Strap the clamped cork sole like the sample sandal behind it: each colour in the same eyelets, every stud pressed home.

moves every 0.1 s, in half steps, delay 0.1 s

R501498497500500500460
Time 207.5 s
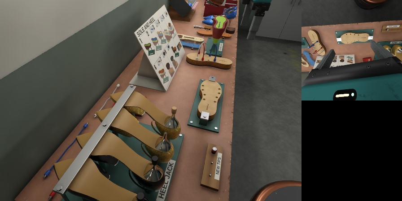C541 R582564416500600500483500401110

R487486492500500500460
R465470485500500500460
R429472472502504499460
R392492460502512499460
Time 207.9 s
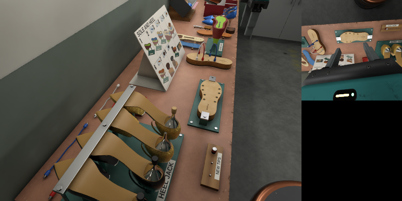C541 R577561414500600500482500402047

R365518448504522499478
R351538445506532498500
R347544440508542499500
R347546440508550499500
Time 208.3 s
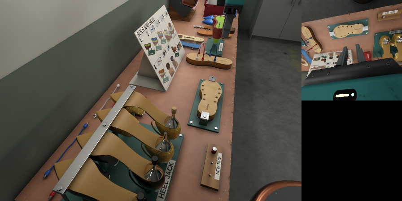C541 R555565406502600503468503405025

R347542440508556497500
R349540439509560497500
R349536439509562495500
R350534436509564495500
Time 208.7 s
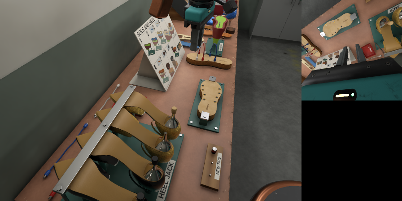C541 R531572397506600506440508420025

R350532436507566495500
R351532438506568494500
R351534438504570494500
R352536440504570494500
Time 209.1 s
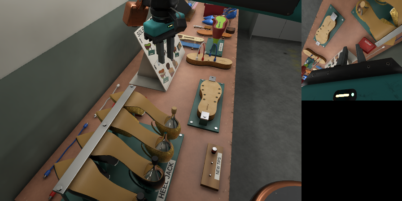C541 R507578387512599507416513448025

R352542440502570495500
R352548440501568497500
R354556441500566500500
R355566445500564500500
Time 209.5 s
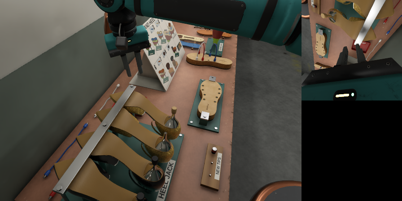C541 R486584379516599503404516479025

R361578449500562500500
R367592454500558500500
R379608458501554502500
R391622462501548502500
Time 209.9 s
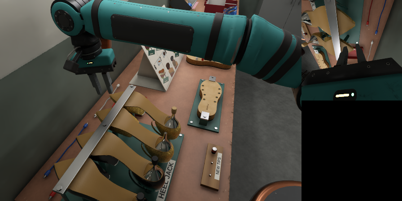C541 R461599370516599498403516516025

R412634467501538502500
R434642475500526500500
R457632481500516500500
R478614486
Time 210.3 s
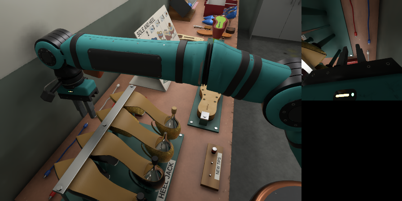C541 R449618366515599495407516532025

R493582492
R499548496
hold
R502506499
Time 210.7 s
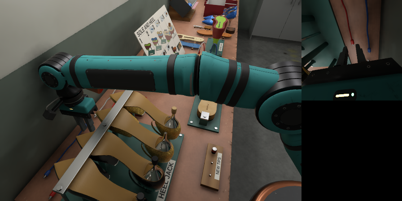C541 R447632365515599495407516534025

hold
hold
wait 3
R503494497
hold
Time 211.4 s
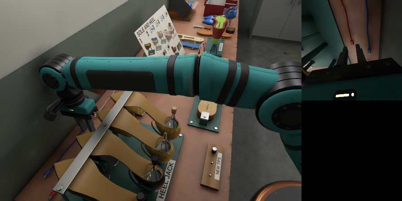C541 R447632365515599495407516534025

hold
hold
R502496499
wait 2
R504522499
R506544498
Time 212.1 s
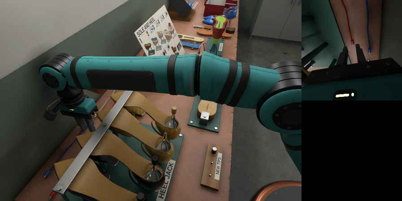C541 R448632365515599495407516534025

R508556497
R506552498
R506538498
R504528499
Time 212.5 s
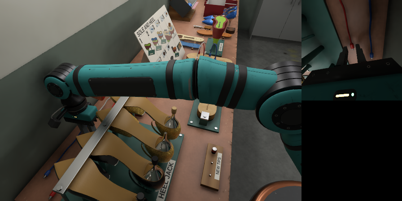C541 R448641365515599495407516534025

R503516497
hold
hold
hold
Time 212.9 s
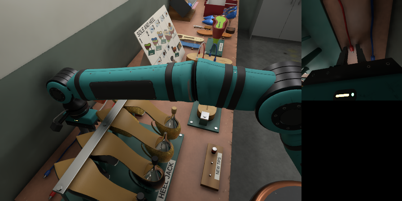C541 R449643365515599495407516534025

hold
R502502499
R502504499
R502506499
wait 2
R502502499
R504498499
hold
R504498501500500500475
hold
R502498499
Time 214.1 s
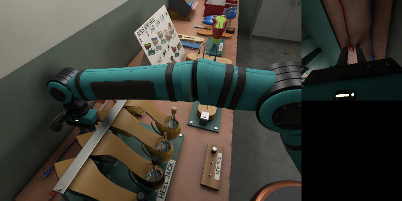C541 R449643365515599495407515534011

hold
R502492499
R500464500
R500426500502500499500
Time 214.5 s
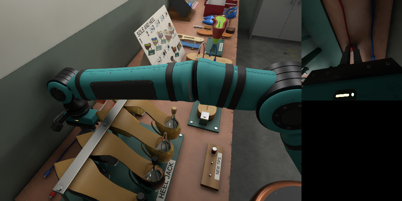C541 R449643365515599495407516534011

R497384503507500502500
R498354507511500502500
R497338516518498504500
R500330523525498504500
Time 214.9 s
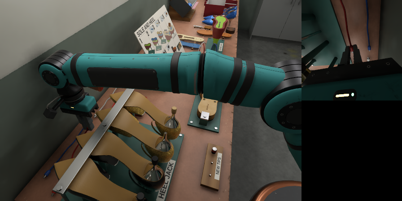C541 R448623366514599500407513535011

R503332539529498503500
R512340557532502501500
R524364587535504498500
R542390612537506497500
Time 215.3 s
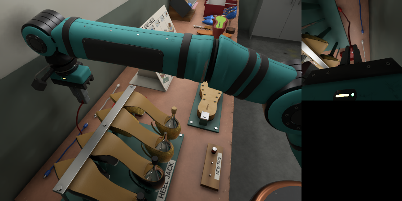C541 R449598374512598516407506536011

R559420632536508494500
R575440641533512492500
R586454641529512492500
R596462640527514493500
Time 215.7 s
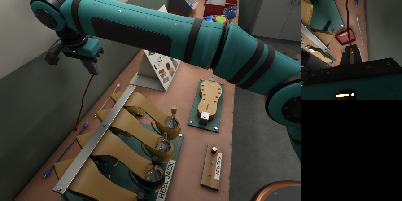C541 R459587396517593532409502542011

R606466637521514495500
R613468632516516497500
R621470625510514499500
R628478616503514501500
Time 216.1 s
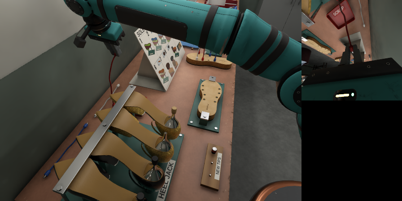C541 R473582415521589539412500548011

R637486600498512505500
R646500582492512507500
R650522547487508511500
R650546510481506513500
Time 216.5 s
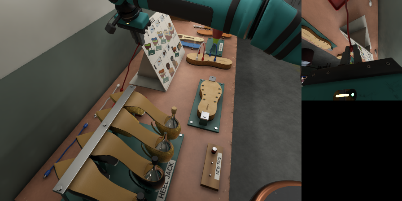C541 R494581431522591536416499554011

R640572476478504516500
R627594457476502517500
R613614454473502518500
R602628460473502518500
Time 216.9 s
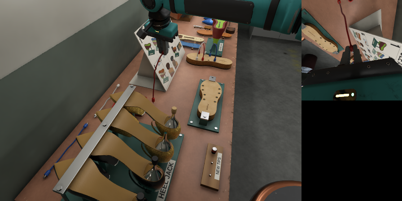C541 R518595428513596523417498556011

R594636477473500518500
R588640496474500516500
R583640517477500514500
R578638534481500511500
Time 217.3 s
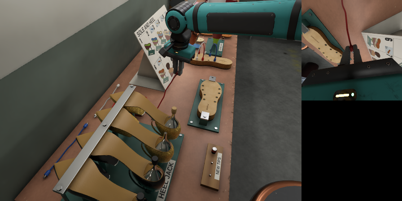C541 R533618426504600508417499556011

R568626544484500510500
R560612549489500506500
R546588545
R535566539
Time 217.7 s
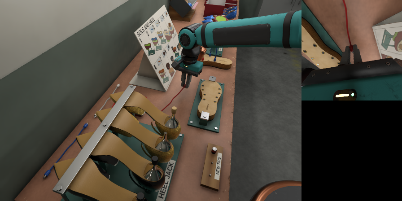C541 R542637434500600500418500557011

R523538524500500500500
R513520512
R506506504
hold
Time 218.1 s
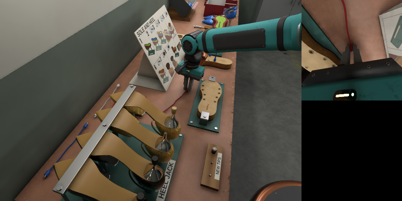C541 R545643437500600500418500557011

hold
hold
R501496497500500500514
hold
hold
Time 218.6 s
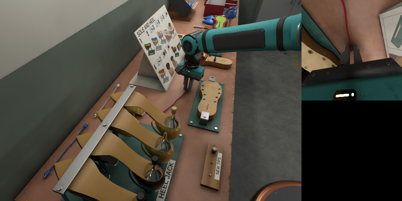C541 R545643437500600500418500557025

hold
R502488499
R501470497504500499500
R501456497512500492500
R501446497527500482500
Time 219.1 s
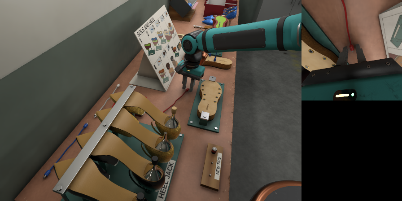C541 R545642438500600500418500557025

R501446497539500473500
R501446497548500468500
R501456496548500468500
R501472497541500473500
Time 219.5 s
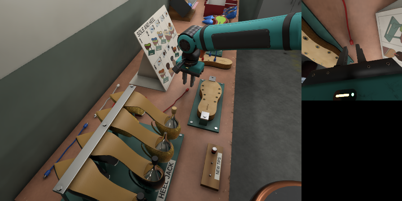C541 R545633437514597521418500557025

R501488497529500479500
hold
hold
R501498497
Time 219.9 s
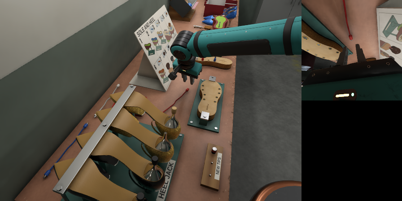C541 R545631437525590536418500557025

hold
hold
hold
R501524497516502490500
R499548498532502478500
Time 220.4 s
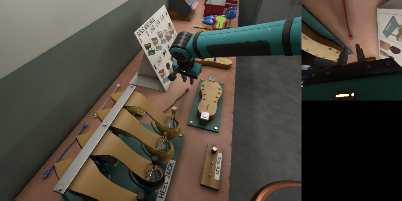C541 R545631437526589537418500557025

R499560498541504471500
R497552499542502470500
R499536498534502477500
R501522497524500485500
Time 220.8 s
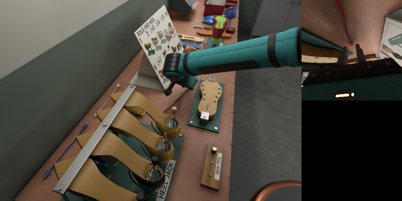C541 R545640437539574554419500558025

R499512498
R501504497505500496475
hold
hold
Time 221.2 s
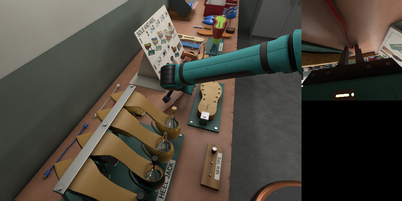C541 R545642437542570558419500558011

hold
R502492499
R504466499495500504500
R504436499488500508500
R508414497468500524500
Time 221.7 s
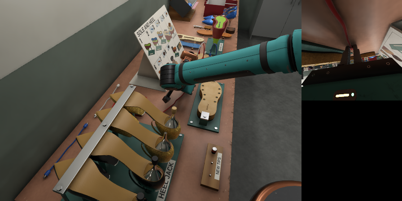C541 R545641437542570558419500558011

R509406497448502538500
R511408496433508551500
R513408495428514560500
R518412491429524563500
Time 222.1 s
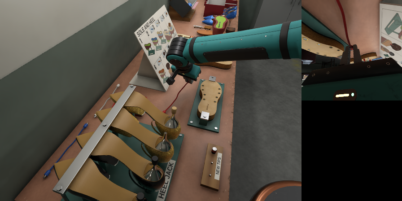C541 R547627437527590534420501560011

R524412489435534563500
R541412485448550557500
R559414481463564545500
R586430474478574529500
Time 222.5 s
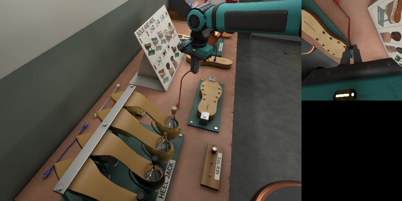C541 R551613436498600499434499575011

R609452468489580517500
R621492465493572515500
R620526466491560522500
R596554472486538545500
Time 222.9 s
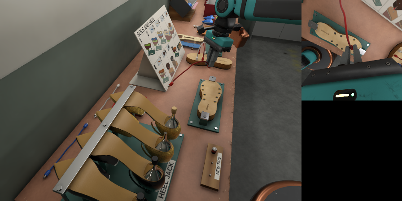C541 R567607431484599495470500595011

R567568479485520565500
R540570488485508577500
R523566494489504576500
R512560498492502560500
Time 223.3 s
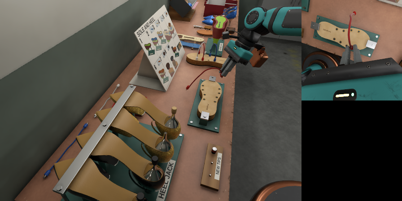C541 R578618428451587490482501598011

R506554500496502542500
R504538499498500524500
hold
hold
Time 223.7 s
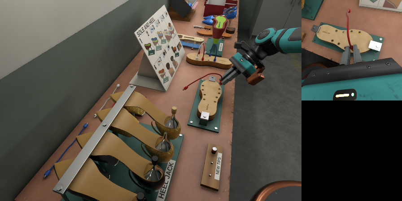C541 R579626428432573488483500598011

R501500497
hold
hold
hold
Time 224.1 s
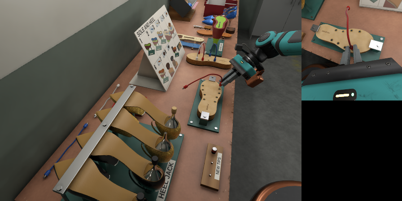C541 R579627428432572488482500598011

hold
hold
hold
hold
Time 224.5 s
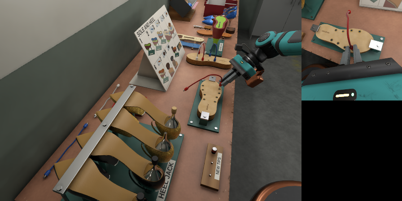C541 R579627428432572488482500598011

hold
hold
hold
R501504497498500501500
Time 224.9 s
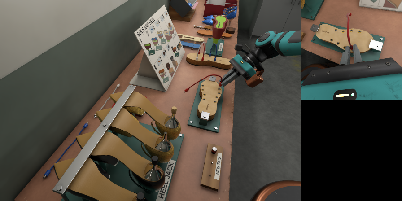C541 R579627428432572488482500598011

R501510497496500501500
R501514497
R501514497
R501512497
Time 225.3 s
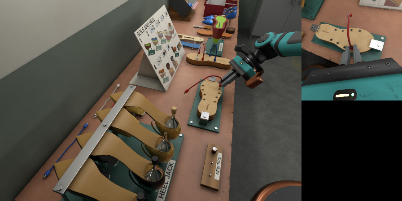C541 R579629428431571487482501598011

R501510497
R501510497
R501514497
R499518498499500498500
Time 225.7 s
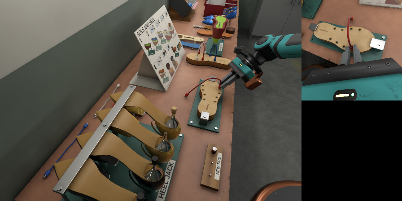C541 R579630428431571487482501598011

R499520498
R499522498
R499520498
hold
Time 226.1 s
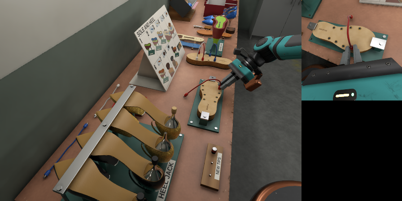C541 R579632428430571486482502598011

hold
R497518497
hold
hold
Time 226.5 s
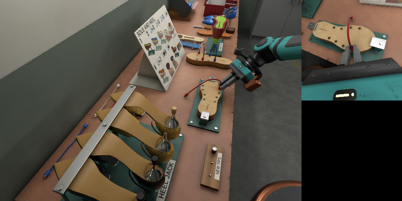C541 R579632428430570486482501598011

R497520497
hold
R497522497
R497522497
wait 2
R499508496
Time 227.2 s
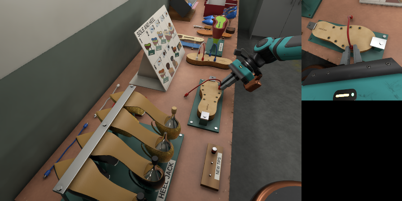C541 R579632428430570487482501598011

R499496498
R499494498
hold
hold
hold
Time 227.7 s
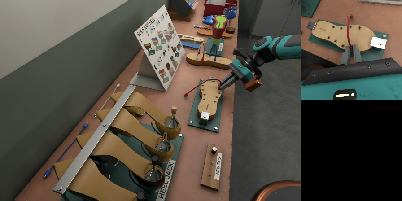C541 R579632428432572486482502598011

R501496497
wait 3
R501496497500500500510
R501496497500500500509
hold
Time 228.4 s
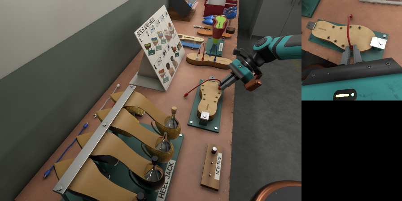C541 R579632428432572487482502598020

hold
R508490499500498500500
R524468502501492497500
R532444506504478494500
R520428508508456487500
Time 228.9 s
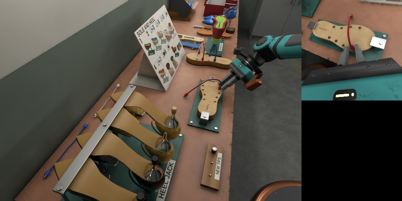C541 R581630429433572485480502598020

R496428506512434481505
R468440505517420477500
R450454503524412477500
R441468500526410478500
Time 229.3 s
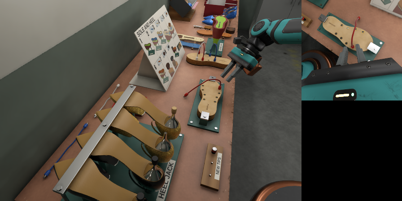C541 R580620430448580470448498586025

R438476499529408481500
R440484498531408487500
R440488498533408491500
R440492498533408497500
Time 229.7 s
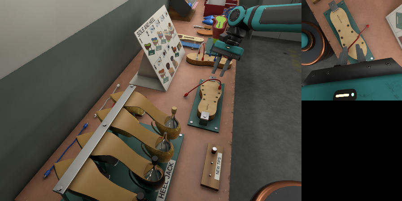C541 R570616430474590465413494549025

R440494498534408501500
R442498499534408505500
R442498499533408510500
R442502499533408514500
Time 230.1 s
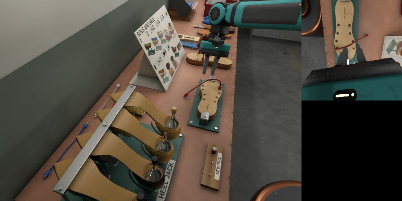C541 R561616430489595472401490505025

R440506498529408517500
R438510499529408522500
R438516499524408525500
R438524499521408529500
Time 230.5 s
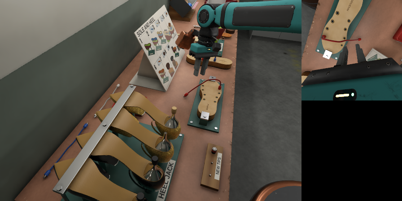C541 R551617430492599485416485448025

R442534497517410530500
R449546495513416531500
R461556491508424529500
R479560488504440524500
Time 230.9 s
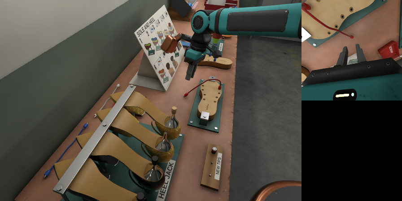C541 R541623430483598488454481413025

R493554487502458516500
R500534489501476510500
R504516492
hold
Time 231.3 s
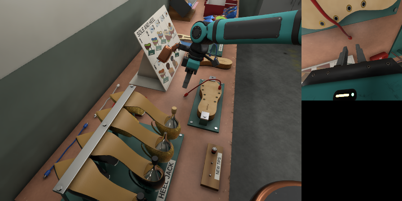C541 R539632428477596485477479405025

hold
hold
R507516489511482502500
R510534481523464505500
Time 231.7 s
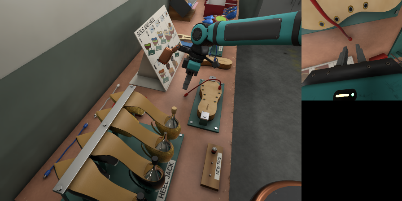C541 R540633428477596485479480404025

R515546482529452505500
R515544488529452505500
R513534495523462505500
R510522499516474503500
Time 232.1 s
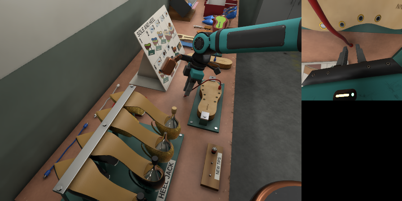C541 R542639426477597493502493400025

R506510498
R503504497504492501475
hold
hold
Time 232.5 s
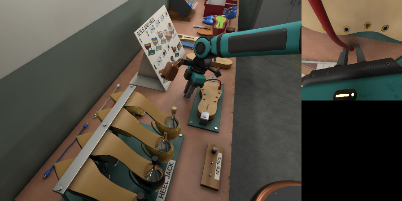C541 R542642426476597496511499401011

hold
R504492499
R508472499501500496500
R517448500502500487500
R530434500505498466500
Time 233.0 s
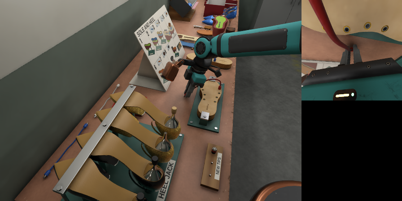C541 R543641426477597496512499401011

R542432498507496447500
R551438499509494431500
R556444501511494424500
R560454502512494426500
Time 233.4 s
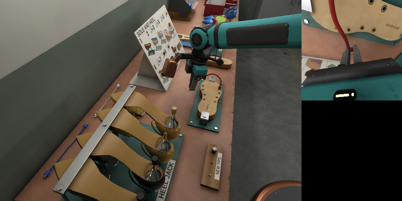C541 R549630426504600500514499401011

R558466503513494434500
R551486501510496450500
R542504500506496464500
R529510498503498480500
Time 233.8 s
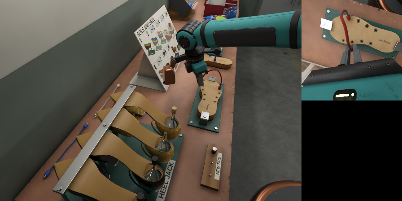C541 R558626427537593506517500401011

R516508498
hold
hold
hold
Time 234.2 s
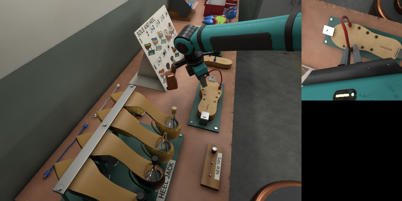C541 R560627427543590508517500402011

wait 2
R504504499
R506510498
R506514498
R504512499
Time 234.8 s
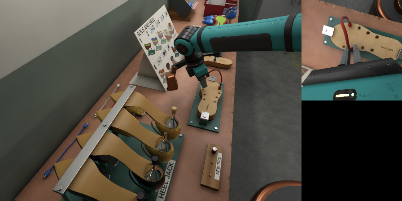C541 R561629427543590507518500402011

R502510499
R502510499
R501512497
R502514499
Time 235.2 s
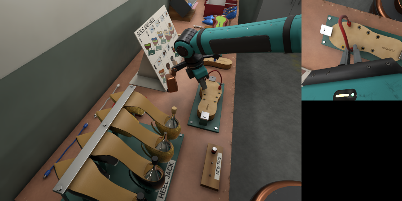C541 R561631427543590507517500402011

R502518499
R504520499
R504522501
R504524501
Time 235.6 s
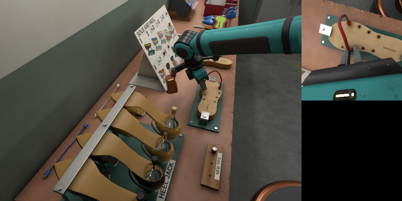C541 R561632427543590508517500402011

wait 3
R504506499
R502496499
R502494499
hold
hold
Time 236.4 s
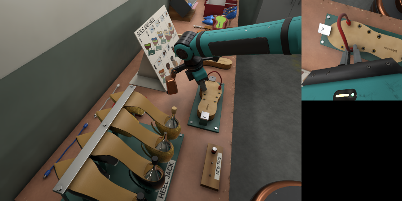C541 R561633427543590507517500402011

hold
R501496497
hold
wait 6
R501496497500500500510
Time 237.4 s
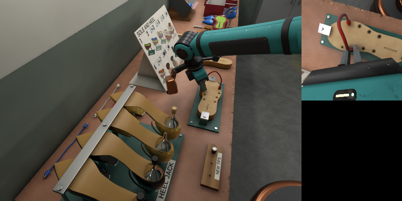C541 R561633427543590508517500402011

R501496497500500500509
hold
hold
R495494498
R472474493
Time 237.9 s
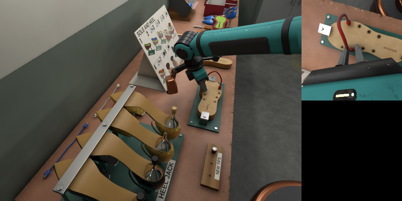C541 R561633427543590507517500402020

R440454487501500504500
R405442478500496513500
R379440471499490528508
R368452464498480547500
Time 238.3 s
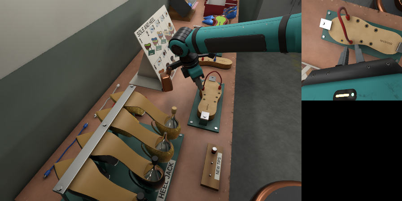C541 R551627425540591508518501402020

R368466462494472568500
R374478462489468582500
R378486462485464590500
R379492464481462591500
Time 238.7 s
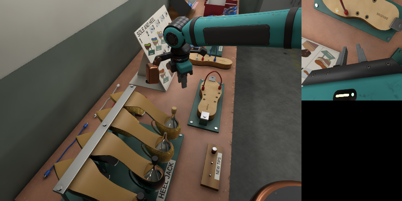C541 R532622419511599508530504405028

R377496465479460590500
R371498465475458585500
R367500465475456573500
R354500460480452552500
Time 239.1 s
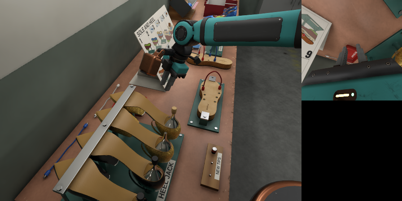C541 R510622413460591490548512413028

R345502457487452530500
R337504454494454513500
R335506452498458505500
R334508451499468503500
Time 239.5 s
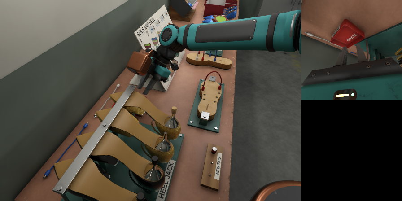C541 R489622407450583474564515425028

R337512452499478503500
R343518452
R355524456
R381534464501498502500
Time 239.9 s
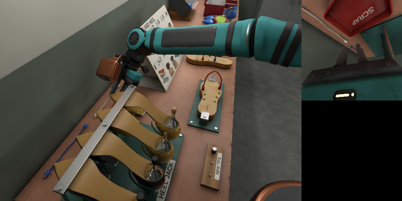C541 R460625399454582466575515436028

R412538474
R448530485
R475516490
hold
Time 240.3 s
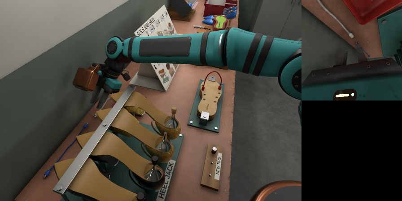C541 R446630395454582466575516436028

hold
hold
R500502500
R497522499
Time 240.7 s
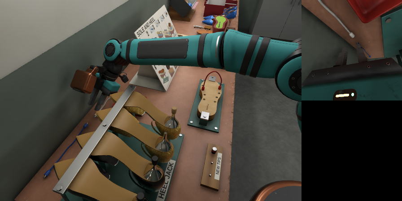C541 R445631395454582466575516436028

R496544499
R496554499
R497552499
R501538497
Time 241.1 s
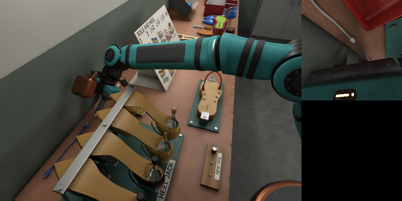C541 R444639395454582466575516436028

R501524497500500500500
hold
hold
hold
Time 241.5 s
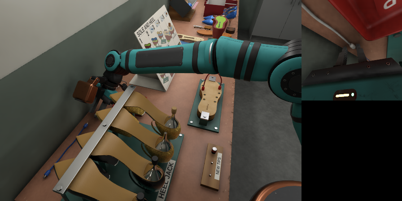C541 R444642395454582466575516436027

R502500499500500500472
hold
hold
hold
hold
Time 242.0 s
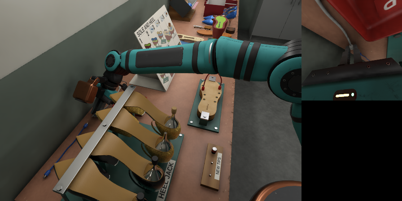C541 R444642395454582466575516436011

hold
hold
R506466498
R513430500
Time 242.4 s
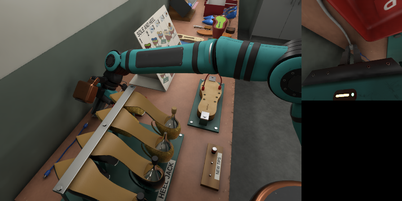C541 R444642395454582466575516436011

R529386503502500499500
R546362505
R567356508
R585356512503500497500
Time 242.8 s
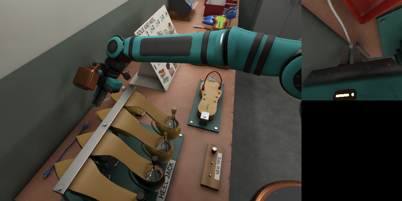C541 R450623396454582466575516436011

R601364515510500492500
R612372518516500486500
R621382519524500477500
R626390521529502468500
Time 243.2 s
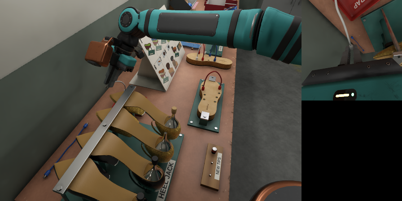C541 R467603399459587472576516437011

R633400523533502463500
R638406525537506459500
R636418526536516458500
R629430524532532459500
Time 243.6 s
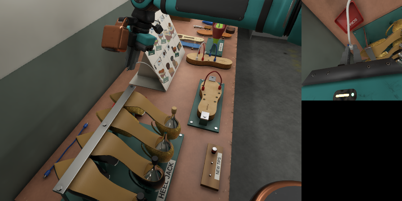C541 R485589402474596487578513438011

R612448522526554461500
R595460517520576465500
R580472516513590470500
R570478513510598473500
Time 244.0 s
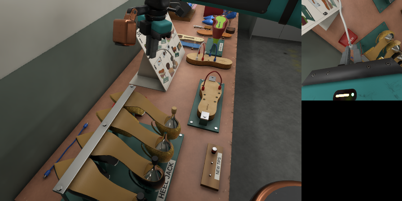C541 R502581406494600505558508419011

R566484513504600475500
R561486510503600478500
R559490511499600479500
R556492510498600482500
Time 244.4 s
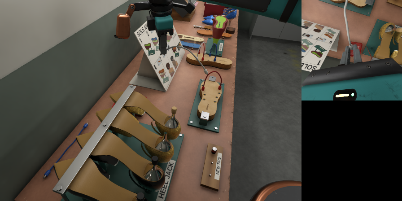C541 R514579409512599505501505400011

R556494510494602483500
R556496510492602484500
R554498508491602486500
R552502509490602489500
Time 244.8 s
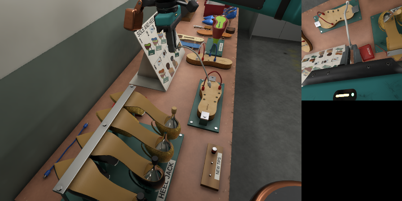C541 R522578411520598492448503415011

R550504510488602491500
R550506510489602493500
R550508510488602496500
R549510508488602496500
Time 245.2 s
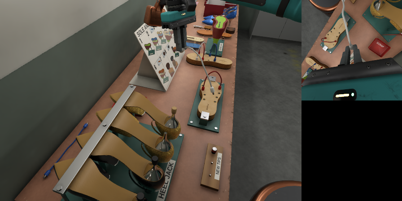C541 R530580413514596475410502456011

R549510508489602498500
R549514508489602500500
R548516509492602503500
R548518509492602503500
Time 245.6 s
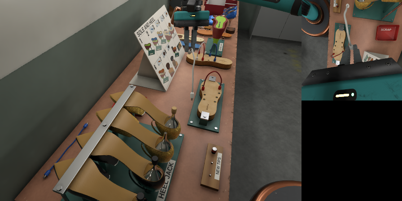C541 R538583415498594465401502511011

R548520509495602504500
R550522510497602503500
R552526509499602503500
R552528509503602501500
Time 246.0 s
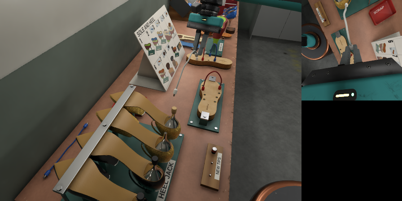C541 R545586417477593470422501562011

R554534508502602499500
R556536508502602499500
R562542508500602506500
R568550508499596515500
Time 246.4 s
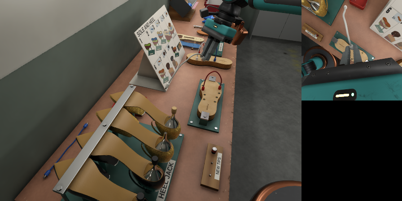C541 R554592418464593487467501595011

R579564508497572533500
R588578509497544550500
R590592508497520563500
R585600506499508568500
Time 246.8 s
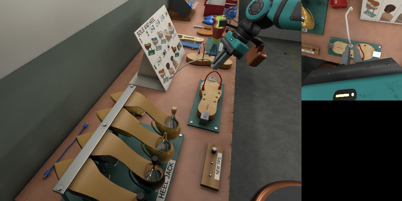C541 R565602420446584498497500600011

R569604503501504563500
R554598502502502554500
R534570501502502535500
R517538500
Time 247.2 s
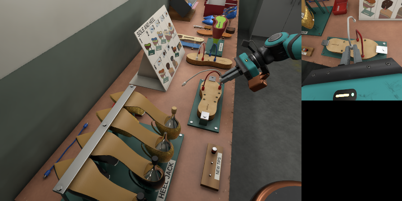C541 R576620421419559499500500600011

hold
hold
hold
hold
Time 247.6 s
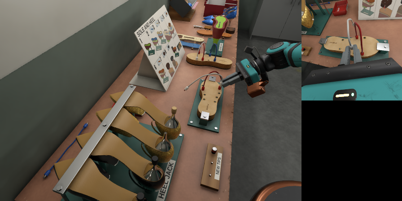C541 R576622421418557500500500600011

hold
hold
R503518497501500502500
R505536496
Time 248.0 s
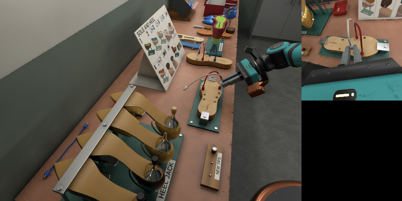C541 R576622421418557500500500600011

R506538498499500504500
R504524499
hold
hold
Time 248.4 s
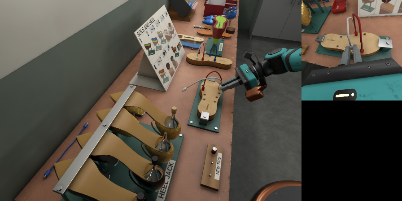C541 R577628421417556500500500600011

hold
hold
hold
hold
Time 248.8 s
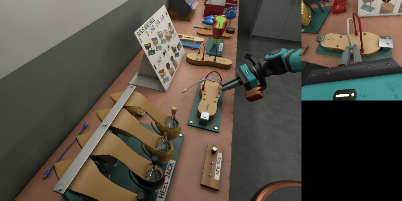C541 R577628421417556500500500600011

hold
hold
hold
hold
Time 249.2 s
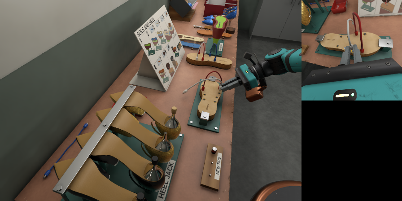C541 R577628421417556500500500600011

hold
hold
hold
hold
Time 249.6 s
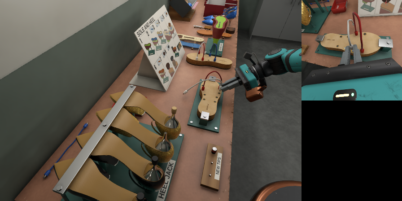C541 R577628421417556500500500600011

hold
hold
hold
hold
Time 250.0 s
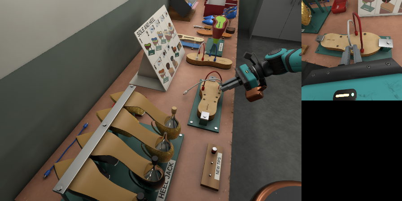C541 R577628421417556500500500600011

hold
hold
hold
hold
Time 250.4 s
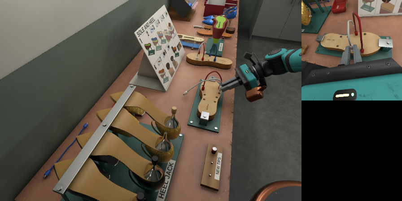C541 R577628421417556500500500600011

hold
hold
hold
hold
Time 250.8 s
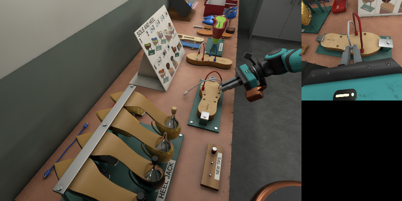C541 R577628421417556500500500600011

hold
hold
hold
hold
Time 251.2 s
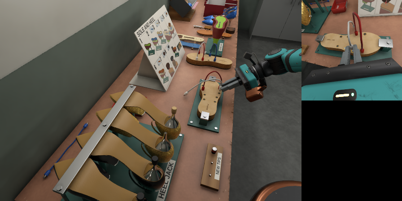C541 R577628421417556500500500600011

hold
hold
hold
hold
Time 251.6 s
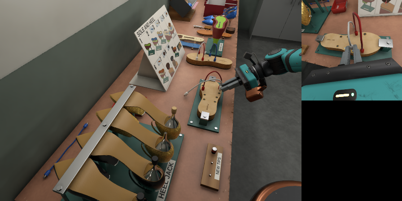C541 R577628421417556500500500600011

hold
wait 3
R501502497502500499500
R502508495
R502512495
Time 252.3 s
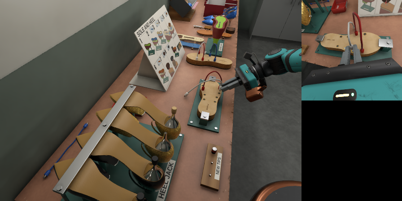C541 R577628421417556500500500600011

R501512497
R501510497
R502510499
hold
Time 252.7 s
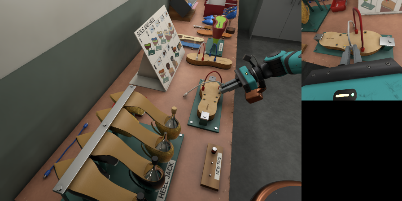C541 R577630421417556500500500600011

hold
R501500497500500500500
hold
hold
R501504497
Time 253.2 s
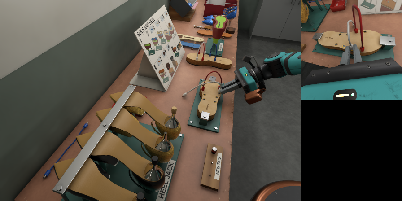C541 R577631421417555500500499600011

R501508497
R501504497
R501500497500500500510
R501498497499500498505
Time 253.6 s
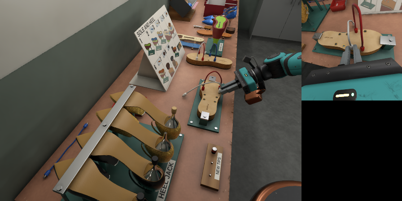C541 R577632421417555500500499600017

hold
hold
hold
R499492498
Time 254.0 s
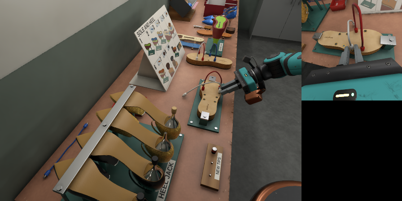C541 R577632421417556500500500600016

R497488499
R497488499
R499490498
hold
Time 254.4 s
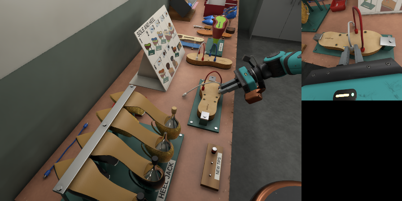C541 R577630421417556500500500600016

hold
R501496497501500502484
hold
hold
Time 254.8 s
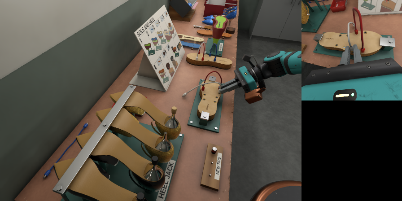C541 R577630421417555500500500600011

hold
R499500498
R499504498
R499508498
R499514498
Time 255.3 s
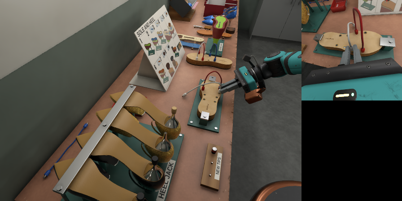C541 R577630421417555500500499600011

R499518498
R497520499
R497520499
hold
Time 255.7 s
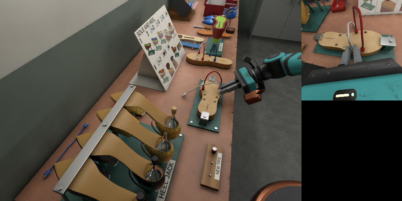C541 R577632421416554500500499600011

hold
hold
R499504498
R499494498
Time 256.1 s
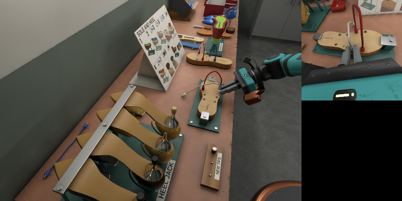C541 R577632421416554500500499600011

hold
hold
R501492497
hold
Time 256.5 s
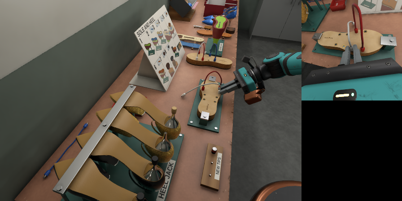C541 R576632421417556500500500600011

hold
R501492497501500502510
R501492497501500502509
hold
R502498499500500500500
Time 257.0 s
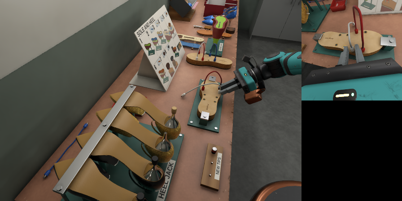C541 R576631421417555500500499600020

R510486499501496497500
R527462499501490491500
R534434501505476479500
R526416501512458462500
R506412504520442448505
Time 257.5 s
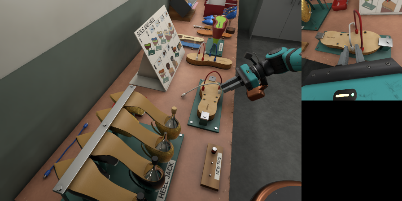C541 R580625421421561495493498600020

R486416507527432439500
R470428511536428439500
R455438512543426440500
R447450512550424448500
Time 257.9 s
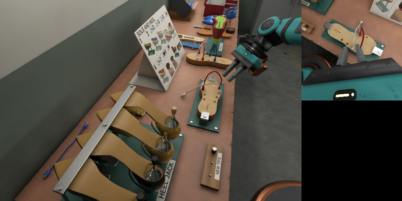C541 R578613422448584483456491589025

R441458512554422455500
R439468513557420463500
R434478513558418471500
R433484513559416481500
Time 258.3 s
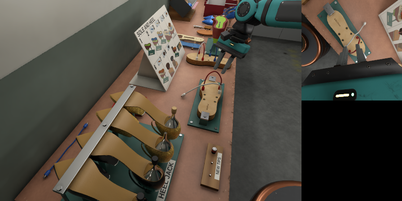C541 R568607424477597494420485558025

R430492512558414490500
R428500513552410498500
R428508513542406504500
R426520513528402507500
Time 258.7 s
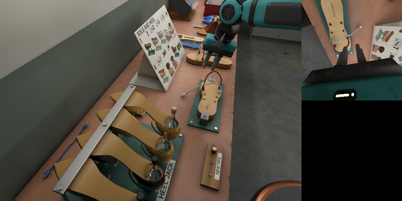C541 R557606427481597514402480508025

R429530515515398507500
R431544514506396506500
R436558512501396504500
R444572509499400503500
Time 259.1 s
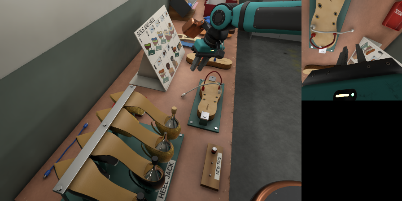C541 R546610429472595512411479459025

R453584504499404503500
R468586499499416503500
R482584491499434503500
R493566487499456503500
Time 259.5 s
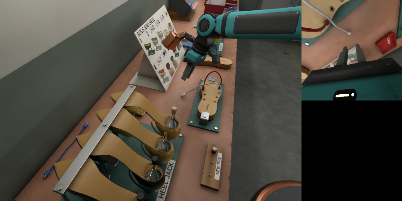C541 R538623430470595495444479420025

R500542489
hold
hold
hold
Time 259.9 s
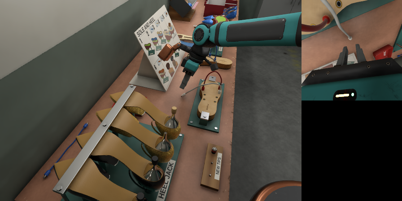C541 R537632429471595489461478411025

hold
R504516488514484497500
R507532478526470495500
R511542477531460493500
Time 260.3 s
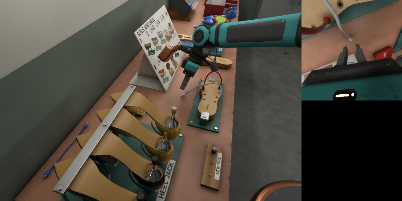C541 R537633428471595491464481409025

R513542483531460493500
R512532492526468495500
R509522495518478498500
R505510496510488499500
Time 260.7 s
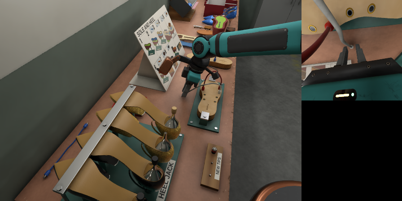C541 R539640426476597502485498401025

R504504499504494499475
R502500499502498499500
hold
hold
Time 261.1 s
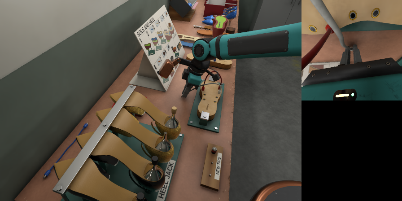C541 R539641426476597503487500401010

R504494499500502500500
R511474502498508494500
R521450505498516488500
R533434510493534475500
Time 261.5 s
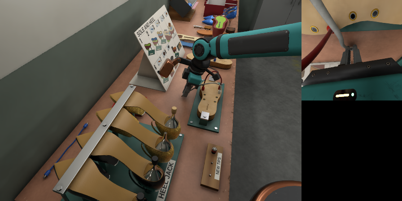C541 R540640426477597503485500401010

R543434512489552462500
R548444517483568451500
R552454520477574447500
R554462521471578447500
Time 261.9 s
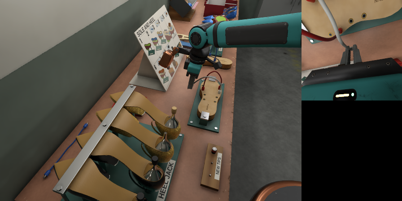C541 R547629429501600498454499411010

R556466520466576451500
R558472520463572456500
R557480518464564464500
R552496515470550475500
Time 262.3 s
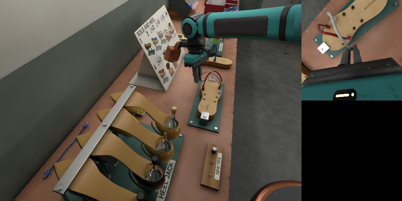C541 R556625432520595475422500437010

R543508512478534485500
R529512509487518492500
hold
hold
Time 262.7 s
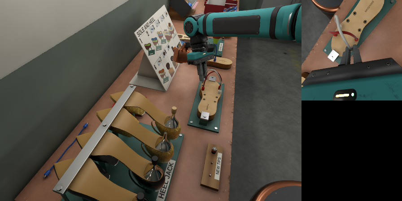C541 R561627434522590463414500449010

R504500499
hold
hold
hold
R503504497499500498500
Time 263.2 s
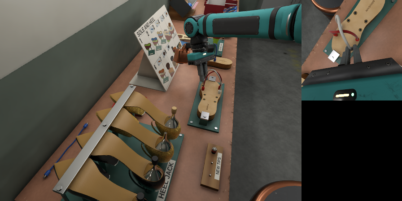C541 R562627434522590462414500450010

R503510497
R503514497
R502512499
R502510499
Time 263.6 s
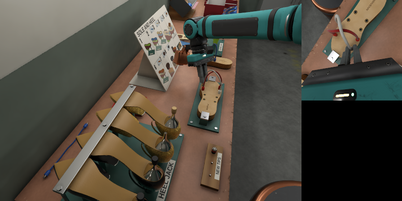C541 R562629434523590462414500450010

R502510499
R501512497
R503514497
R503518497
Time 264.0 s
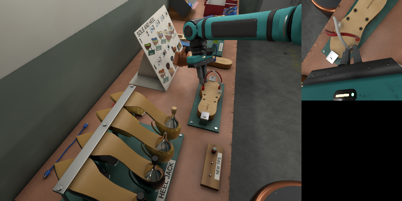C541 R562631434522590462414500450010

R503520497
R503522497
R503522497
R503518497500500500500
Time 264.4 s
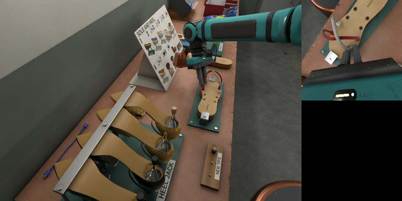C541 R562632434522590462414500450010

hold
hold
R503520497
hold
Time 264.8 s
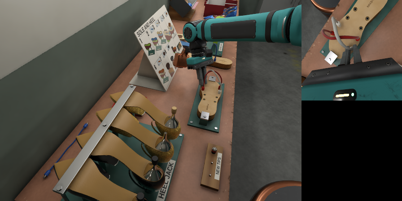C541 R562632434523589461414500450010

R503522497
R503522497
hold
hold
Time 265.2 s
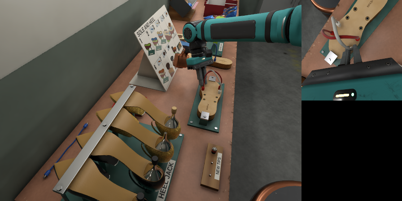C541 R562633434523589461414500450010

hold
R503506497
R504496499
R504492499
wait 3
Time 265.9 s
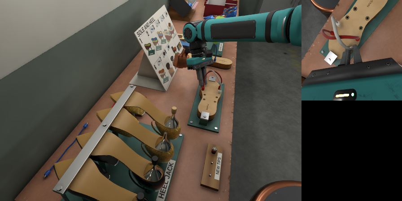C541 R562633434522590461414500450011

R501496497500500500500
hold
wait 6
R501496497500500500510
R501496497500500500509
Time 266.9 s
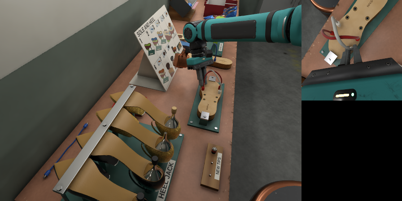C541 R562633434522590461414500450020

hold
hold
R499492503
R485468518503502501500
R463438528504506505500
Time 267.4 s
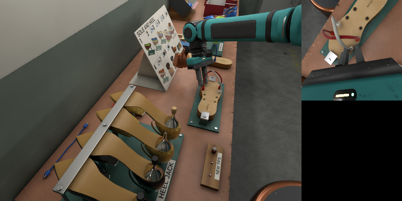C541 R561632435522590461413500450020

R432414518508512510500
R405404495512518517503
R384410460519524525500
R371424435523528530500
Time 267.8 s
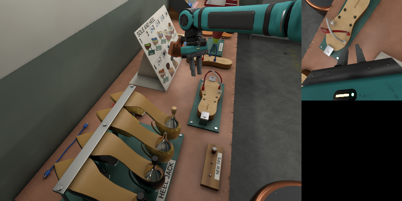C541 R548618436512593465410496457023

R363440419527534533500
R357454415529536534500
R355464414533540533500
R353470414535540532500
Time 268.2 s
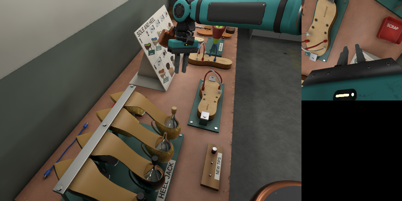C541 R529611425493597478405487471023

R351474415534542530500
R349478416533542527500
R349480416531542523500
R347484416525542517500
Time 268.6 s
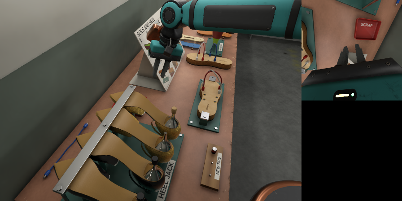C541 R502607410475597502403475491023

R347486416519540510500
R345488417511538507500
R346490419505536502500
R348490418503534501500
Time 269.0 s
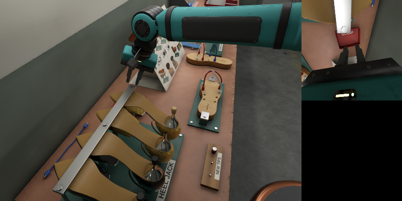C541 R478605398473595516405471510023

R348492418502532499500
R350502419502528499500
R359530427502526499500
R378566437500522500500
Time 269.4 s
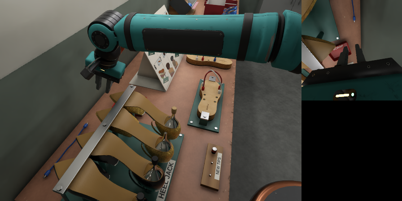C541 R454606385477595521407472526023

R409602458500514500500
R440622479
R466620493500502500500
R481600500
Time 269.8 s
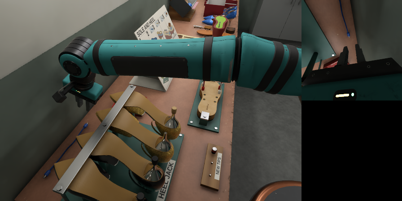C541 R442621380479595522409472531023

R492566501
hold
hold
R501502497
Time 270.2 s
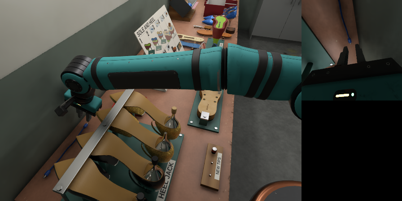C541 R440632380479595522409472531023

hold
hold
hold
R502500499
R498520501
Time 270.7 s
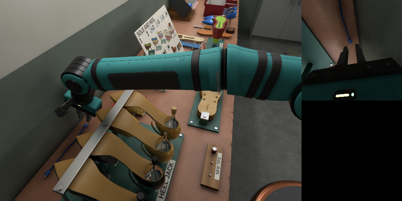C541 R440632380479595522409472531023

R494542502
R492552501500502500500
R494550500
R496534499
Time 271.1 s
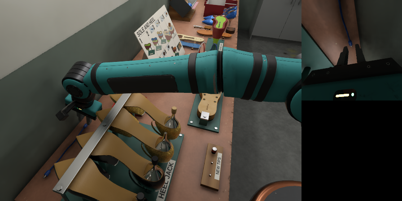C541 R439638380479595522409473532023

R498522501
hold
R502504499500500500477
hold
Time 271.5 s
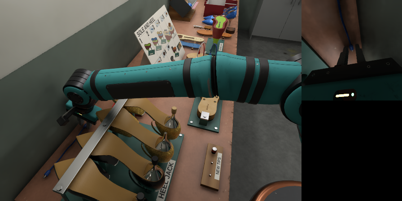C541 R439642381479595522409472532023

hold
hold
R502494499
R504466501
R510430505
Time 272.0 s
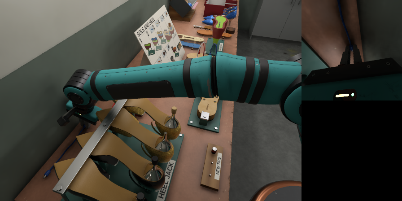C541 R439642381479595522409472532010

R521390516
R532366531
R545356550
R556360567
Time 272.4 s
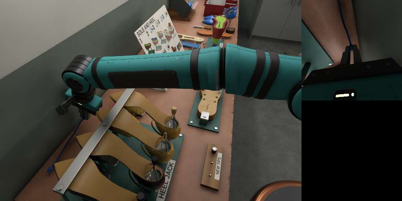C541 R442626384479595522409472532010

R567368580501500497500
R573376591501502497500
R580388599501504496500
R586396605500508494500
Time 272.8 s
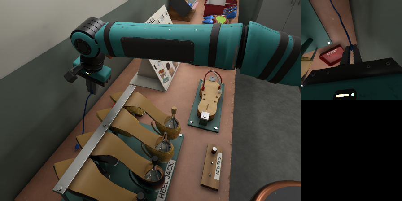C541 R452606397480595522409473533010

R591406608497512492500
R596414610497514491500
R601424613497516491500
R609430610496518489500
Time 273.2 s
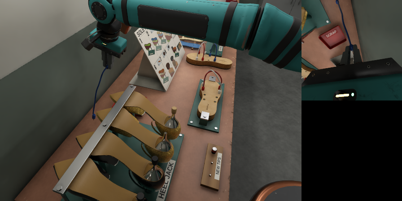C541 R466591414485596522411477538010

R618440605496518489500
R628452597496518489500
R639472576496516489500
R649494549496516489500
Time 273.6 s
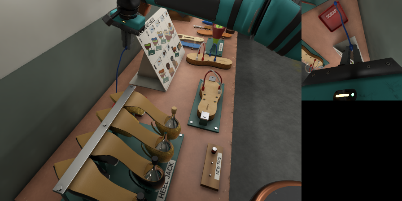C541 R484583431493598521414483547010

R651522506494516489500
R644548470494514489500
R632572443494510489500
R621592434494506489500
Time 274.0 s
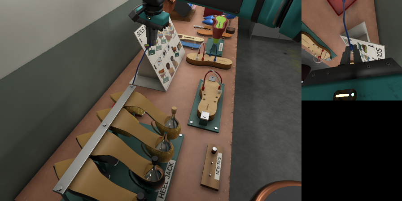C541 R507587433499598518417489555010

R609610442492502490500
R602624458492502490500
R597632480493500492500
R591636500495500493500
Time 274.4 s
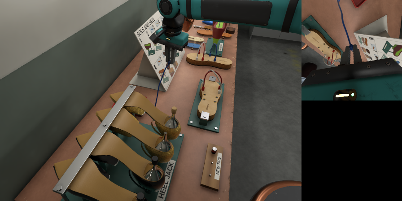C541 R524605425505599514418496557010

R586636521496500495500
R578634536
R570622547
R560608551
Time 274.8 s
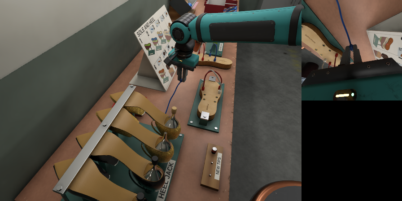C541 R538627429508599512418500557010

R548584545
R535564539
R521538524500500500500
hold
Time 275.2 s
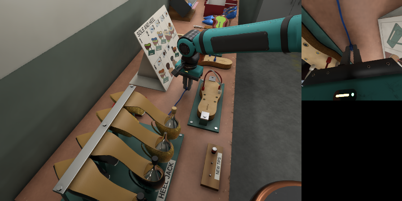C541 R544640436508599512418500557010

R506506504
hold
R502498499
hold
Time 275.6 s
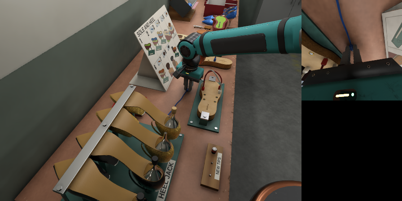C541 R546642438508599511418500557010

hold
R501498497500500500515
hold
hold
hold
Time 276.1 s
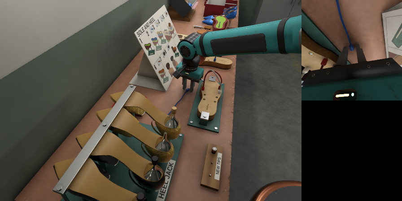C541 R546643438508599511418500557025

R501486497502500499500
R501466497505500496500
R501446497516500490500
R501434496531500479500
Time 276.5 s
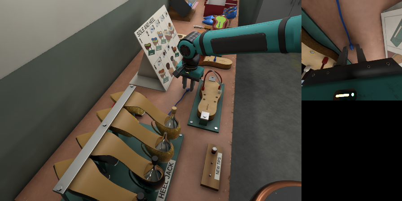C541 R546640438509599513418500557025

R501440496539500473500
R498458494539500473500
R499476496531500479500
hold
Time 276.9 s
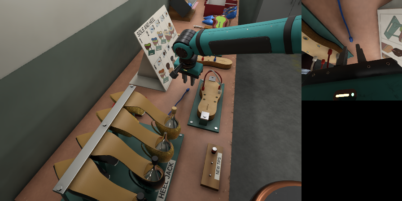C541 R546632437523592533418500557025

hold
hold
hold
hold
R504522499516500490500
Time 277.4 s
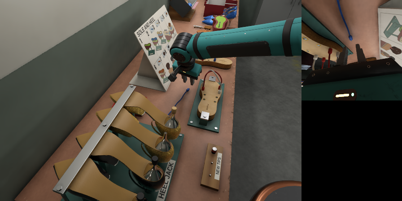C541 R545631437525590536418500557025

R504544501531502479500
R503556501541502471500
R500550500542500470500
R500536500534500477500
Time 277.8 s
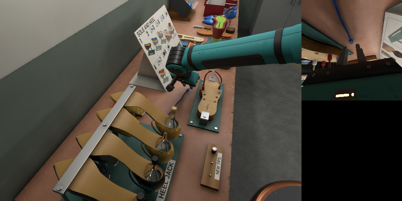C541 R546639437536578551418501558025

R501522497524498485500
hold
R501504497507500495475
hold
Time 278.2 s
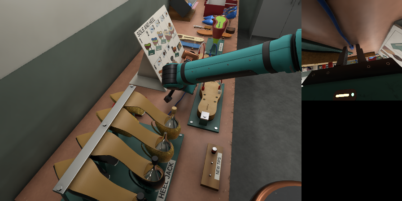C541 R546642437541570559418500557013

hold
hold
R502492499499500503500
R501466497493500505500
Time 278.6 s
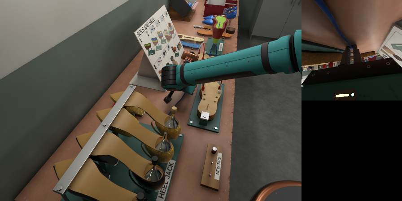C541 R546642437542569559418500557010

R503436497485500512500
R507412495466500525500
R510402492446500538500
R509402490429500551500
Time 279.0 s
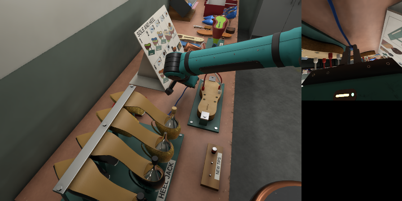C541 R546633437536578551418500558010

R512404487421500558500
R515408482422508562500
R521408476427520562500
R534412465444544552500
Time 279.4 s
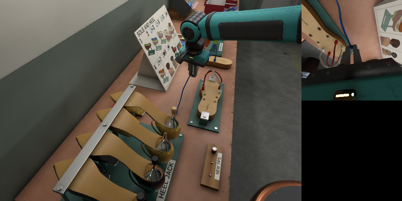C541 R549619435510599513420500559010

R545418454463566539500
R557434444482586521500
R563456439493596511500
R567480438497602503500
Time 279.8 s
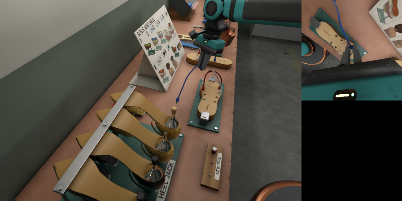C541 R557606427488599494452499588010

R567500438499602503500
R566520441500598511500
R561536444500592523500
R549550453506578547500
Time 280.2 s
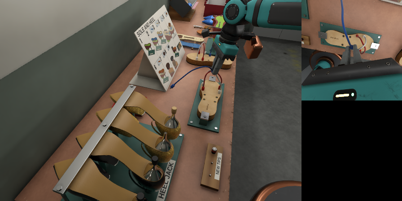C541 R567608418481598502505499600010

R536560464513564566500
R523564475518540574500
R516564486522522573500
R511562494521510558500
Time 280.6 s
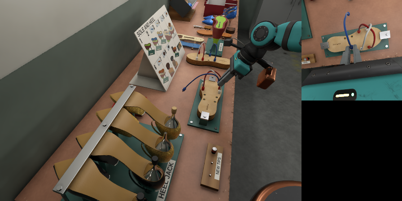C541 R571619413449584517532501595010

R510558499517506541500
R508542499511502524500
hold
R502508499
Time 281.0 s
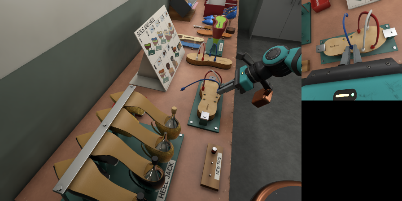C541 R572626413435572524534500594010

hold
hold
hold
hold
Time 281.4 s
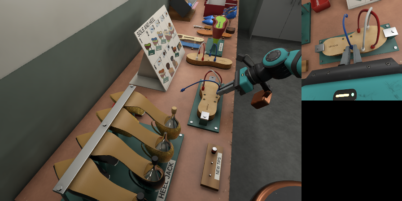C541 R572627413435572524534500594010

hold
hold
hold
hold
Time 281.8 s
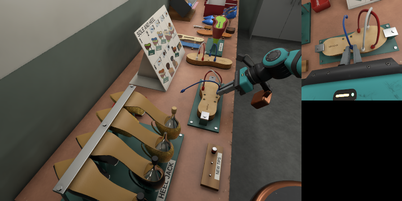C541 R572627413435572524534500594010

hold
hold
R502506499
R503512501
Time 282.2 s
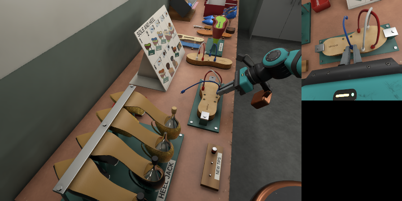C541 R572627413435572524534500594010

R503516501
R502512499
R501510497
R501510497
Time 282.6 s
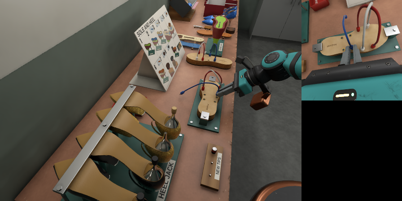C541 R572630414435572524534500594010

R502512499
R502514499
R502516499
R499518498
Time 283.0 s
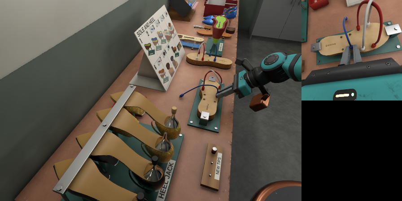C541 R572631414434571524534500594010

R499520498
R499520498499500498500
R499516498
hold
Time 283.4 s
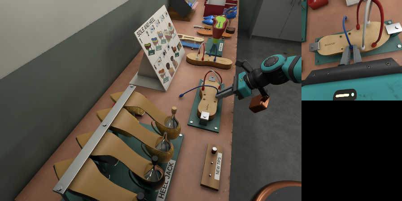C541 R573632414434571524534500594010

R497516499499500498500
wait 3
R499506498
R501496497
hold
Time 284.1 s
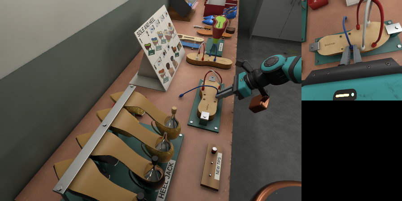C541 R573632414434571524534499594010

R501494497
hold
hold
hold
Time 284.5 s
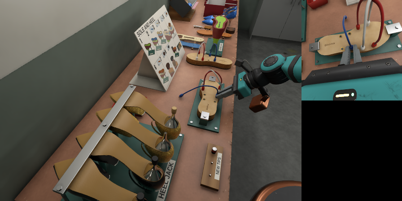C541 R573632414435572524534500594010

R501494497500500500510
R501494497500500500509
hold
hold
R511486496499496498500
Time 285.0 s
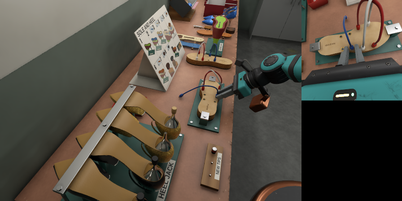C541 R572632413435572524534499594019

R528464490500488494500
R530442489500472481500
R517428494501452466500
R493432505504434452505
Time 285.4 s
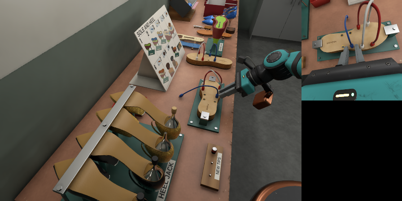C541 R576626412437575519526498597019

R471444514509424442500
R459460521515418440500
R451472524522416441500
R447480525530414447500
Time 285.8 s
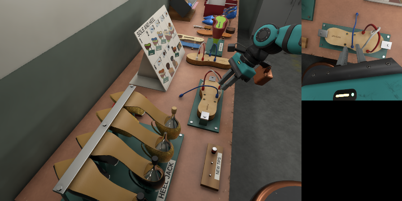C541 R571618414459591501484491598024

R447484523536412453500
R446488521541410460500
R448490521543408466500
R446494521544408474500
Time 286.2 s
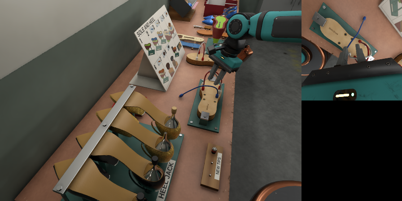C541 R563616418483598506436484575024

R446496521543406483500
R445498524537404491500
R445502524531400498500
R443506524522398503500
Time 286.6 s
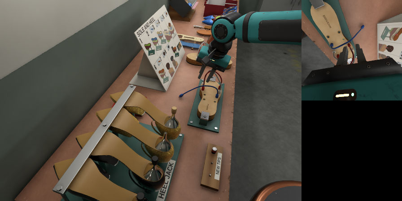C541 R554616422486597520406480529024

R440510523512396504500
R440516523506394504500
R439524526501394502500
R442534523499396503500
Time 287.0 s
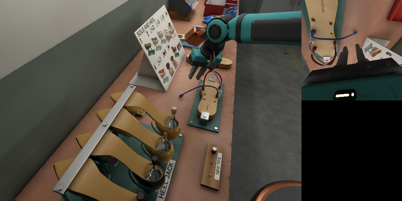C541 R544618426474595515407479471024

R447548519499400503500
R460556508499412503500
R476562498499430503500
R488552491499454503500
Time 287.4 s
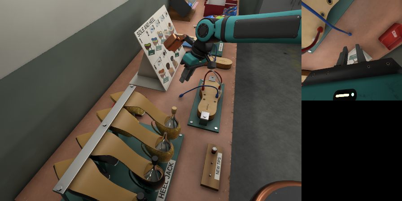C541 R536626429470595499434479428024

R497534491
R500516494501490502500
hold
hold
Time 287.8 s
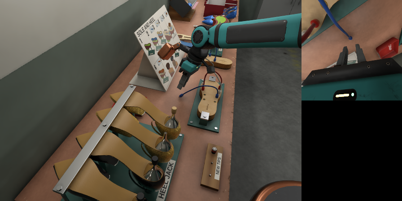C541 R535632428469595495446478419024

R502498499500500500500
hold
hold
R502514487511484494500
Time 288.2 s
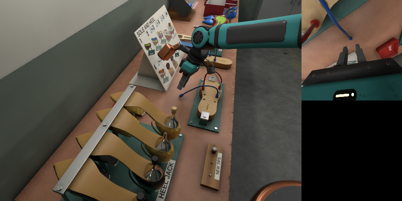C541 R535632428469595495446478419024

R502530476522468490500
R506542475529456486500
R510540481529456486500
R511532490522466490500
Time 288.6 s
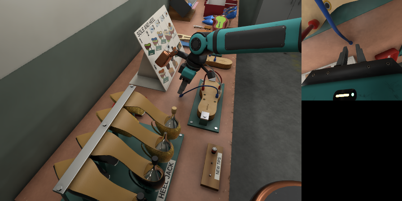C541 R536638425476597501462492408024

R509522495514476493500
R505512496509486497500
R503504497506494498476
R501498497502498499500
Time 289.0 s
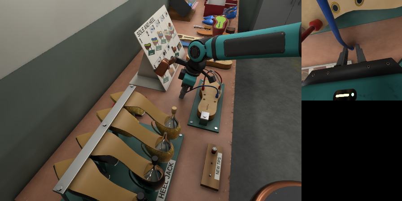C541 R536641425478597506472500404012

hold
R502496499
R504494499
R512470492498496494500
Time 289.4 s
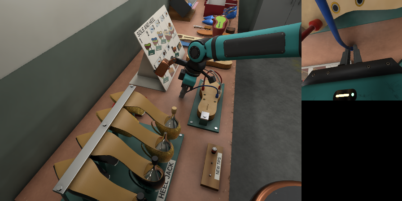C541 R537641425479598506472500404011

R522446484497490486500
R539430473493478469500
R553428464491466450500
R564436458491456433500
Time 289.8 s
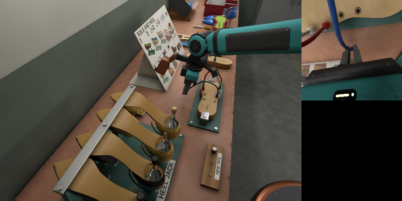C541 R540634422488599503479500402011

R568446453495452425500
R570460452497454427500
R569470454500460434500
R560490460503468450500
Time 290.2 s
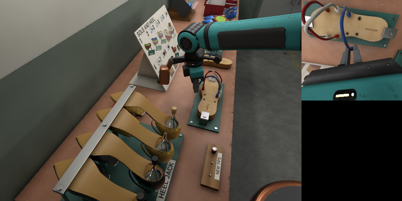C541 R552626414529596503507501400011

R548506468503478465500
R532512478502488480500
hold
R508502493501498496500
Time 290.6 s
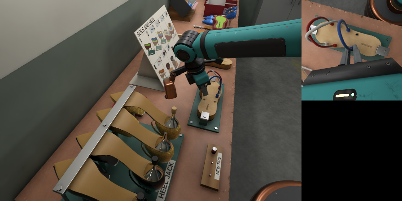C541 R558627411542590507517500401011

hold
hold
R501498497
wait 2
R502504499
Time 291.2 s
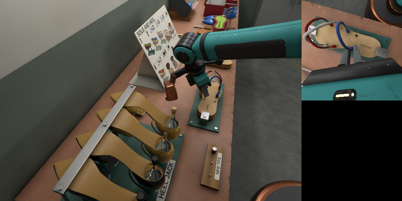C541 R558627410543590508517500402011

R502510499499500498500
R502514499
R501514497
R501512497
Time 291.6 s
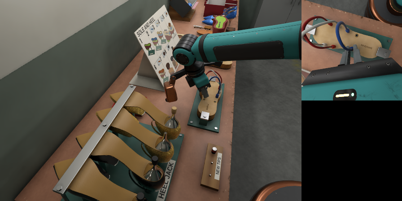C541 R558629410544589507517500402011

R503510497
R503512497
R502514499
R502518499
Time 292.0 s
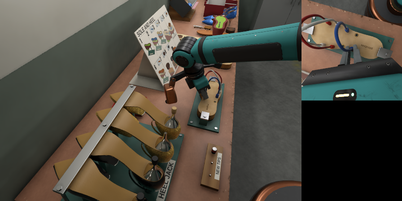C541 R558631410544589507517500402011

R502522499
R504524499
R504524499499500503500
R504522499
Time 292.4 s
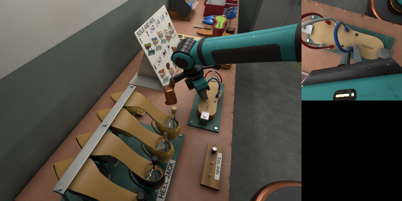C541 R558633410545589507517500402011

hold
hold
R504506499
R501496497
R501494497
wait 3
R501494497500500500510
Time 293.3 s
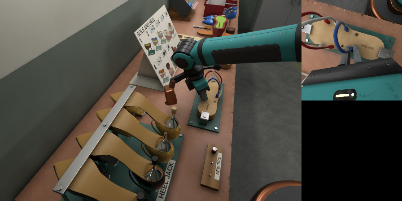C541 R558633410544590507517499402011

R501494497500500500509
hold
hold
R492484496
R475462494501500502500
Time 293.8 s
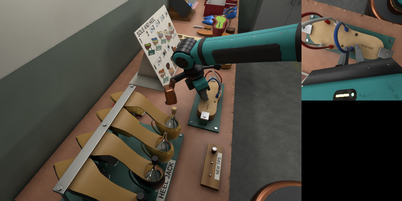C541 R558632410544590507517499402020

R459432491499500509500
R449402488498500520500
R452382490495500529540
R461374491495500534500
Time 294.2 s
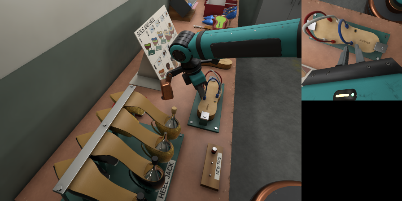C541 R552622409539592506517499402020

R472382493495500529500
R483396495497500522500
R492422496498500513500
R497452499
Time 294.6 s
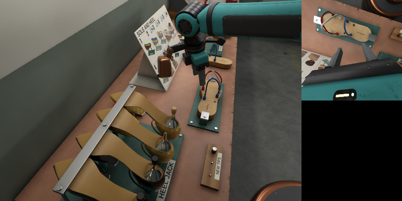C541 R547604408524597504518500402060

hold
R501490497
hold
hold
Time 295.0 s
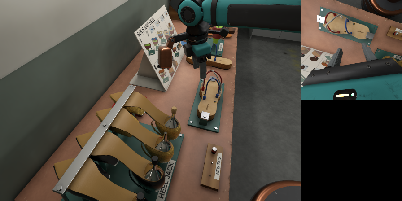C541 R547600408522597504518500402060

hold
hold
hold
hold
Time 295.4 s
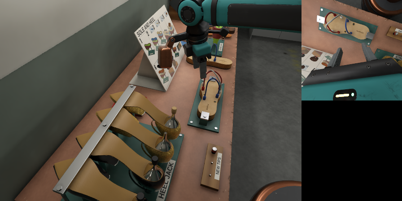C541 R547600408523597504518500402060

hold
hold
hold
hold
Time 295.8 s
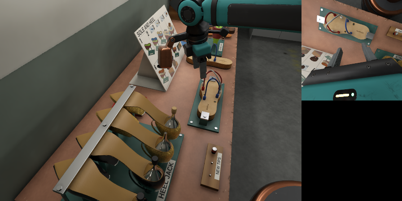C541 R547600408523597504518500402060

done
